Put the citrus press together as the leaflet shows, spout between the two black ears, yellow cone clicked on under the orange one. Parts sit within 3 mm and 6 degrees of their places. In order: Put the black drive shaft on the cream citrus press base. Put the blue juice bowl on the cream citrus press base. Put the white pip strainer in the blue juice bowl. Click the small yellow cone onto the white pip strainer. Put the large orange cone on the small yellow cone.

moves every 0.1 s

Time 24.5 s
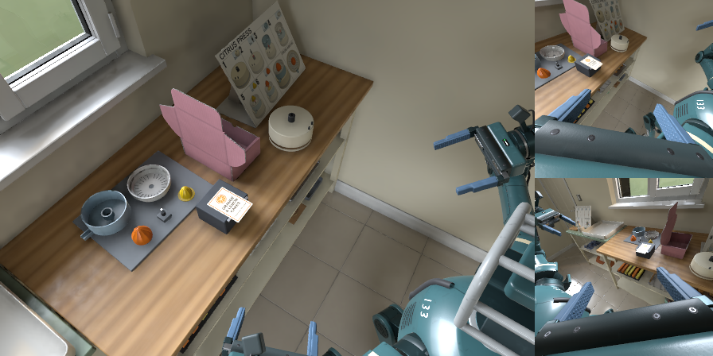C554 R600652371410542489486496599110e671694407 L509658292515555582598499482110e510691208

hold
R500498500 L500498500
R500492500e500492500 L500492500e500492500
R500484500e500484500 L500484500e500484500
R500477500e499478500 L500478500e498479502
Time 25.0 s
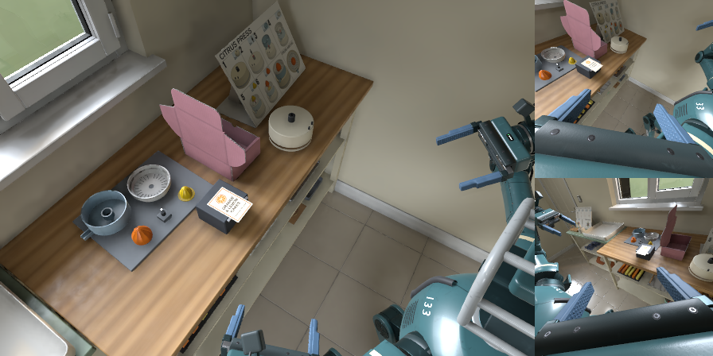C554 R600647371410542489486496599110e671691407 L509653292515555582598499482110e509688208

R500476500e499476500 L500476500e496479504
R500479500e499479500 L500478500e496481504
R500484500e500484500 L500483500e499484501
R500486500e500486500 L500486500e500486499
R500482500e500482500 L500483500e501482499
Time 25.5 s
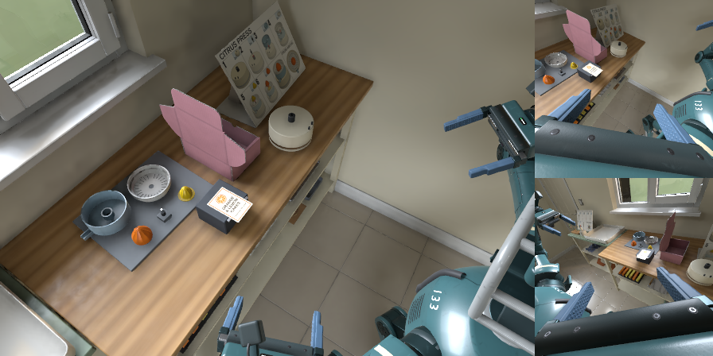C554 R600637371410542489486496599110e670680407 L509642292516555582598499482110e508678210

R500480500e500480500 L500480500e501479499
R500479500e500479500 L500479500e500478500
R500479500e501479500 L500479500e501478499
R500483500e502483500 L500483500e506479494
R500491500e502490500 L500490500e507487493
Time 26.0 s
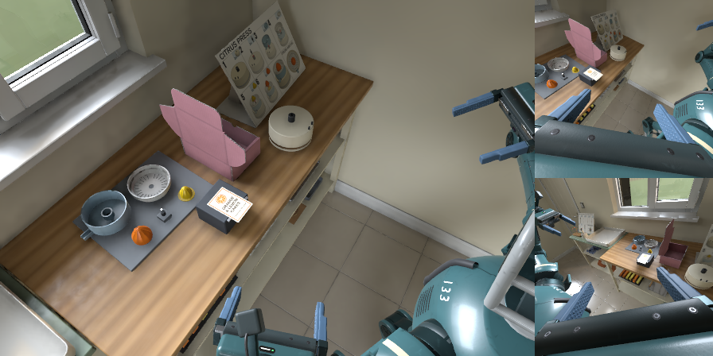C554 R600626371410542489486496599110e671669407 L509632292515555582598499482110e509666208

hold
L500500500
hold
hold
B501500499
B507499492
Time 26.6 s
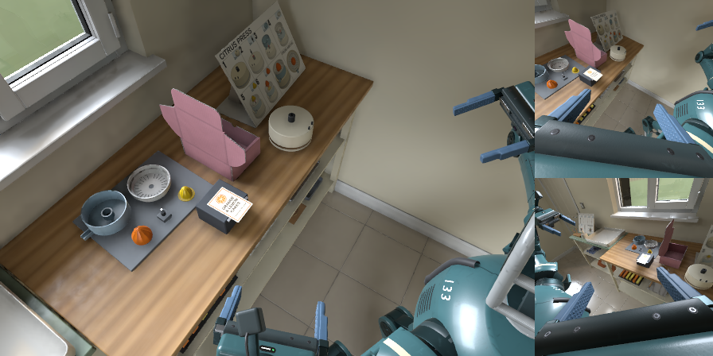C554 R600626371410542489486496599110e671668407 L509631292516555582598499482110e510665208

B518498479
B532496465
B544494452
B553492442
B558490435
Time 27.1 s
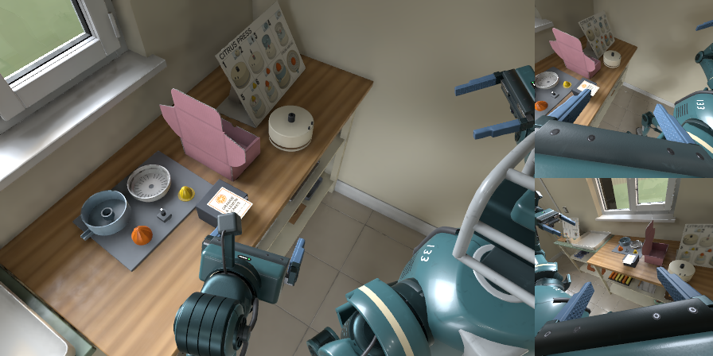C554 R605626389409542503501496600110e680668414 L503631325527555579595499468110e492665241

B560490433
B560490432
B557491436
B550492444
B541493455
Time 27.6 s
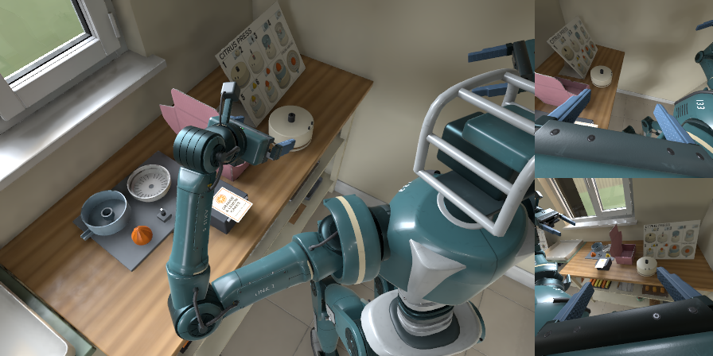C554 R618626419413542524525496597110e697668425 L504632381546555570584499446110e473665302

B529495467
B515498482
hold
hold
hold
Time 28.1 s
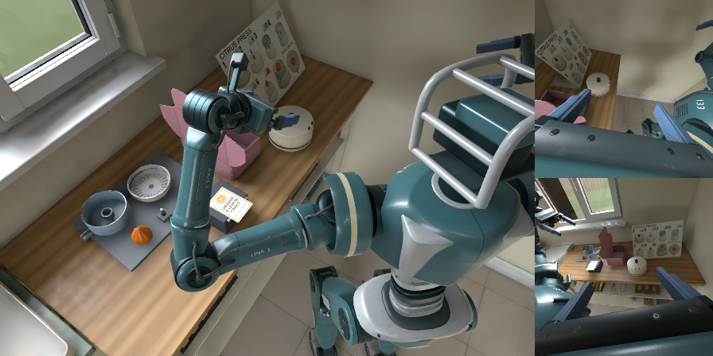C554 R623626425414542530531496595110e702668426 L507631394550555567580499441110e470665319

hold
hold
hold
L490510500500496500460
L479521501500491500460
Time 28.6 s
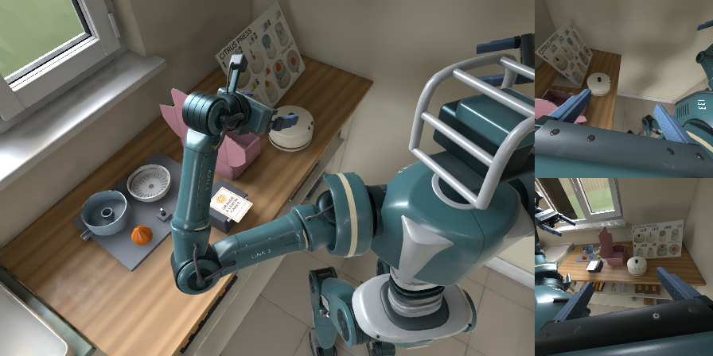C554 R623626426414542530531496595110e702668426 L505633395548555568582499443105e472666316

L469530500501487500460
L463536500501484500460
L460539500500483500460
L460539500500483500460
L460539500500483500461
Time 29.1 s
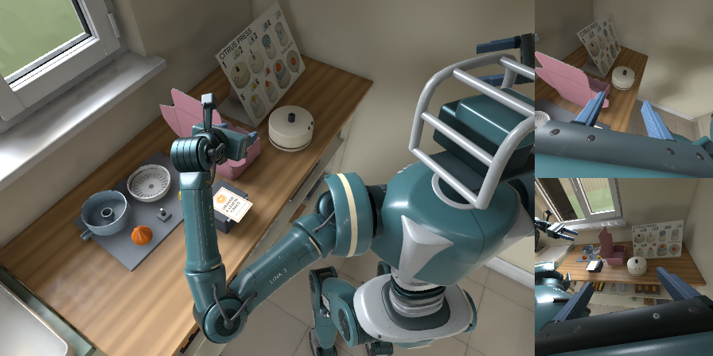C554 R623626426414542530531496595110e702668426 L486653394527554579595499468060e485674296

L460539499500482500500
L459539499500482501500
L459539499500483501500
L459539499500483500500e514509490
L459539499500482500500
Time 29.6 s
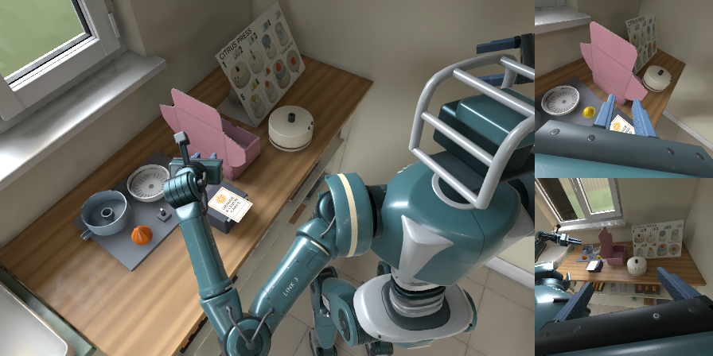C554 R623626426414542530531496595110e702668426 L463674393500554584600500500030e496679288

L460539499500482500500
L460539498500482500500
L458539498500482500500
L459538498501482501500e500501500
L460540498501482501500e496503504
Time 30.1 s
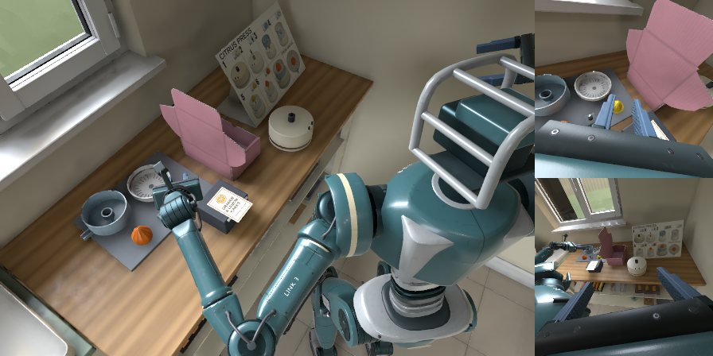C554 R623626426414542530531496595110e702668426 L442696392473554580595500532030e499680286

L462541498500483500500
L468541498500484500500
L474540498500484500500e493509507
L484533498500487500500
L492524499500491500500
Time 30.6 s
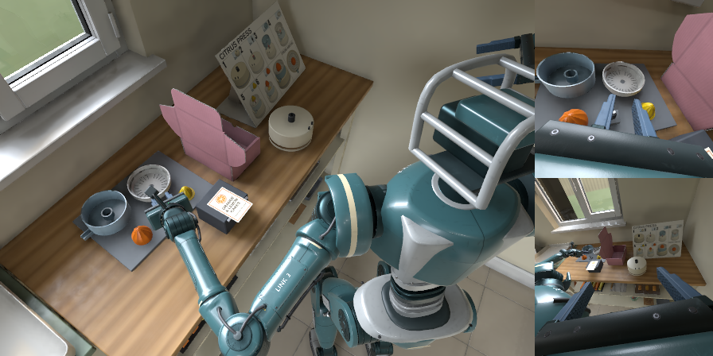C554 R623626426414542530531496595110e702668426 L426718390451553569582500557030e495684289

L497513499500495500500
hold
hold
hold
hold
L498509501
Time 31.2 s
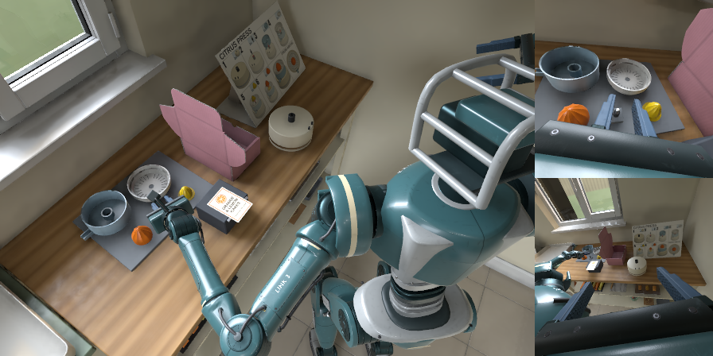C554 R623626426414542530531496595110e702668426 L426721389448553567579500561030e496687289

L496518501
L496522501
L497523501
L497520502
L497516502
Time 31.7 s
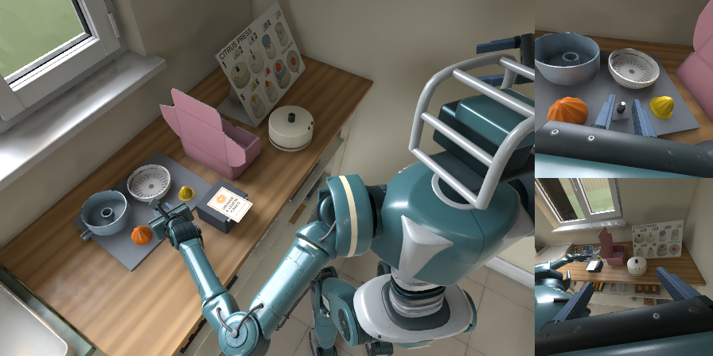C554 R623626426414542530531496595110e702668426 L424732390448553567579501561030e495691292

L499508501
L500502501
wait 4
L500500499
hold
hold
hold
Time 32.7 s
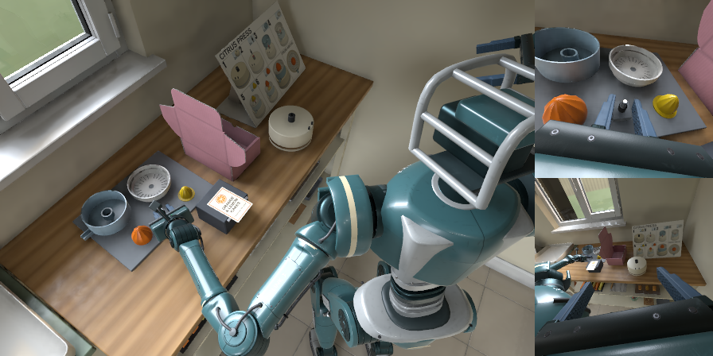C554 R623626426414542530531496595110e702668426 L423734390448553567579501561030e494692292

L500500500500500500470
hold
hold
hold
hold
hold
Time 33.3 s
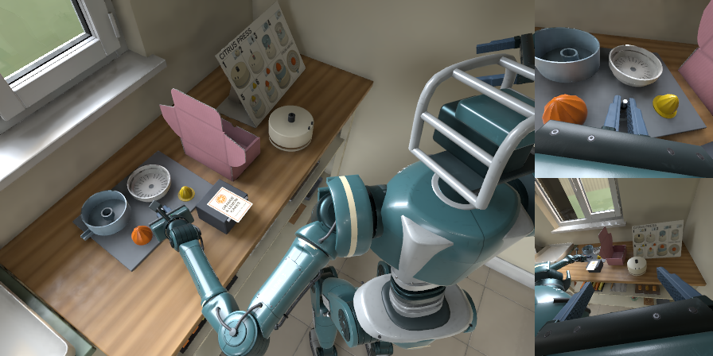C554 R623626426414542530531496595110e702668426 L423734390448553567579501561012e494692292

L501493500
L502480500
L508468504
L519460509500499500500
L526457512
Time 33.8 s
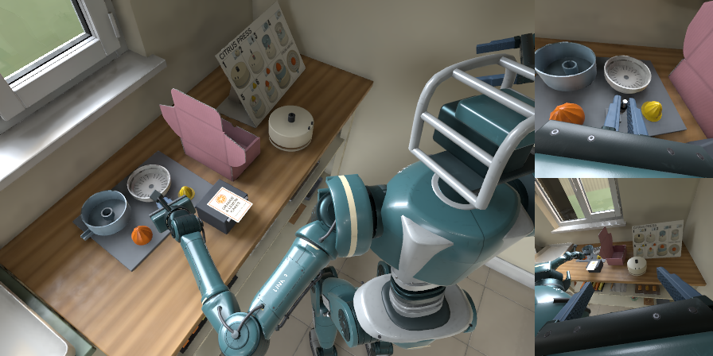C554 R623626426414542530531496595110e702668426 L428722392448553567579500561012e495689291

L528456513500498500500e499502502
L529457514e495501505
L528457515500499500500e489497509
L529457515500499500500e485494511
L530458515500499500500e481492516
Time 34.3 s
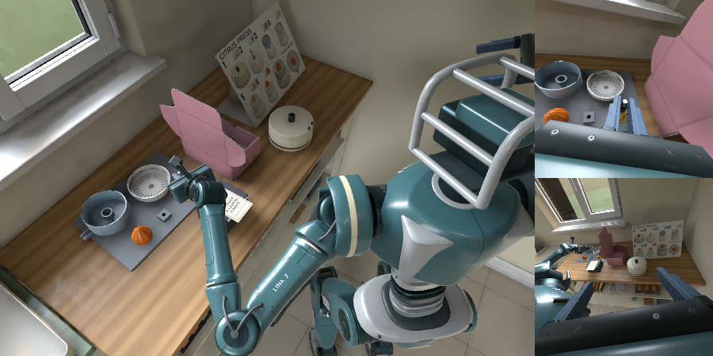C554 R623626426414542530531496595110e702668426 L443698400446553565577500564012e491688294

L530458515500499500500e478490519
L531459515500499500500e475488525
L531461516500498500500e472485530
L532462517e470483539
L535464518500499500500
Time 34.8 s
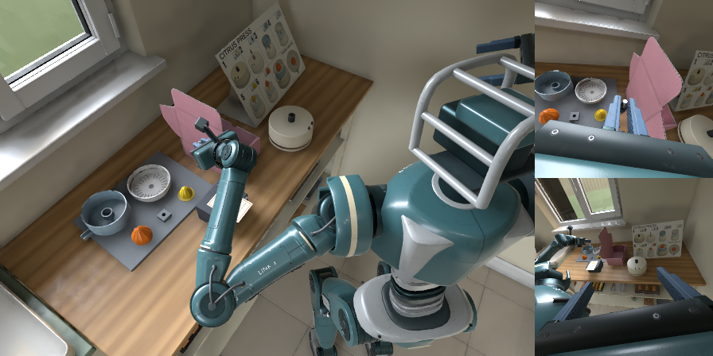C554 R623626426414542530531496595110e702668426 L460675409444553564575500566012e477681309

L536467519500499500500
L538470521500498500500
L540475523
L542481525500499500500
L544488526500498500500
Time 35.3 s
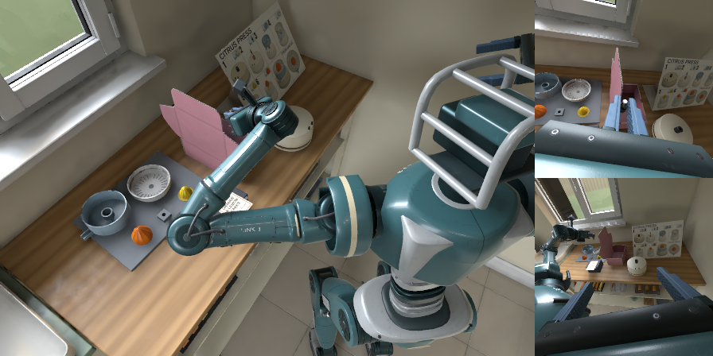C554 R623626426414542530531496595110e702668426 L482660422443553563574500567012e464666341

L545496527e506471570
L545503529500499500500e513468561
L544508531e518466553
L541511532500499500500e521471549
L534519534e523478542
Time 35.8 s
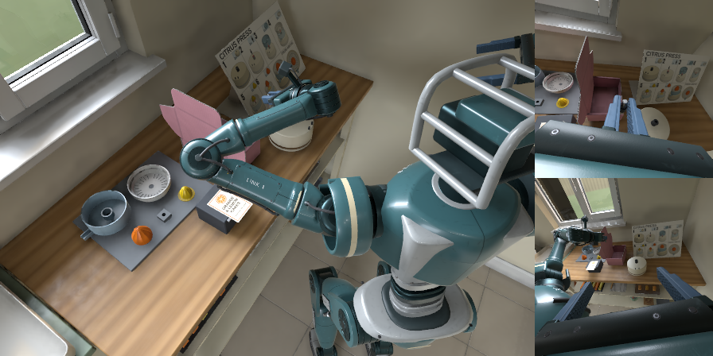C554 R623626426414542530531496595110e702668426 L505662439440553561571500570012e471649375

L526528536500499499500e521482533
L519534536500499499500e520483526
L514537535e519490524
L512538535500499499500e519502528
L512540536e520511531
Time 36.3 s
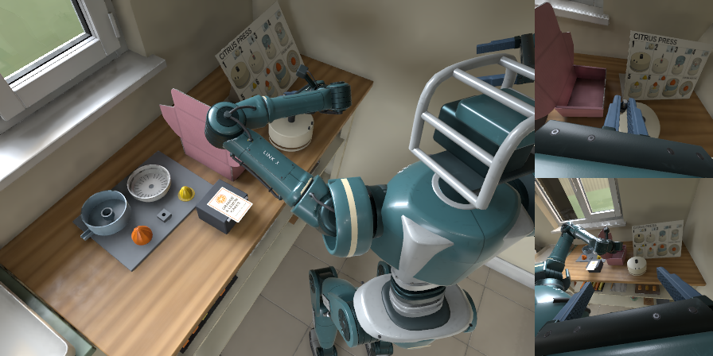C554 R623626426414542530531496595110e702668426 L515680458439553559569500572012e482643392

L512541535500499500500
L512541534
L511539531500500499500
L509535527500500499500
L507528521
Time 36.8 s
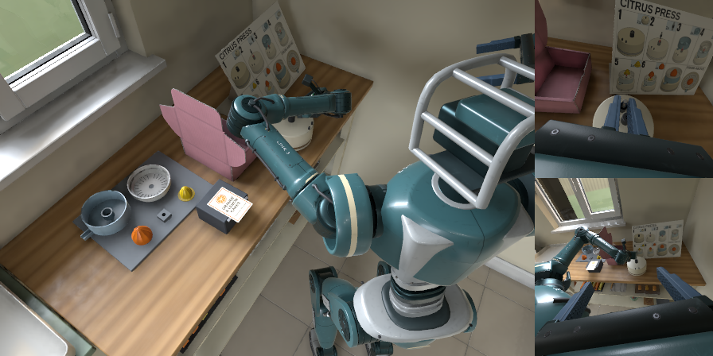C554 R623626426414542530531496595110e702668426 L521701476437553558568500573012e492652407

L505520514500500500500
L502512507
hold
L500501500
hold
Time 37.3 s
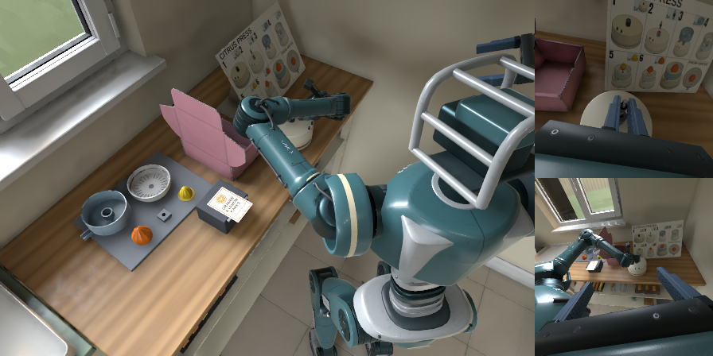C554 R623626426414542530531496595110e702668426 L522707480437553558568500573012e495655410

hold
L501503501500499500500
L502506502
L502507502500499500500e504500503
L501507501
L500507500
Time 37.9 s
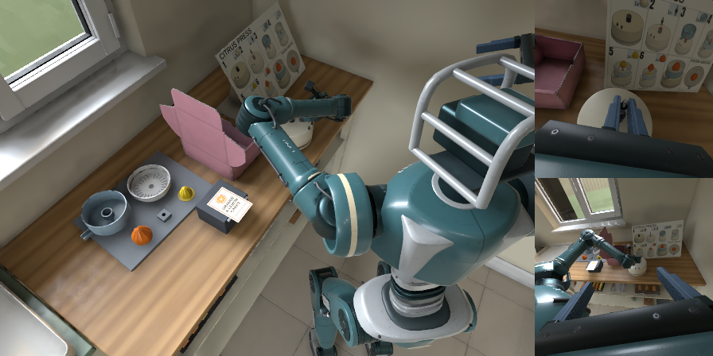C554 R623626426414542530531496595110e702668426 L523710481437552557567500574012e497656412

L500508500
L500510500
L500511500
L500507500
hold
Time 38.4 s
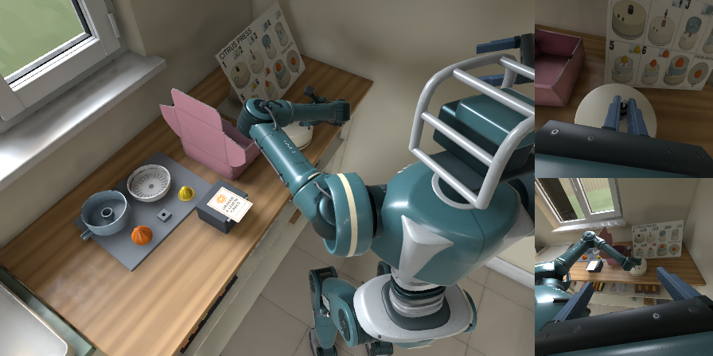C554 R623626426414542530531496595110e702668426 L523714480437552557567500574012e497658412

hold
L500502500499500500513
hold
hold
hold
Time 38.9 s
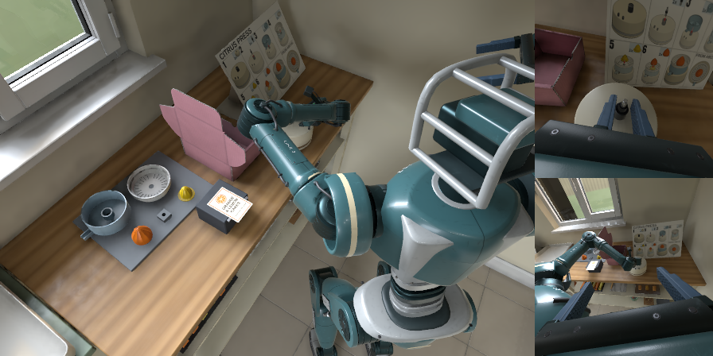C554 R623626426414542530531496595110e702668426 L523715481437553557567501574025e497659412

L500492500
L500479500
L497466498500501500500
L492457494500504500500
L485453490499506499500e476475474
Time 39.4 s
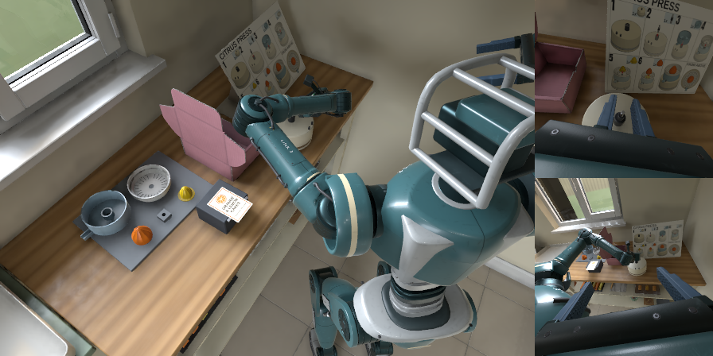C554 R623626426414542530531496595110e702668426 L522701479438553558569501573025e493652408

L478454486499507499500e472477467
L473457482499507500500
L469462478498507500500
L468466476498507499500
L466468475499507499500
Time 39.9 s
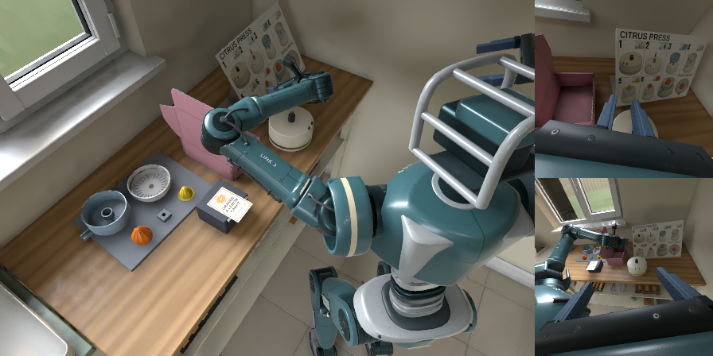C554 R623626426414542530531496595110e702668426 L507679469447556564578501563025e477645386

L465470473499507500500
L464472472499507500500
L463474471498507500500
L463476471498507500500
L462478470499507500500
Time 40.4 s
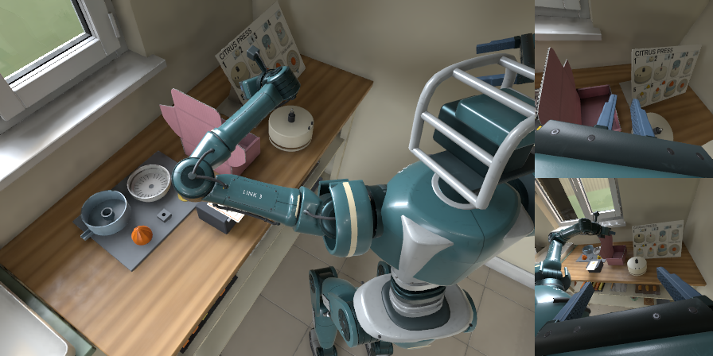C554 R623626426414542530531496595110e702668426 L487663452457558569586502551025e466654358

L460481470499507500500
L459486469498506500500
L457491469498506500500
L457498469499507499500
L457505470499507499500e505532473
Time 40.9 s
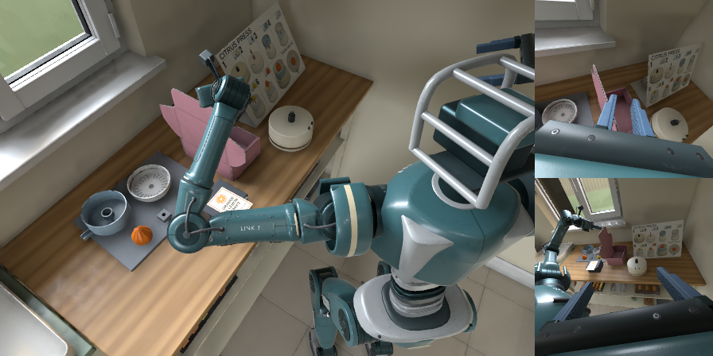C554 R623626426414542530531496595110e702668426 L465657435467560573592502539025e465670337

L457512471498507500500e506533478
L458518473498507500500
L458523474499507500500
L460526475499507500500
L461530476498507500500e510521485
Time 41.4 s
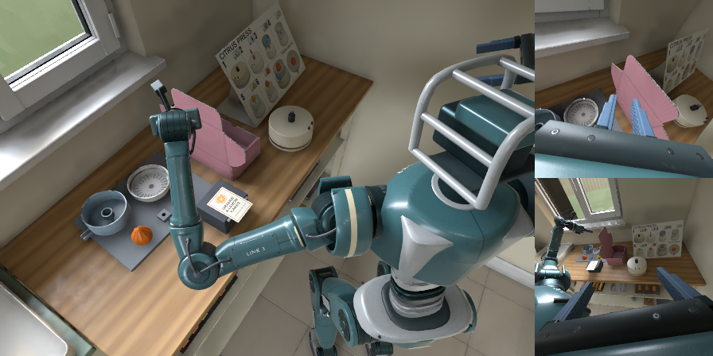C554 R623626426414542530531496595110e702668426 L442667419478562575596502526025e470686325

L463532477498507500500e509518489
L464533477498507500500e508515490
L465534477499507500500e506511492
L466535478499507500500e505509495
L466537479498507500500e503505498
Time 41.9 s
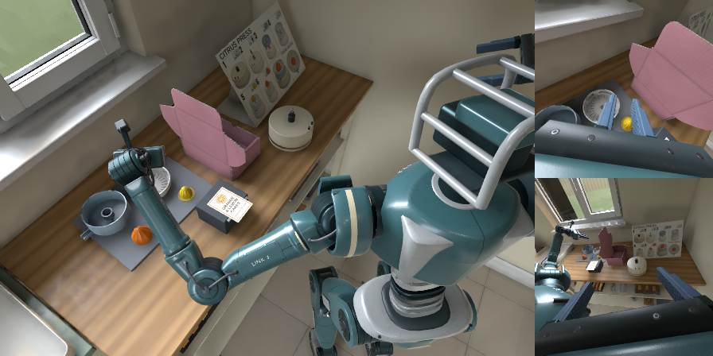C554 R623626426414542530531496595110e702668426 L423685406489564576599501513025e474693321

L467538479498507500500e501502501
L468540479498507500500e499500503
L470540480499507500500e497498506
L471541481499507500500e494494510
L473542483498506500500e492491514
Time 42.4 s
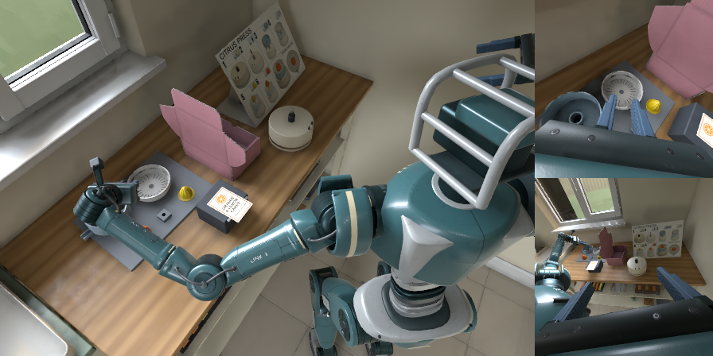C554 R623626426414542530531496595110e702668426 L406707394501566575600500499025e472692324

L476542485498506500500e491488519
L481537488498505500500
L489528493499504500500
L494517496
L497507498
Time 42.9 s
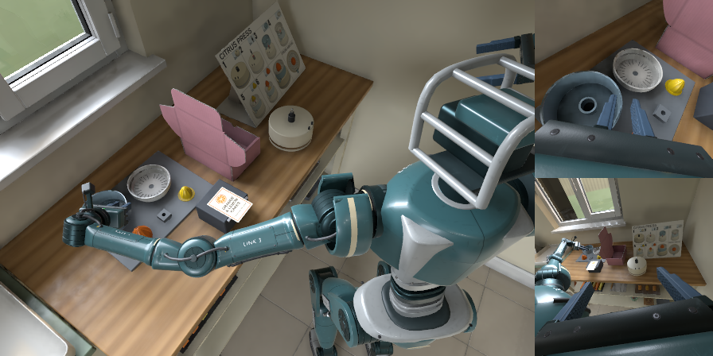C554 R623626426414542530531496595110e702668426 L398724388508568573599499490025e468687333

hold
L500501500
hold
L500504500
L500510502
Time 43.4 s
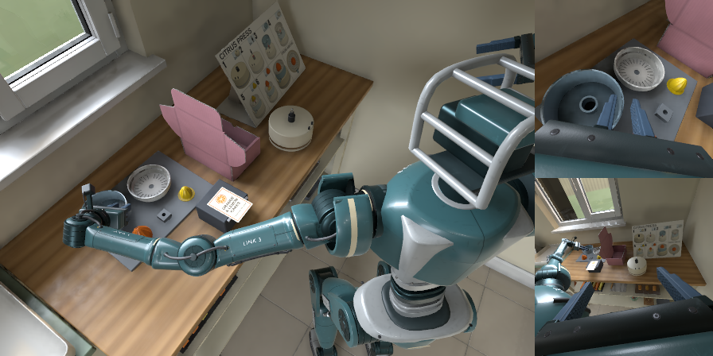C554 R623626426414542530531496595110e702668426 L398725388507568573600500490025e468687334

L501514503
L501513503
L500510502
hold
L500500501
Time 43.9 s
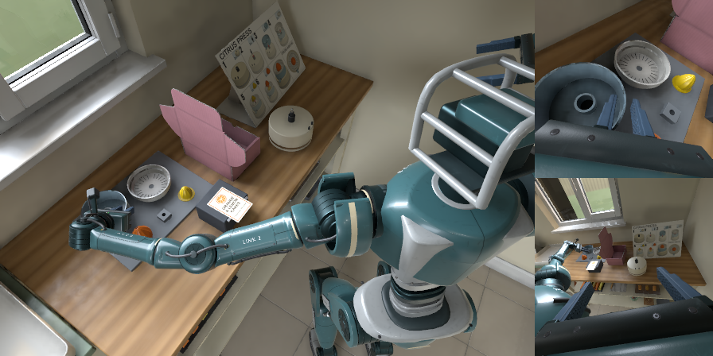C554 R623626426414542530531496595110e702668426 L398731389507568573600500491025e468689335

hold
hold
L500500500500500501474
hold
L500500500500500500500
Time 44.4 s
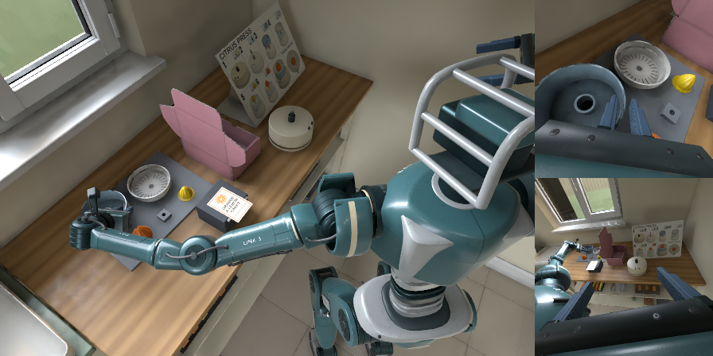C554 R623626426414542530531496595110e702668426 L398731389507568573600501490016e468689335

L500500500
hold
hold
L500493500
L499480500500498500500
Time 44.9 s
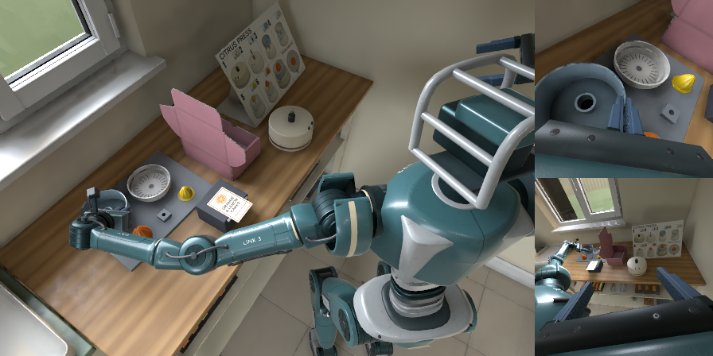C554 R623626426414542530531496595110e702668426 L398730389507568573600500491004e468689334

L500467505500495500500
L502456513500491500500
L504452520500489500500
L507454525500489500500e502499493
L509456528500488500500e500498498
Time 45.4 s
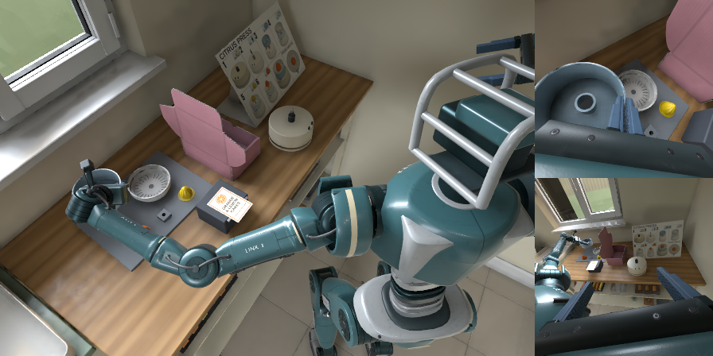C554 R623626426414542530531496595110e702668426 L399708397495569573600500507004e469687327

L513457529500488500500e499495499
L518459528501489500500e499496500
L521461527501488500500
L523462527500488500500
L526463527500489500500
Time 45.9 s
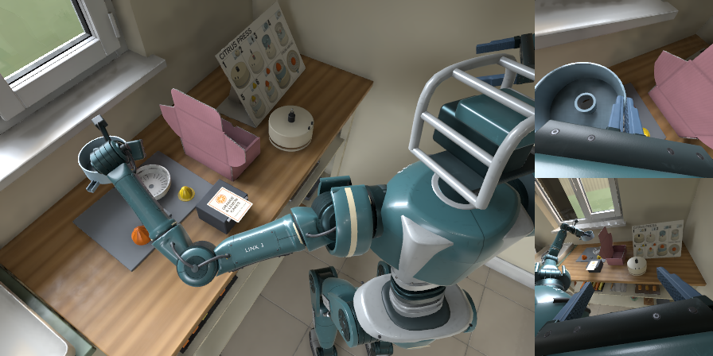C554 R623626426414542530531496595110e702668426 L409686413478568570596500530004e468683327

L528463527500489500500
L528464525500488500500
L529465525500488500500
L530466525500489499500
L532466525500488499500
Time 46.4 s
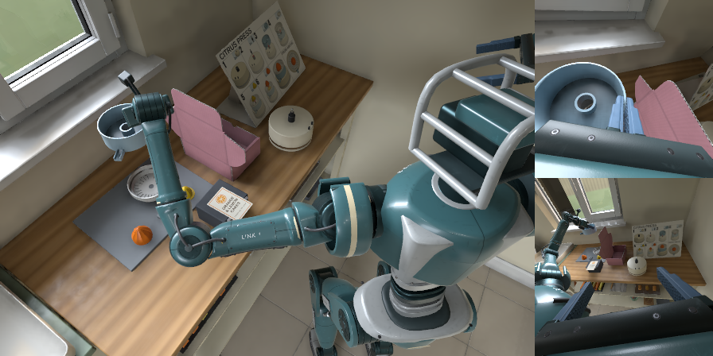C554 R623626426414542530531496595110e702668426 L424666428464568563587500550004e465673335

L532469526500488500500
L533471527500489500500
L535474528500489500500
L537478529500488500500e505465534
L538482531500488500500
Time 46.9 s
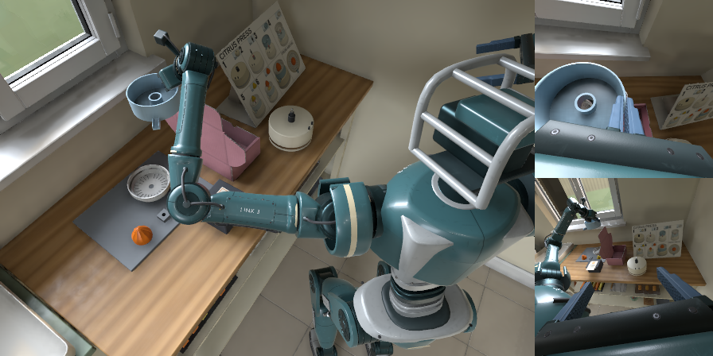C554 R623626426414542530531496595110e702668426 L443651444451569553573500568004e465657352

L538485531500488501500
L539493532499488500500
L539499533500488500500
L540504534500488500500
L539508533500489500500
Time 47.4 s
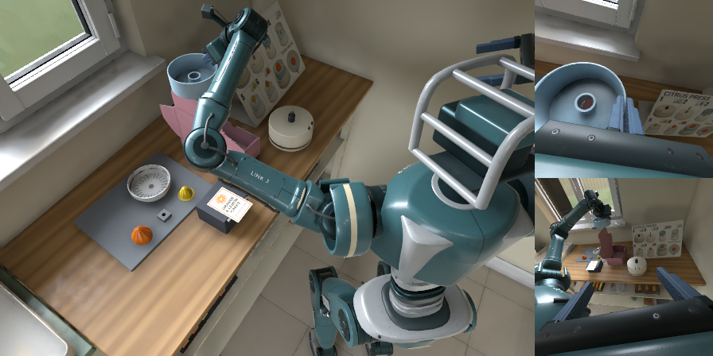C554 R623626426414542530531496595110e702668426 L464648462439568540556500583004e473641374

L539512531500489500500
L538517530500488500500e531487541
L538520529500488500500
L538522527500489500500
L538526525499489500500
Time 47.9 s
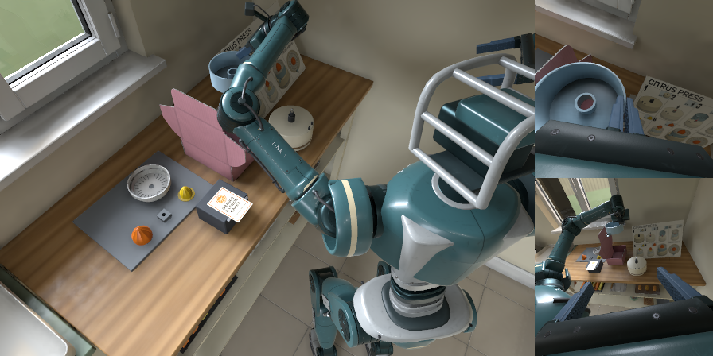C554 R623626426414542530531496595110e702668426 L485658479432568526536500593004e490636398

L537529523499488500500
L537532521500488500500
L536534517500489501500
L534537513500489501500
L534539511500488500500
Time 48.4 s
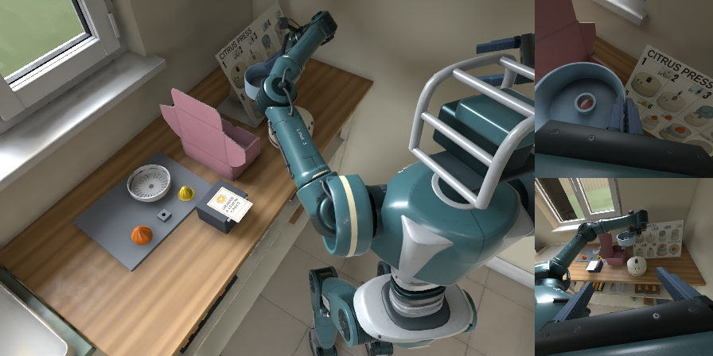C554 R623626426414542530531496595110e702668426 L504676490427568510514500599004e511644416

L533541510500488500500
L530539508500489500500
L525535507500491500500
L519527505500493500500
L512518503499496500500
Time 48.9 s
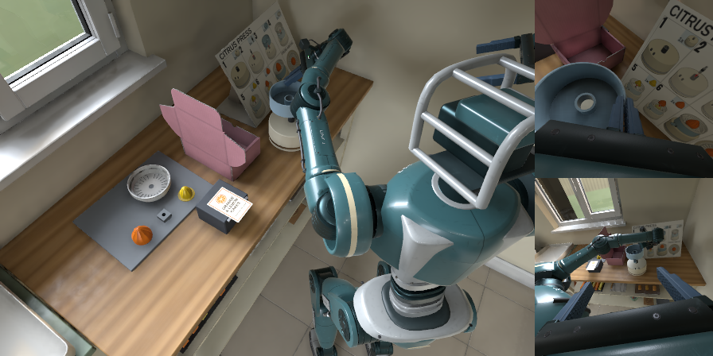C554 R623626426414542530531496595110e702668426 L519696494427568496494500600004e533657426

L506510501499498500500
L502504501500499500500
hold
hold
hold
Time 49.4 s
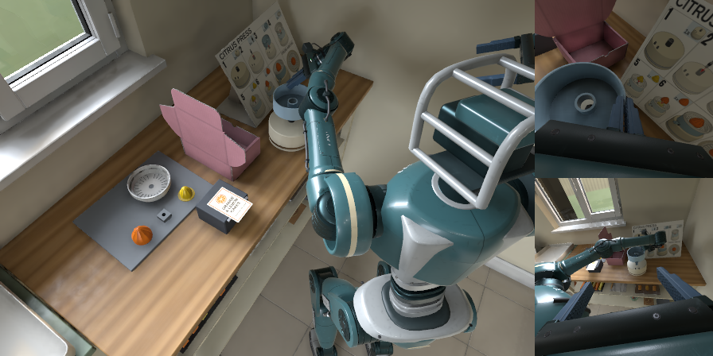C554 R623626426414542530531496595110e702668426 L521699495427568494492500600004e537660426

L500508498500499501500
L500517497500499502500
L500519498
L500515500
L500511500
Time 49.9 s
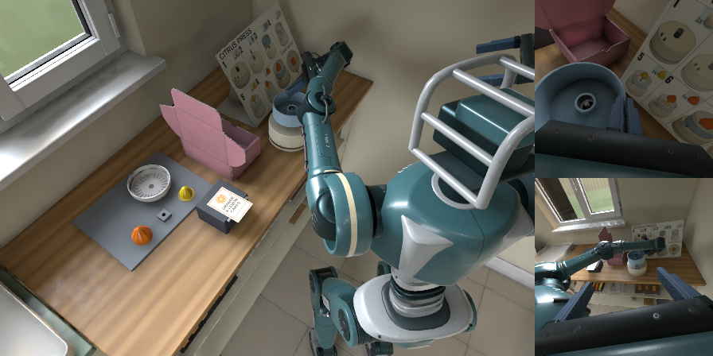C554 R623626426414542530531496595110e702668426 L520706494426567494492500600004e536663427

L500508500
L500509500
L500512499
L501514499
L500513500
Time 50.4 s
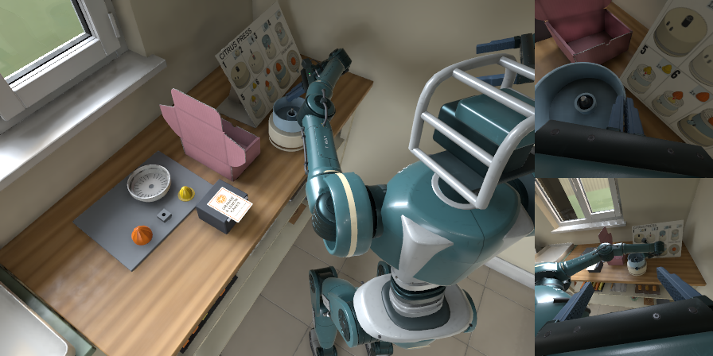C554 R623626426414542530531496595110e702668426 L521712494426567494491500600004e536666427

L500508500
hold
hold
L500501500500500500522
hold
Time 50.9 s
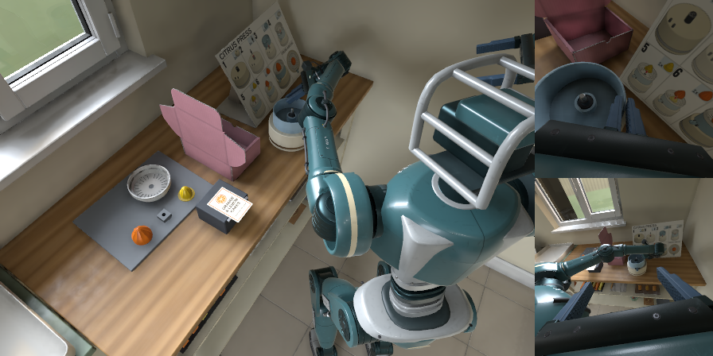C554 R623626426414542530531496595110e702668426 L521714494425566494491499600013e537668427

hold
hold
L500497500
L500486500
L499473499500501500500
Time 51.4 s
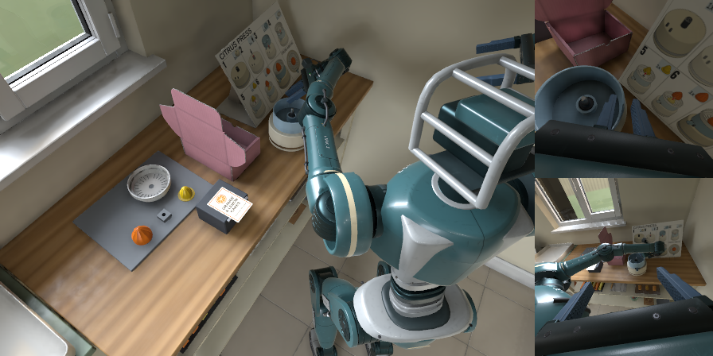C554 R623626426414542530531496595110e702668426 L521710494425566494492499600026e536666427

L493462497500505500500
L486455494501508500500
L477455490501510500500
L470458487501511501500
L465462485500511501500e454465475
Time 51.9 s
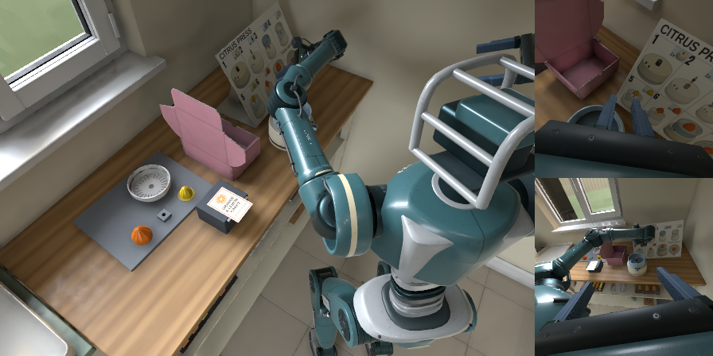C554 R623626426414542530531496595110e702668426 L509687489425565508509498600026e516650420

L464465484500510501500e459467472
L463466482500510501500
L462468481500511500500
L462471481501511500500
L461471480501511501500
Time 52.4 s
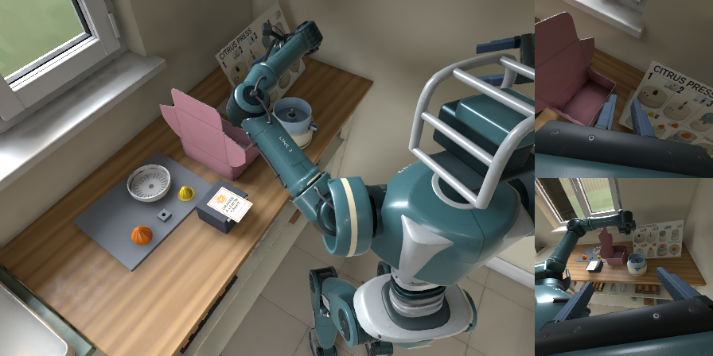C554 R623626426414542530531496595110e702668426 L489669479427564524529497596026e493638402

L461473478500511501500
L460475477500510501500
L460477476501510501500
L460478476501511501500
L459481475501511501500e475511457
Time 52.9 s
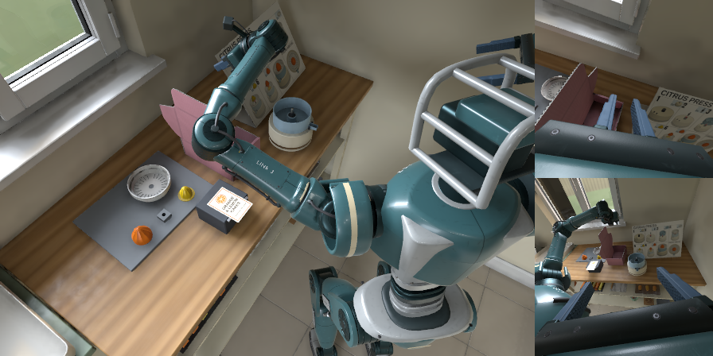C554 R623626426414542530531496595110e702668426 L467656465433563539549497587026e475639379

L458485474501511501500e477518458
L457490473500510501500
L456494473500510501500
L455499473501511501500
L456506473501511501500
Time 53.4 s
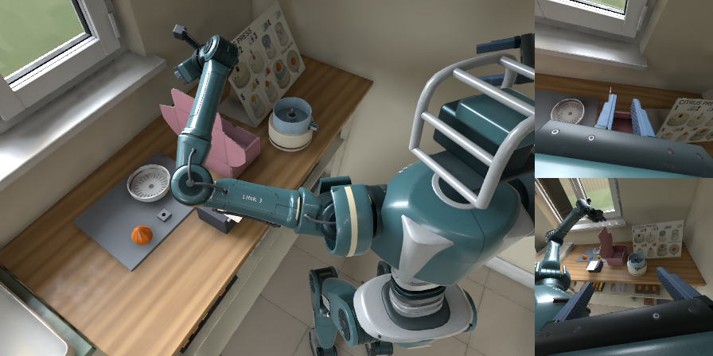C554 R623626426414542530531496595110e702668426 L443652450442562553566497576026e466652356

L459515474501511502500
L463524475501511502500
L471533476501511501500
L478540479501510501500
L484545481500510501500e506536470
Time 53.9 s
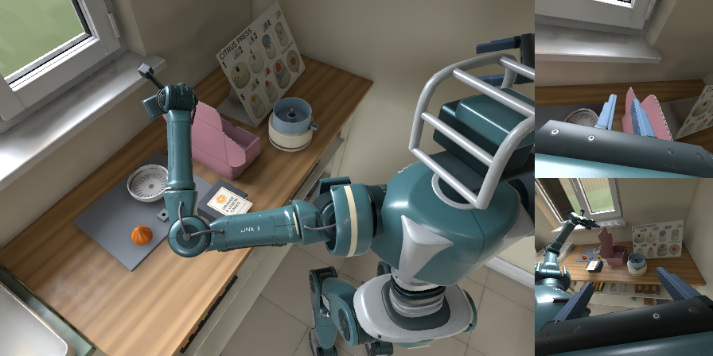C554 R623626426414542530531496595110e702668426 L427669436452560564579498561026e465672337

L489549483500511501500
L493550485501511501500
L495551486501511501500
L498550487501511501500e512524479
L499551488500511501500e513524481
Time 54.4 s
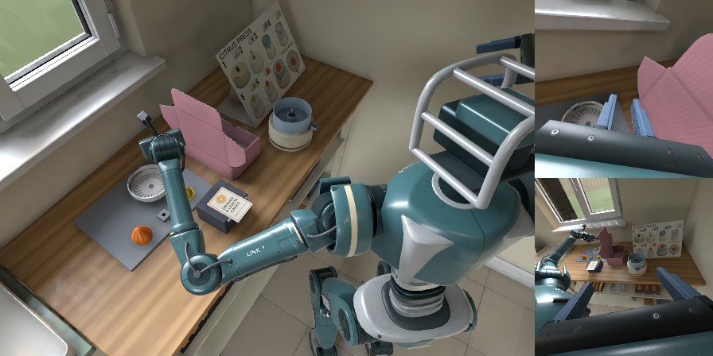C554 R623626426414542530531496595110e702668426 L424697428466559574591499542026e471688323

L499552488500511500500e513521483
L499551488501511500500e512517486
L500548488501510501500e511516489
L500543490501509501500e510515492
L500533493500507501500e507512497
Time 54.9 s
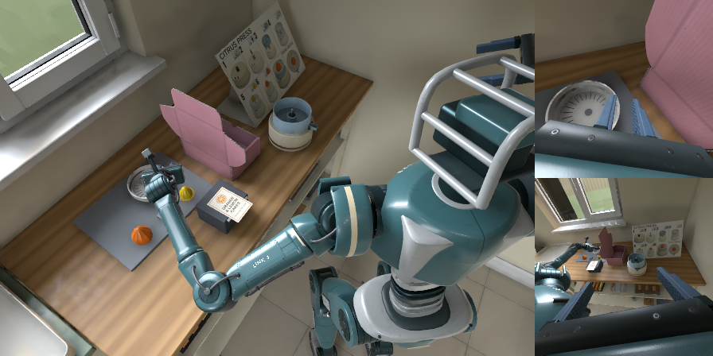C554 R623626426414542530531496595110e702668426 L424723422480557579597500525026e478698316

L500524495500505501500e504509500
L500512497e502505500
hold
hold
hold
L500506503
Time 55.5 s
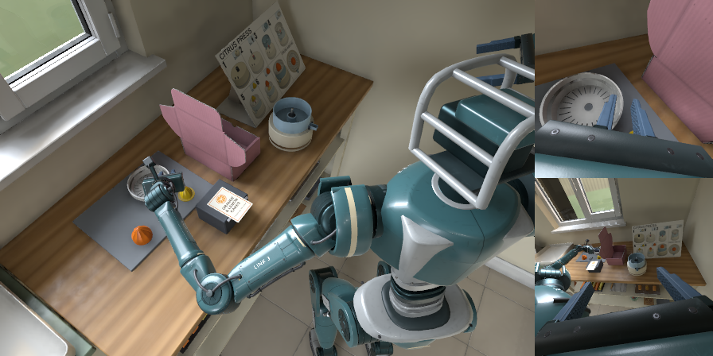C554 R623626426414542530531496595110e702668426 L424727421482557580598500522026e479700316

L500512505
L500513505
L500510503
L500506501
hold
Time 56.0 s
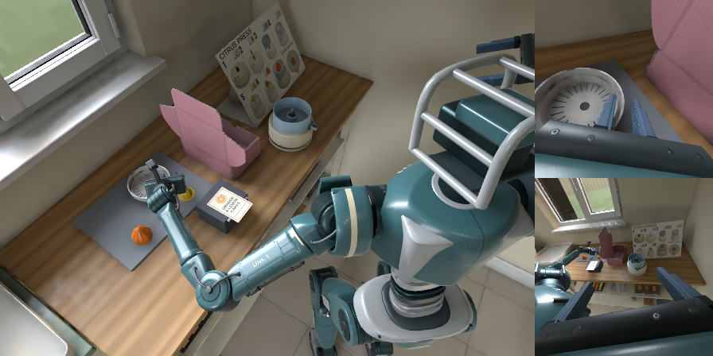C554 R623626426414542530531496595110e702668426 L424733423482557580598501522026e478701318

hold
L500500500500500500474
hold
hold
hold
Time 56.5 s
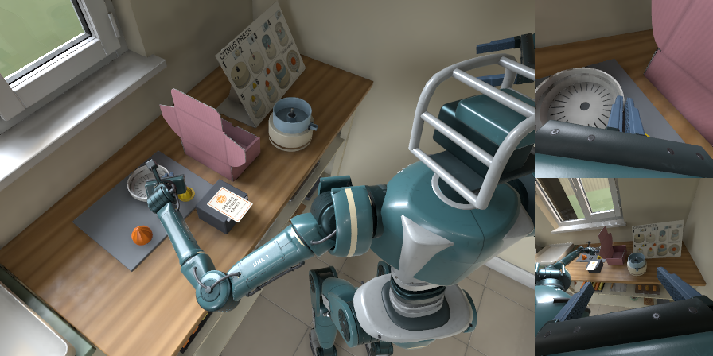C554 R623626426414542530531496595110e702668426 L424733423482557580598501522004e478701318

hold
hold
L500498500
L501487500500501500500
L502473500e498494499
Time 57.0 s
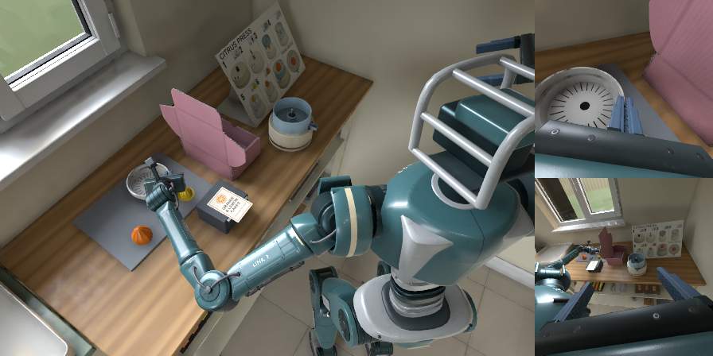C554 R623626426414542530531496595110e702668426 L424729423483557580598500521003e478700317

L507461498500502500500e498493497
L513453496500503500500e499492495
L517451495499504500500e499491494
L519450495500504500500e498492497
L520452495500504500500e497492499
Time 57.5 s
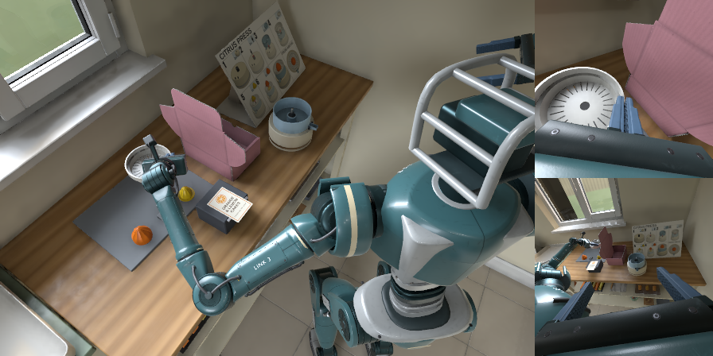C554 R623626426414542530531496595110e702668426 L432703421487557581599500516003e477696315

L521451494500503500500e497493501
L522452494500503500500e496493503
L523452495500504500500e494491505
L525454497500504500500e492490509
L526454498500504500500e491489511
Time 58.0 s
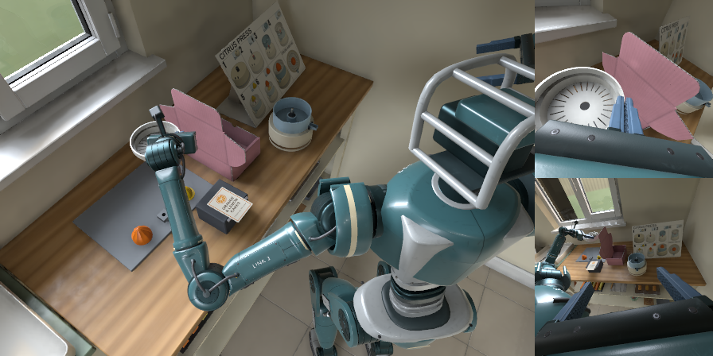C554 R623626426414542530531496595110e702668426 L445677419492558581600500510003e475691317

L528455499500504500500e490486514
L530457501500504500500e490484515
L533460505500503501500e490483516
L537464509500503501500e490481518
L541470513500504500500e490480521
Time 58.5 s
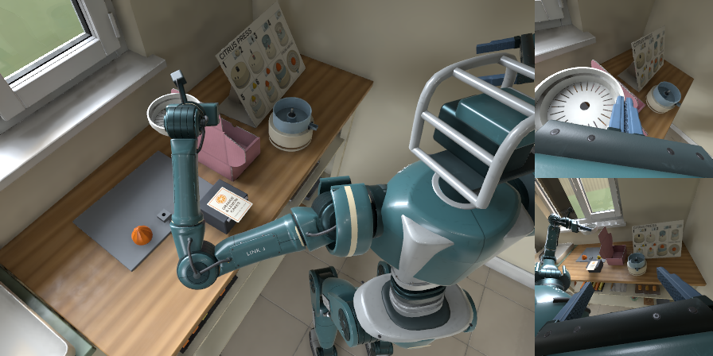C554 R623626426414542530531496595110e702668426 L463655422497558582600501503003e469682326

L543475518500504500500
L544484523500504500500
L545491527501503500500
L545498529501503500500
L543503530500504500500
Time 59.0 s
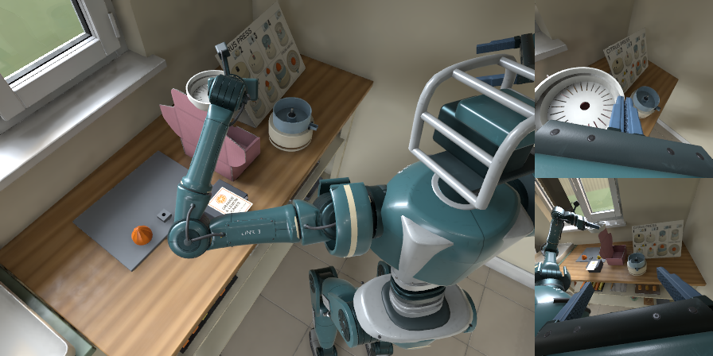C554 R623626426414542530531496595110e702668426 L487650436502558582600501497003e465669337

L542508532500504500500
L541512533500504500500
L540516532500503499500
L538520530501503500500e502484524
L536524528501504500500e503486523
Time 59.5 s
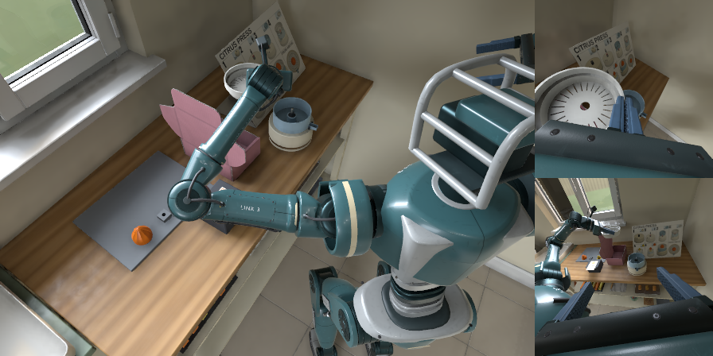C554 R623626426414542530531496595110e702668426 L509658454508558581600500490003e464659352

L535527527501504500500e504489525
L533532525500503500500e505492527
L531535523500503500500e506494527
L530538521500503500500
L528539520500503500500
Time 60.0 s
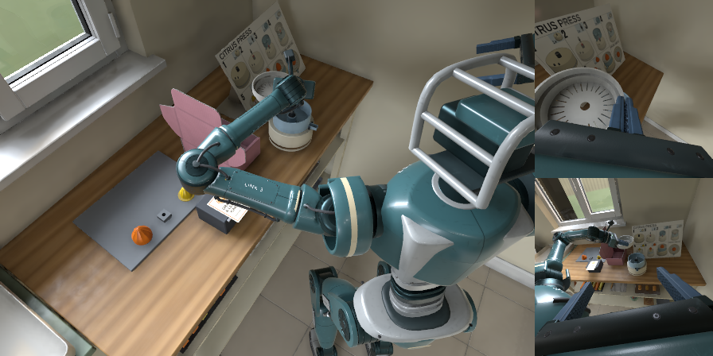C554 R623626426414542530531496595110e702668426 L527677467513558581599500484003e467655367

L527540519500503500500
L525540518501503500500
L523537517501503500500
L519531514500502500500e511504524
L513522510500501501500
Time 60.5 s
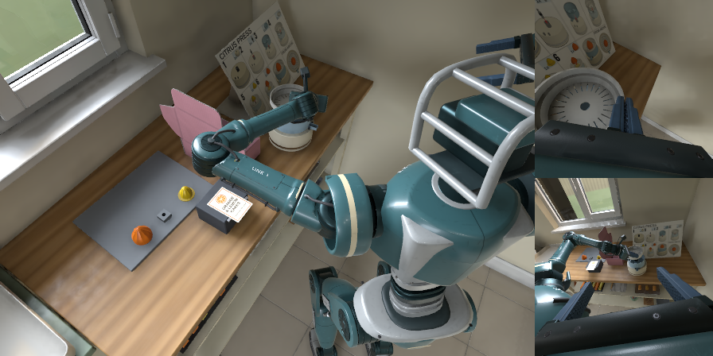C554 R623626426414542530531496595110e702668426 L539697476517558580598500479003e472658382

L508513506500501501500
L504506503500501500500
hold
hold
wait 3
L499499500
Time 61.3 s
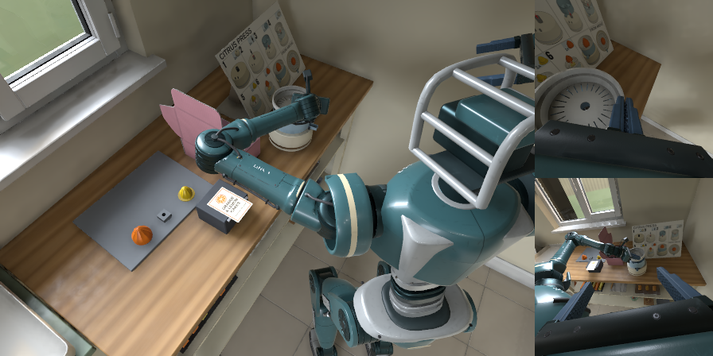C554 R623626426414542530531496595110e702668426 L541699478518558580598500478003e473658385

hold
hold
hold
L500510501501500500500
L501518501502500500500
L501518500
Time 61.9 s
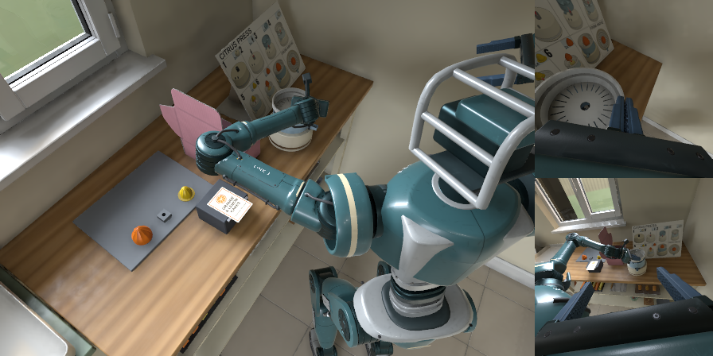C554 R623626426414542530531496595110e702668426 L541703478518557581598500478003e473661386

L501513500
L500509500
L500508500
hold
hold
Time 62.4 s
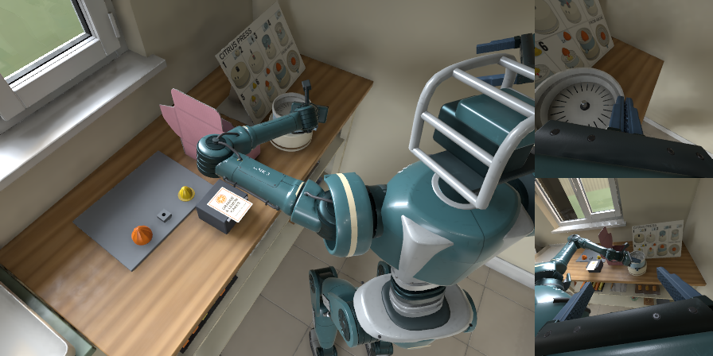C554 R623626426414542530531496595110e702668426 L541708478518556581598500478003e473663386

hold
L500502500500500500540
L500502500500500500540
L500502500500500500540
L500500500500500500540
hold
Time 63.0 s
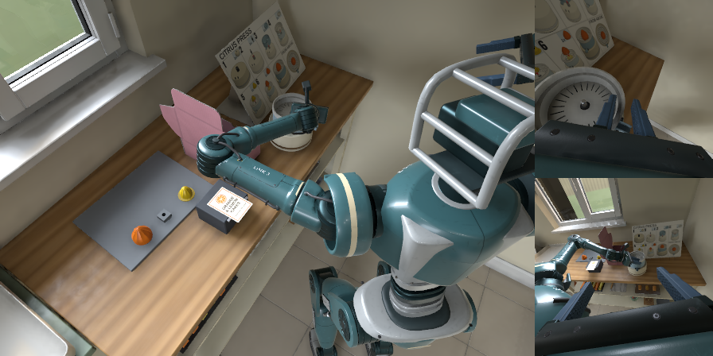C554 R623626426414542530531496595110e702668426 L541708478518556581598500478031e473664386

hold
hold
hold
L499492500
L499479499
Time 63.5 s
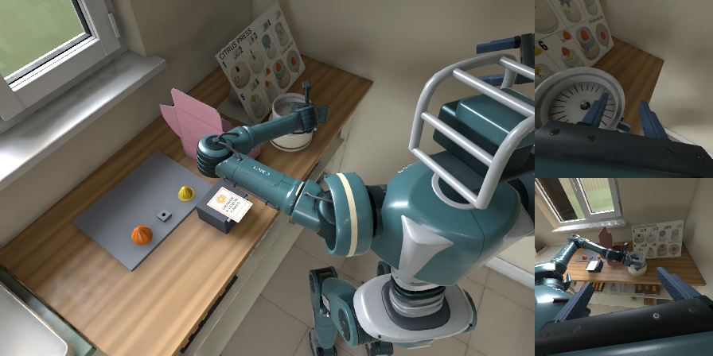C554 R623626426414542530531496595110e702668426 L541707478518556581598500478053e473663386

L495468492500501500500e495483487
L487463480500502500500
L480463470499502500500
L476467464499503500500
L474473462500503500500
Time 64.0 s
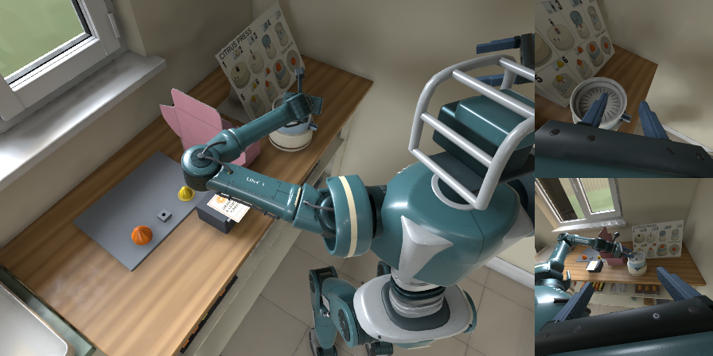C554 R623626426414542530531496595110e702668426 L533688466521557580597500475053e467658369

L471477460500503500500
L469481458499503500500
L468484458499503501500
L467488459
L465492458499502500500
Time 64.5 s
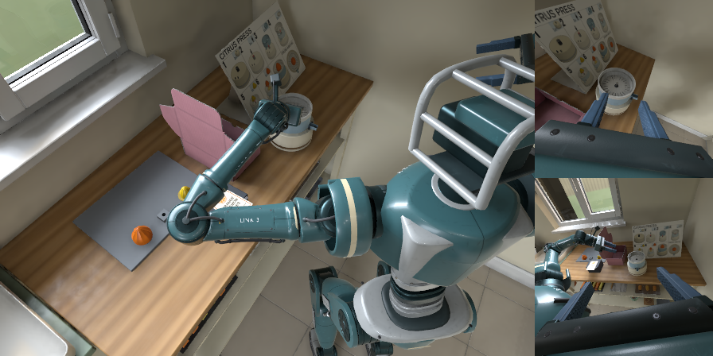C554 R623626426414542530531496595110e702668426 L517678443524557579596501471053e464669339

L464496458499503500500
L462499460499503501500e515535453
L460503463499503501500e518534462
L457507467499503500500e520529468
L454512472499503500500e519524472
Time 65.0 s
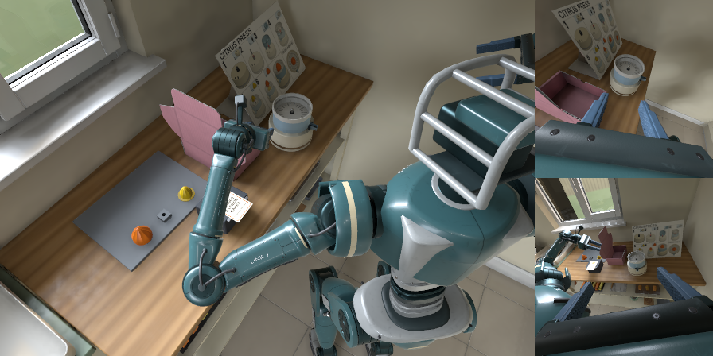C554 R623626426414542530531496595110e702668426 L496678422528558577594500465053e474687316

L452518477e516518480
L453523483499502501500e512513486
L453526488499503501500e508510491
L455530491e505506496
L457533494499502500500e502504499
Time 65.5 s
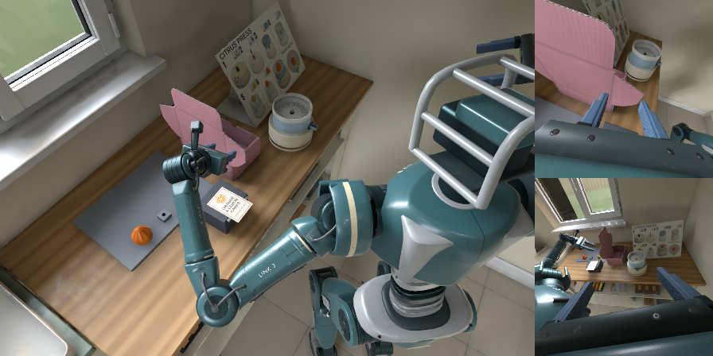C554 R623626426414542530531496595110e702668426 L471690412532558575592500461053e480694309

L459536496499502500500e500502501
L460538498500502501500e497502506
L462538499500502501500e495501509
L463539500500502500500e493499512
L465539500499502501500e492499515
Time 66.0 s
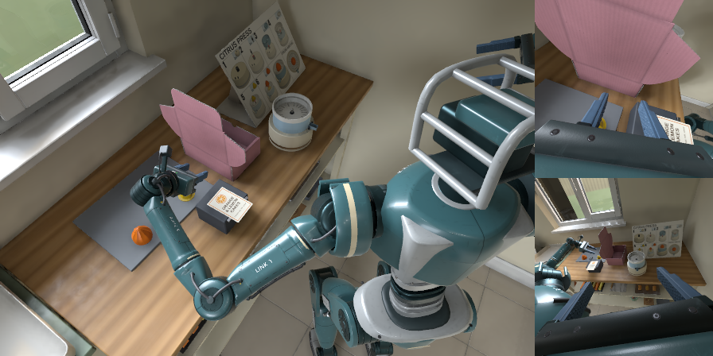C554 R623626426414542530531496595110e702668426 L450711410536558573590500456053e478695313

L468538500499502501500
L474534500
L483526500500501500500
L491516500
hold
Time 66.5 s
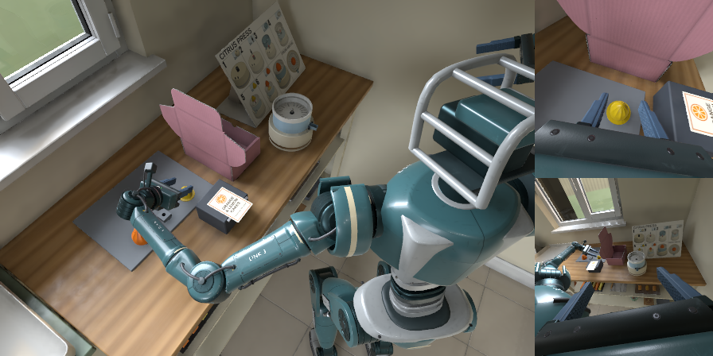C554 R623626426414542530531496595110e702668426 L438727409538559571588500453053e474694320

L499501501
hold
L500500500
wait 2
L501500500
hold
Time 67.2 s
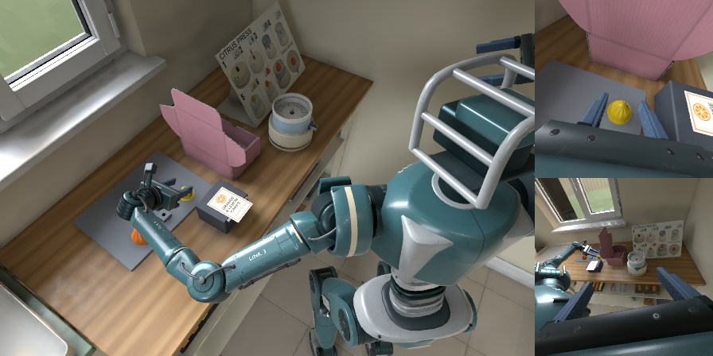C554 R623626426414542530531496595110e702668426 L438727409537559571589500454053e474694320

hold
hold
L501511502
L503522503
L503524504e502509504
L502521504
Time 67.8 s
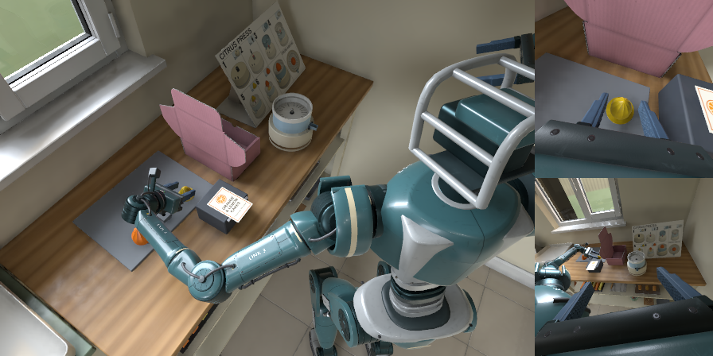C554 R623626426414542530531496595110e702668426 L439734410537559571589500454053e475696321

L502512503
L501504501
hold
hold
L500500500500500500460
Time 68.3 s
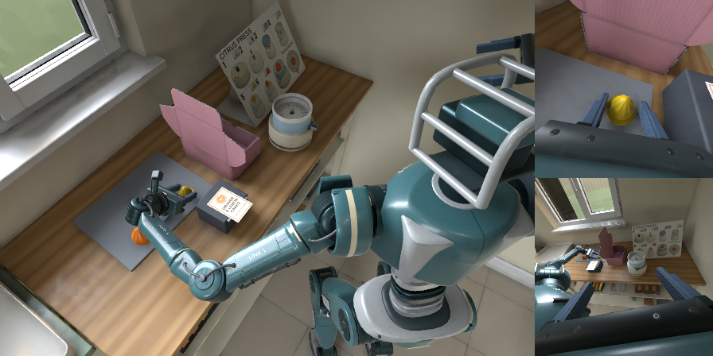C554 R623626426414542530531496595110e702668426 L439738411537559571589500454053e475697322

L500500500500500500460
L500500500500500500460
L500500500500500500461
L500498500
L499487500500498500500
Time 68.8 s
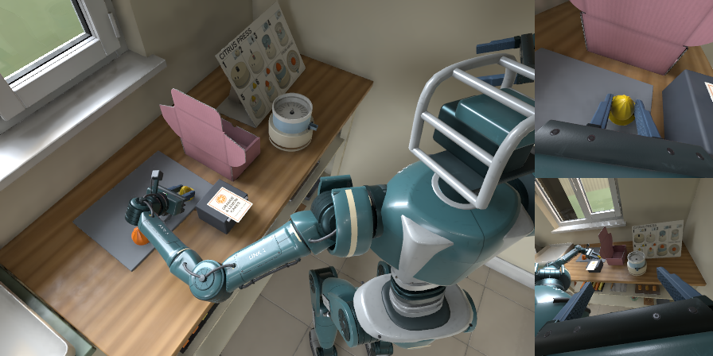C554 R623626426414542530531496595110e702668426 L439737411537559572589500454037e475697322

L499473501500496500500
L500460503500493500500e502493489
L501452506500490500500e503494488
L502448507500489500500e501492490
L503447508500488500500e499491494
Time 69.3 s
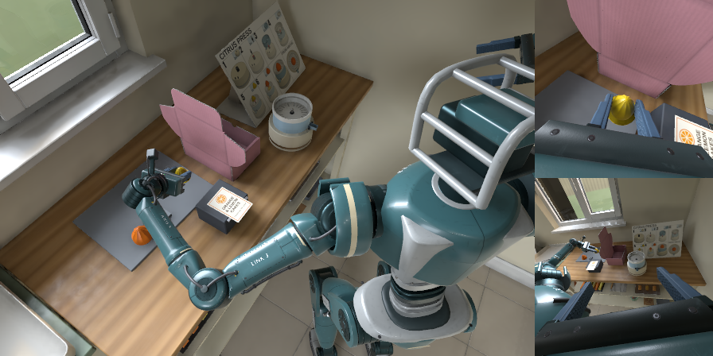C554 R623626426414542530531496595110e702668426 L439713414524560577595500470037e476693316

L503447509500488500500e498490497
L503448510500488500500e496489501
L503448510500488500500e494488505
L504448511500488499500e493488508
L506450512500489499500
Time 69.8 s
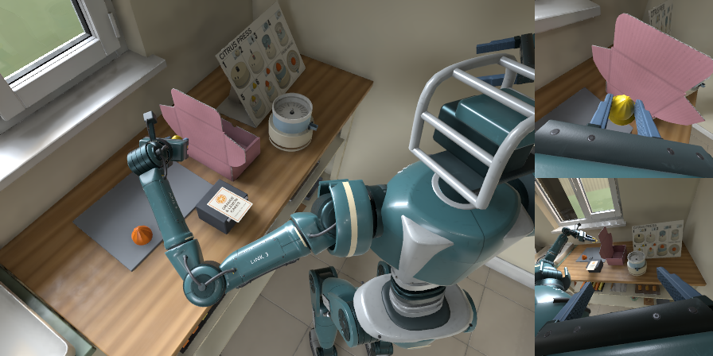C554 R623626426414542530531496595110e702668426 L441684420506560580600500492037e473687317

L508451513500489500500
L512451515500488500500
L516455516500488500500
L522459520500488500500
L528466523500488500500
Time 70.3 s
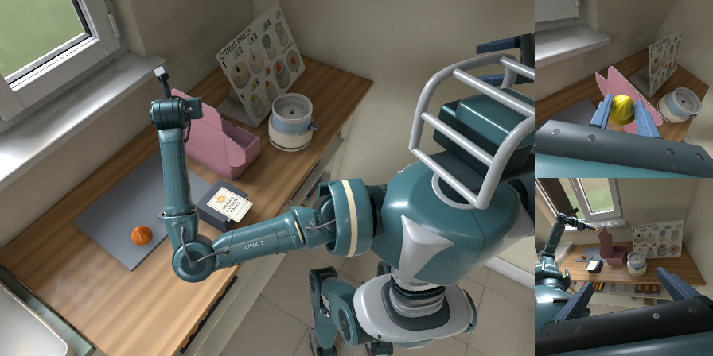C554 R623626426414542530531496595110e702668426 L450659430488560579599500514037e468676327

L534476527500488500500
L539487529500488499500
L541496530500488499500
L541503529500488500500
L541510529500488500500
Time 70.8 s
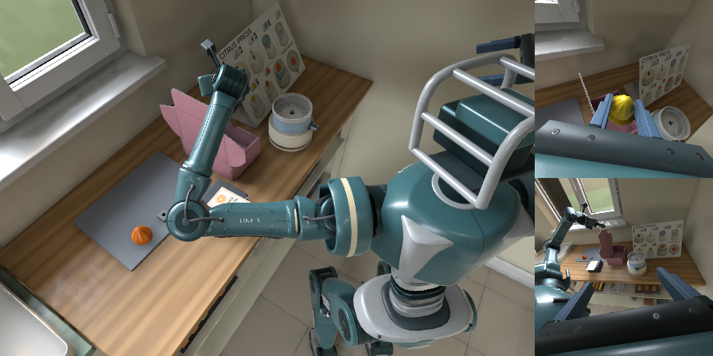C554 R623626426414542530531496595110e702668426 L471655446470560575593501536037e464665344

L540515528500489499500e503479538
L539518527500489499500e506477540
L539520526501488500500
L538524525500488500500
L537527525500488500500
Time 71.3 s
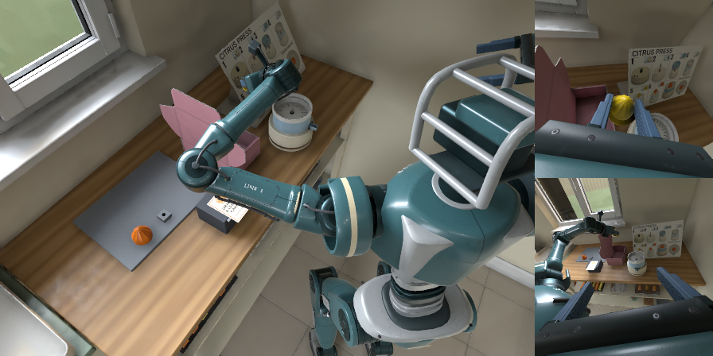C554 R623626426414542530531496595110e702668426 L492667461454559566583501556037e467654367

L535529523500488499500
L534532522500488499500
L532534520500488500500
L531536519500488500500
L531538518500488500500e534505544
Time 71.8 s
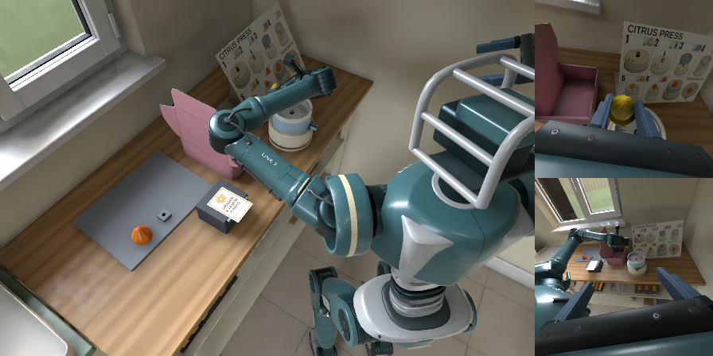C554 R623626426414542530531496595110e702668426 L510686473441559554568500574037e481652395

L530537517500489500500
L527534514500490499500
L522530511500492499500e531507526
L515521508500494500500e524499517
L510513505500496500500e517498511
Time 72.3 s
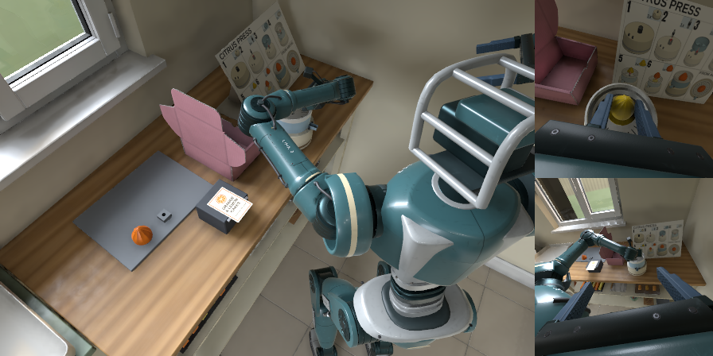C554 R623626426414542530531496595110e702668426 L522701480432559544555500584037e497656412

L505506503e507502505
Le501502501
hold
hold
L499507499
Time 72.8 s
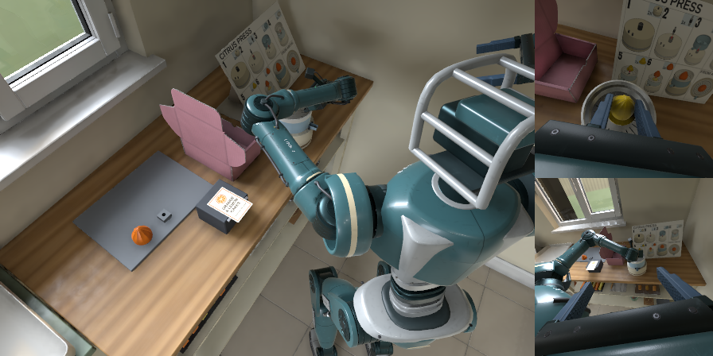C554 R623626426414542530531496595110e702668426 L523702480432559544554500584037e499656413

L499513499500500501500
L499513500
L500509500
L500510500
L500511500
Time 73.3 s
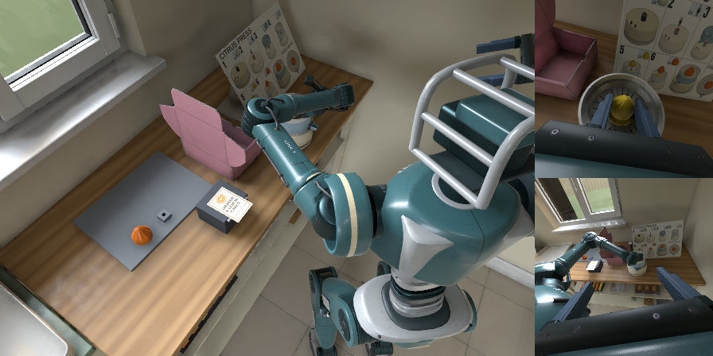C554 R623626426414542530531496595110e702668426 L522709480432559544554500584037e499659414

L500507500
hold
hold
L500505500499500499500
L500509500
L500512500498500498500
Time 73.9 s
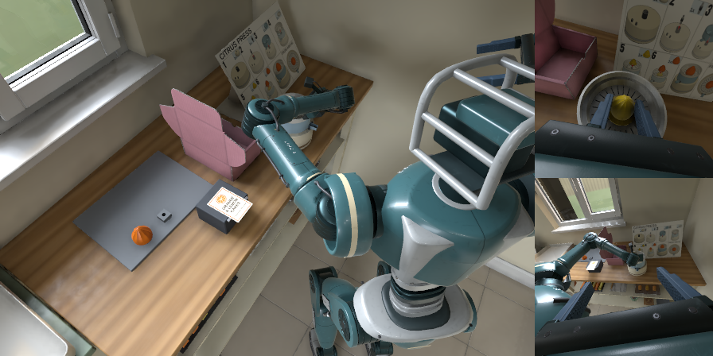C554 R623626425414542530531496595110e702668426 L523710480432558544554500584037e499660414

L500515500
L500517500
L499517500497500497500
hold
hold
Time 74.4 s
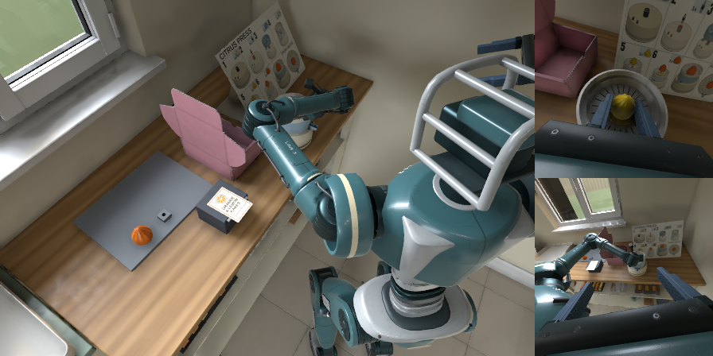C554 R623626425414542530531496595110e702668426 L523711480432559544553499584037e499661414

L499510500498501499500
L499506500
L499502500498500499500
L499498500499500500500
hold
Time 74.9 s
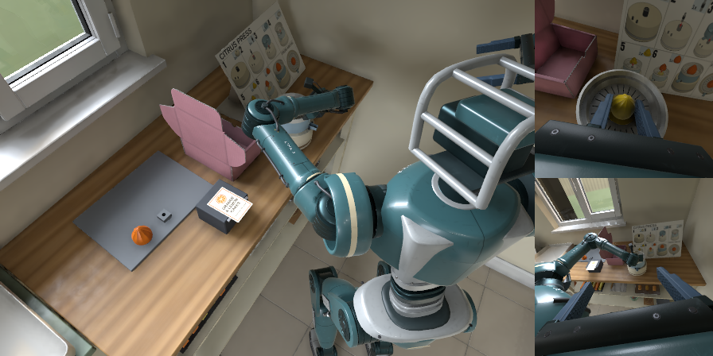C554 R623626426414542530531496595110e702668426 L523711480432559543554500584037e499661414

hold
L500499500
L500499500
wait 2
L500501500
L500502500
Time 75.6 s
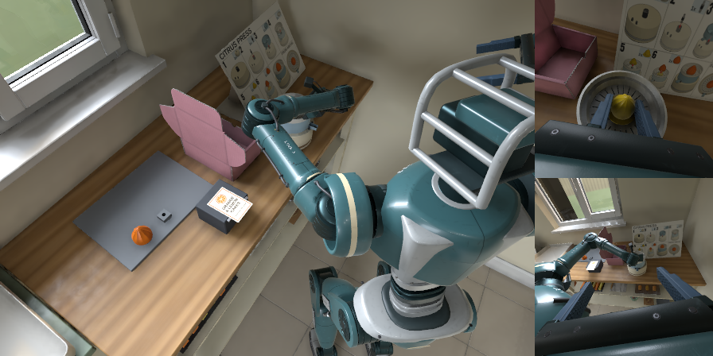C554 R623626426414542530531496595110e702668426 L523710480432559543554500584037e499660414

hold
hold
hold
L500500500500500500533
hold
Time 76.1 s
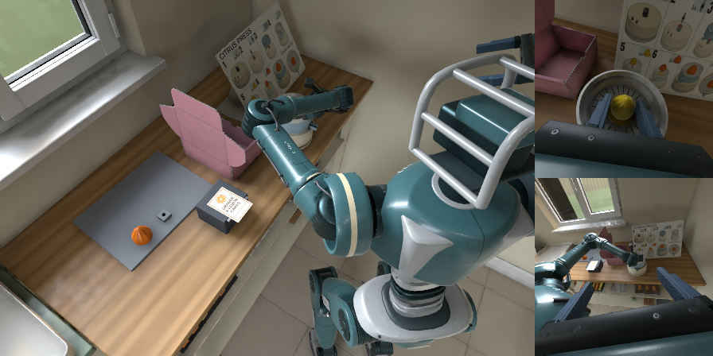C554 R623626426414542530531496595110e702668426 L523711480432559543554500584046e499661414

hold
hold
hold
hold
L500493500
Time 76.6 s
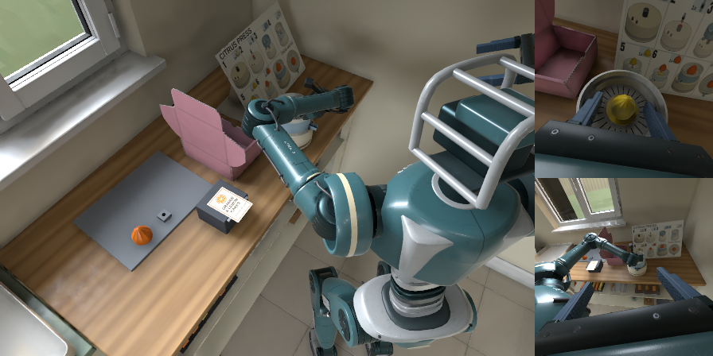C554 R623626426414542530531496595110e702668426 L523710480432559543554501584070e499661414

L500480500
L498466497500502500500
L494457493500505500500e486476486
L487455487500506500500e477476478
L480457481500507500500e471479471
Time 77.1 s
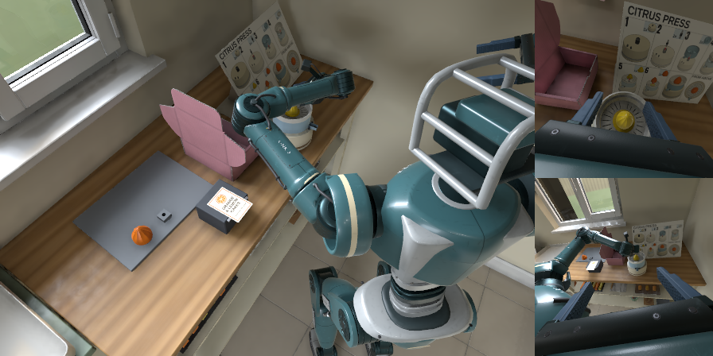C554 R623626426414542530531496595110e702668426 L519690476435559548560500580070e494651408

L474460476500508500500
L471463473500509500500
L469468472500509500500
L466471471500509500500
L464473471500508500500
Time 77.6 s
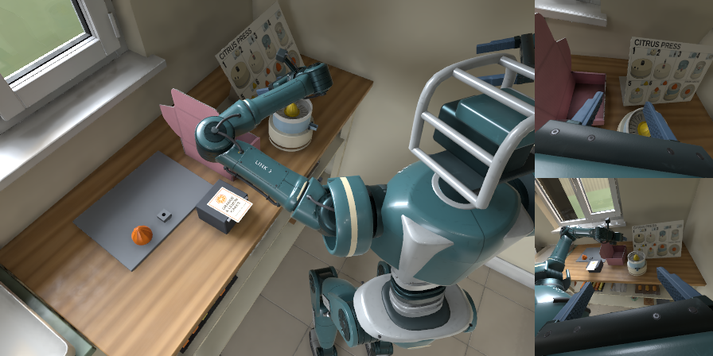C554 R623626426414542530531496595110e702668426 L502671460445559559573500569070e475647384

L463475470500508500500
L463477470500509501500
L462478470500509501500
L461480469500508500500
L461483469500508500500
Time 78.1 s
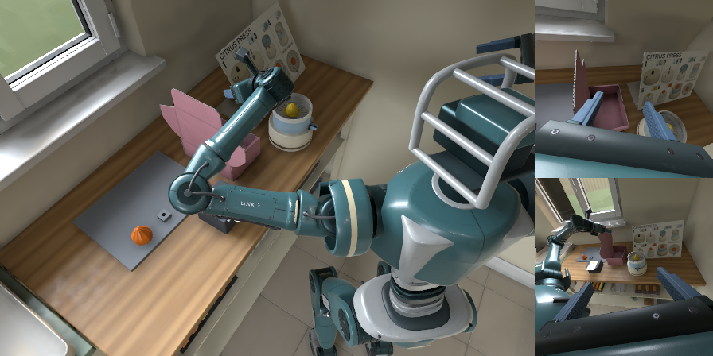C554 R623626426414542530531496595110e702668426 L482659443455559567583500556070e465658355

L460486468500508500500
L459491467500509500500
L460498466500509500500e505535460
L460505465500508501500e507538463
L462512466500508501500
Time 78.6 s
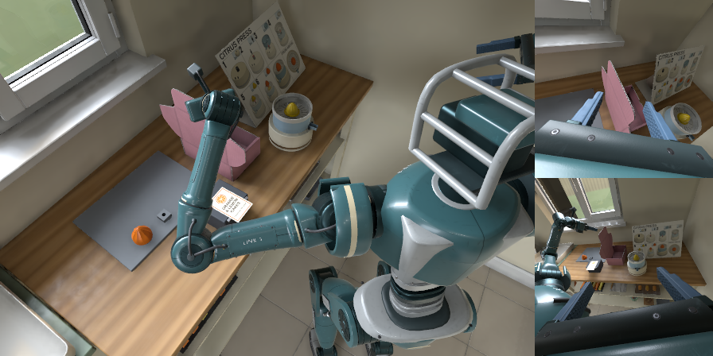C554 R623626426414542530531496595110e702668426 L460658424466559574591500541070e466675332

L464521466500509500500
L468526469500509500500
L469531470500508501500
L471534471500508501500e520530477
L472535471500509500500e520528482
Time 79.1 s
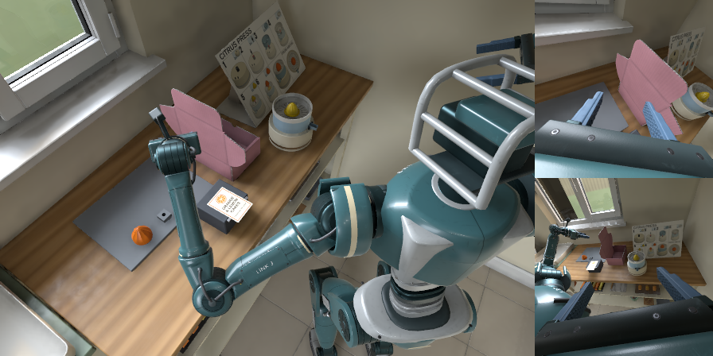C554 R623626426414542530531496595110e702668426 L443673406479558578597500526070e476693315

L473536472500509500500e518522486
L473538472500509500500e516519488
L474538473500509501500e513516492
L474539473499508501500e510512495
L474539473499508500500e507509497
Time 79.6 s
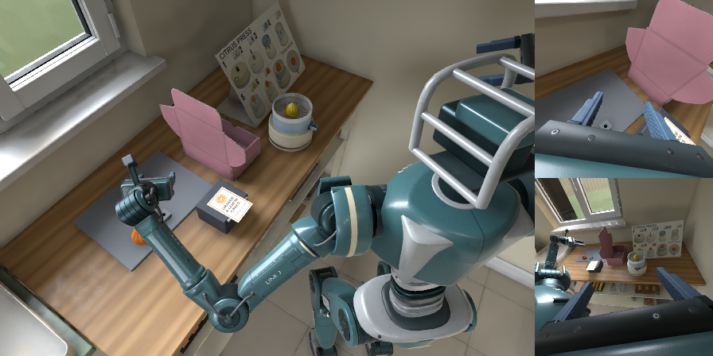C554 R623626426414542530531496595110e702668426 L429694391492559581600500509070e485703310

L474540473500509500500e504506500
L475540474500509501500e501503502
L476540475500508501500e497500505
L476539475500508500500e493497508
L477537476499508500500e489493511
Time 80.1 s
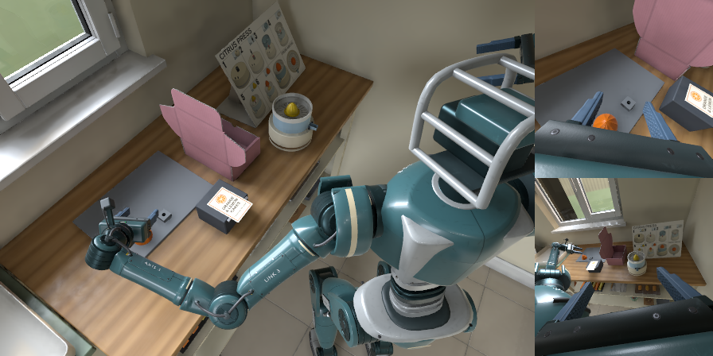C554 R623626426414542530531496595110e702668426 L416716376506558581600500493070e484705312

L480531480499506501500
L486523485500504501500
L492514491500503500500
L496506496499501500500
hold
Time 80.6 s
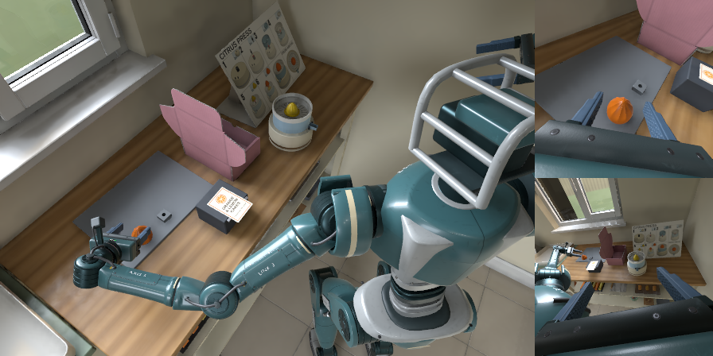C554 R623626426414542530531496595110e702668426 L411725370511558580599500486070e479701316

hold
L500500500
L501505502
L502514504
L502520506
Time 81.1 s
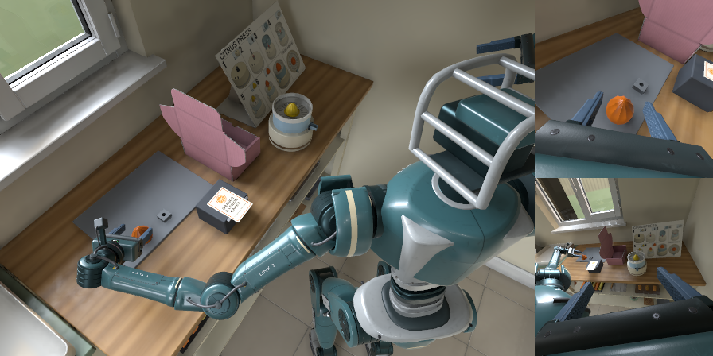C554 R623626426414542530531496595110e702668426 L411729371511559580599500487070e480702316

L502522507
L501520506
L501518504
L501513503
hold
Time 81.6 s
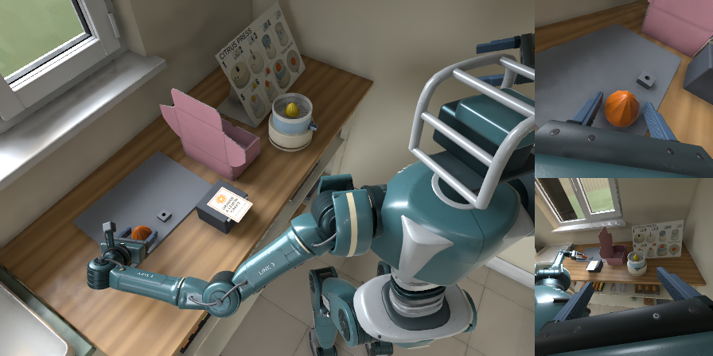C554 R623626426414542530531496595110e702668426 L412738374511559580599500487070e481705318

hold
hold
L500500500500500500460
L500500500500500500460
L500500500500500500460
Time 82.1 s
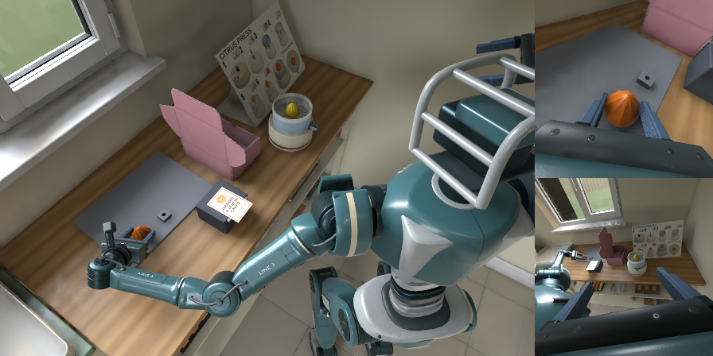C554 R623626426414542530531496595110e702668426 L412738374511559580599500487056e481705318

L500500500500500500460
L500500500500500500490
L500500500500500500490
L500493500500500500490
L501479500500499500500e501499496
L505464502500498500500e504499491
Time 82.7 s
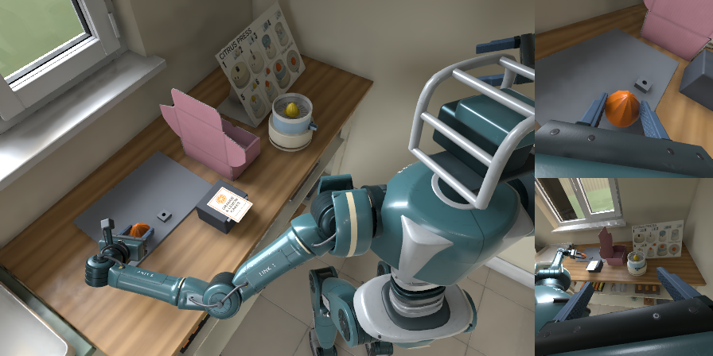C554 R623626426414542530531496595110e702668426 L412732374510559580599500488055e481705317

L510455506500496500500e506498486
L516451511500495500500e508499485
L522452514500495500500e508501487
L527455517501496500500e507501490
L530459519501496499500e506501492
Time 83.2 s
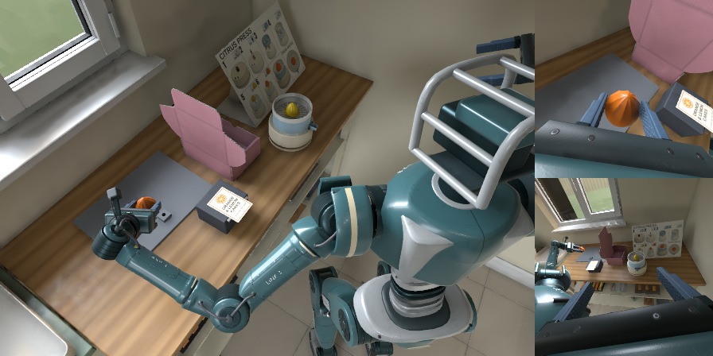C554 R623626426414542530531496595110e702668426 L423706382502559581600501497055e485705310

L533461520500496499500e505500493
L536464520500496500500e504500495
L538465520501496500500e502499496
L539468520501495499500e500498498
L541470519500495499500e498496500
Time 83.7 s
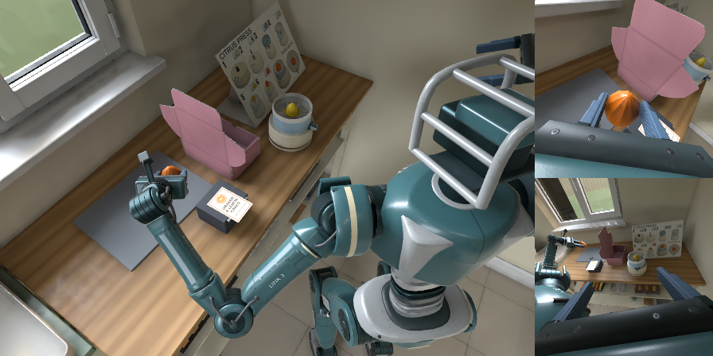C554 R623626426414542530531496595110e702668426 L443687393495559581600500506055e487704307

L543471519500496500500e495493501
L544473519500496500500e492491503
L544476519500496499500e489489506
L544477521500496499500e486485509
L545479523500495500500e482481514
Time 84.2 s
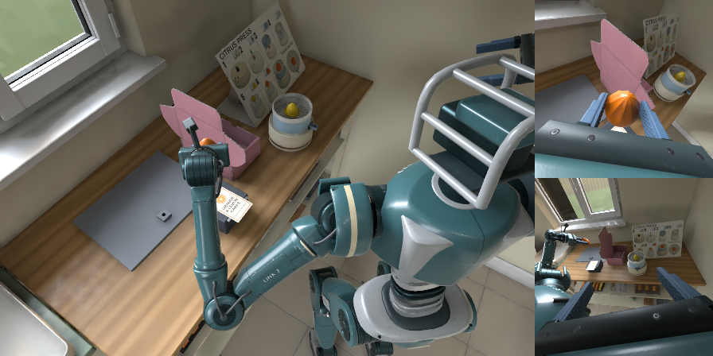C554 R623626426414542530531496595110e702668426 L467673405487559580599501515055e482698310

L544483526500495500500e479476519
L543487529500495499500e477470524
L541492532500496499500e477466530
L541496536501496500500e478462538
L537500539501495500500
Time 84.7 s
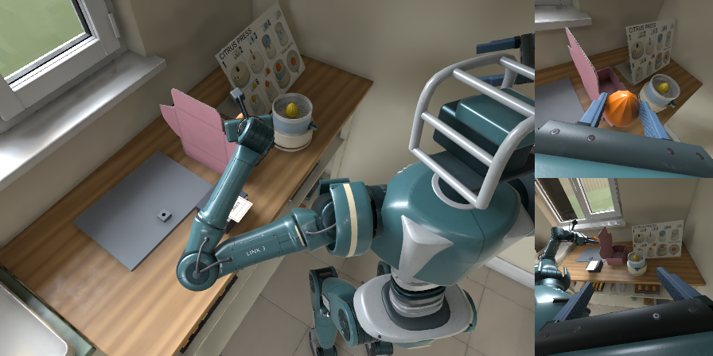C554 R623626426414542530531496595110e702668426 L490669423480559578597501524055e469681324

L535504541500495499500
L533509542500495499500
L531512543500495500500
L528515543500495500500
L526518543500495499500
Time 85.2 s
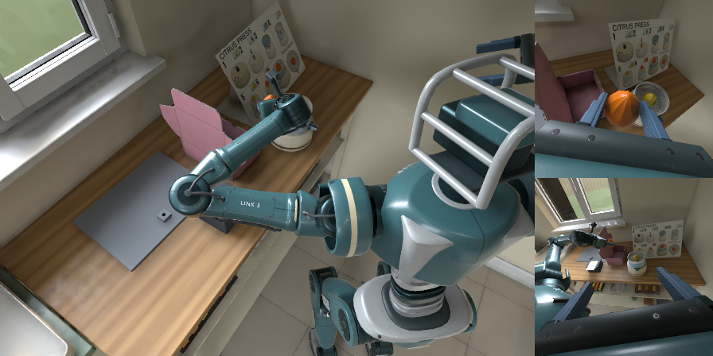C554 R623626426414542530531496595110e702668426 L507675447473559576594501533055e464660355

L525522543501495499500e514478555
L523525543501495500500
L521527542500495500500
L519530541500495500500
L517529538500495500500
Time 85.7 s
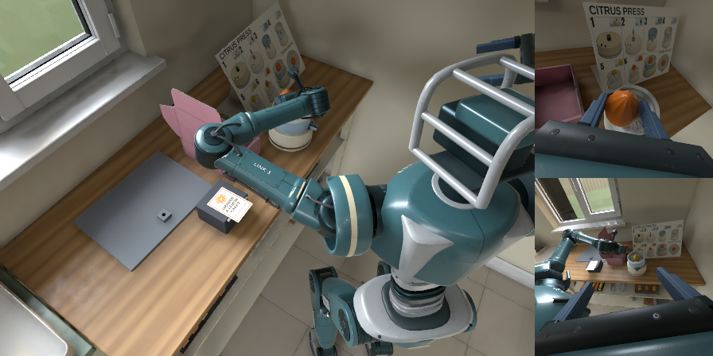C554 R623626426414542530531496595110e702668426 L519690470466559574591501541055e474653384

L514527534500496500500
L510521527500497500500
L506514518500497500500
L503507510
L500502504
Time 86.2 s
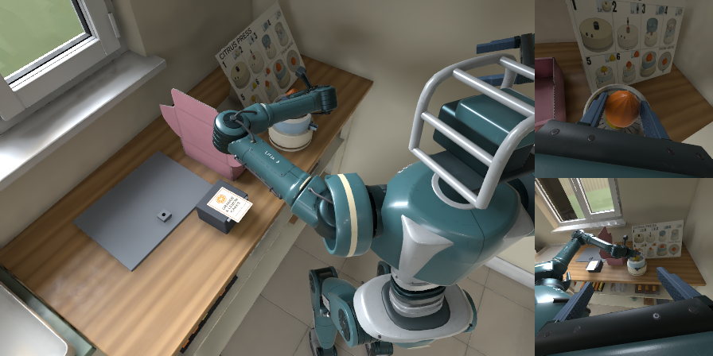C554 R623626426414542530531496595110e702668426 L524698481463559572589501546055e482656398

hold
L499500500
hold
hold
hold
L499500500
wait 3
L500509500e501500501
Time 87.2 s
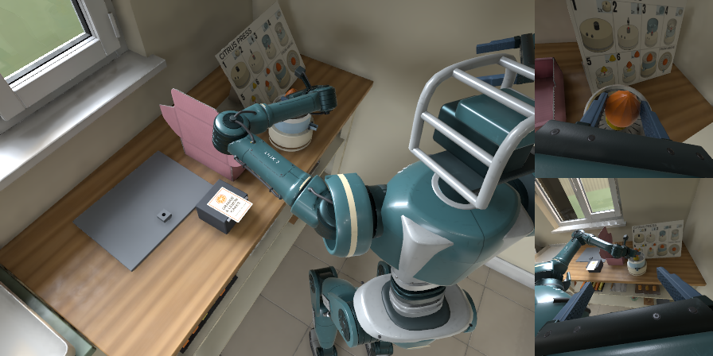C554 R623626426414542530531496595110e702668426 L523699481463559572589501546055e482656398

L500519500501500499500
L501520501
L500518500
L500515500
L500514500
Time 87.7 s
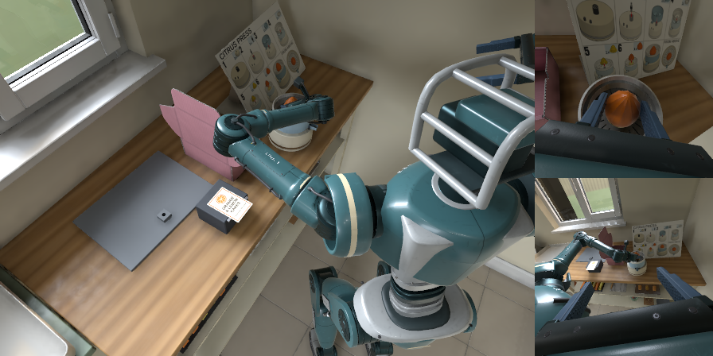C554 R623626426414542530531496595110e702668426 L523708481463558572589500546055e482660399

L500508500
hold
hold
L500501500500500500514
hold
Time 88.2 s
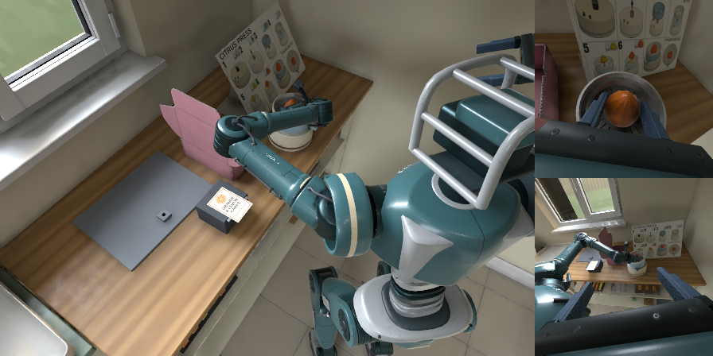C554 R623626426414542530531496595110e702668426 L523710481463558573589499546059e482661399

hold
hold
hold
hold
L501494499
L501483497
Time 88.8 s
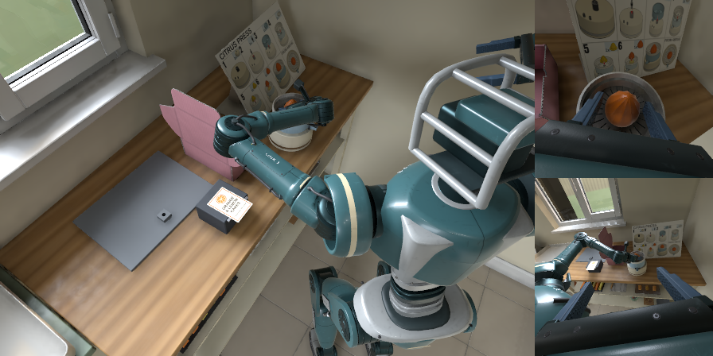C554 R623626426414542530531496595110e702668426 L523708481463558573589499546069e482661399

L504474491
L509468482e499482495
L513469473
L516473467
L516479465
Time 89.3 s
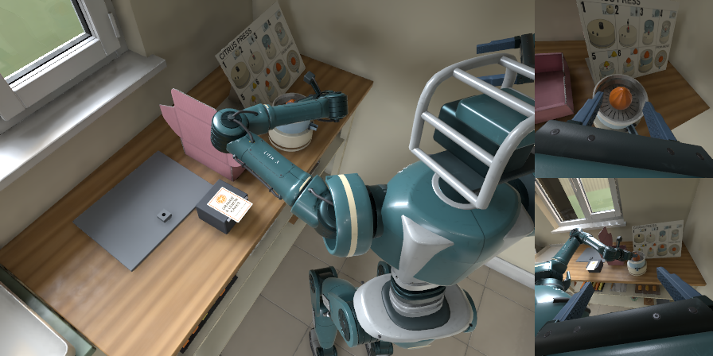C554 R623626426414542530531496595110e702668426 L530693468463558573589499545069e482653397

L515482467
L513485472
L510489480e505489501
L506493488
hold
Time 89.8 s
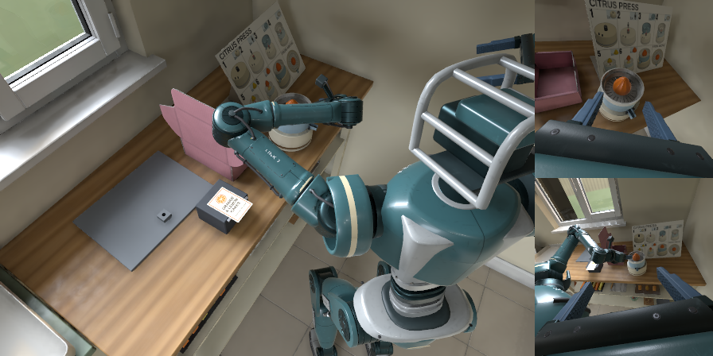C554 R623626426414542530531496595110e702668426 L536686457463558573589499546069e483648396

L501500499
hold
hold
hold
hold
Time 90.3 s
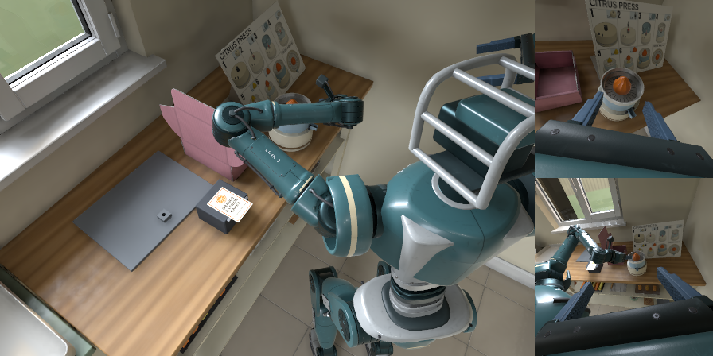C554 R623626426414542530531496595110e702668426 L536686457463558573589499546069e483648397

hold
hold
hold
hold
hold
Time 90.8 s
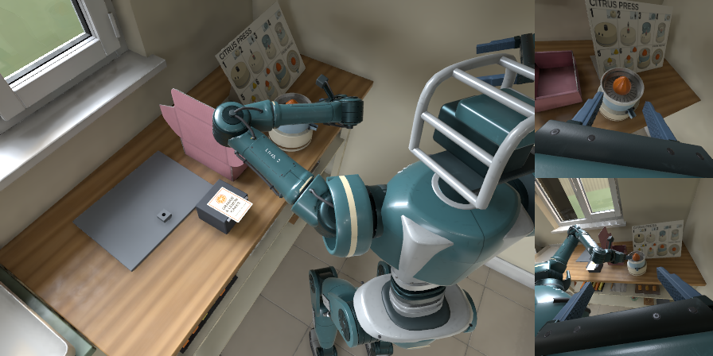C554 R623626426414542530531496595110e702668426 L536686457463558573589499546069e483648397

done
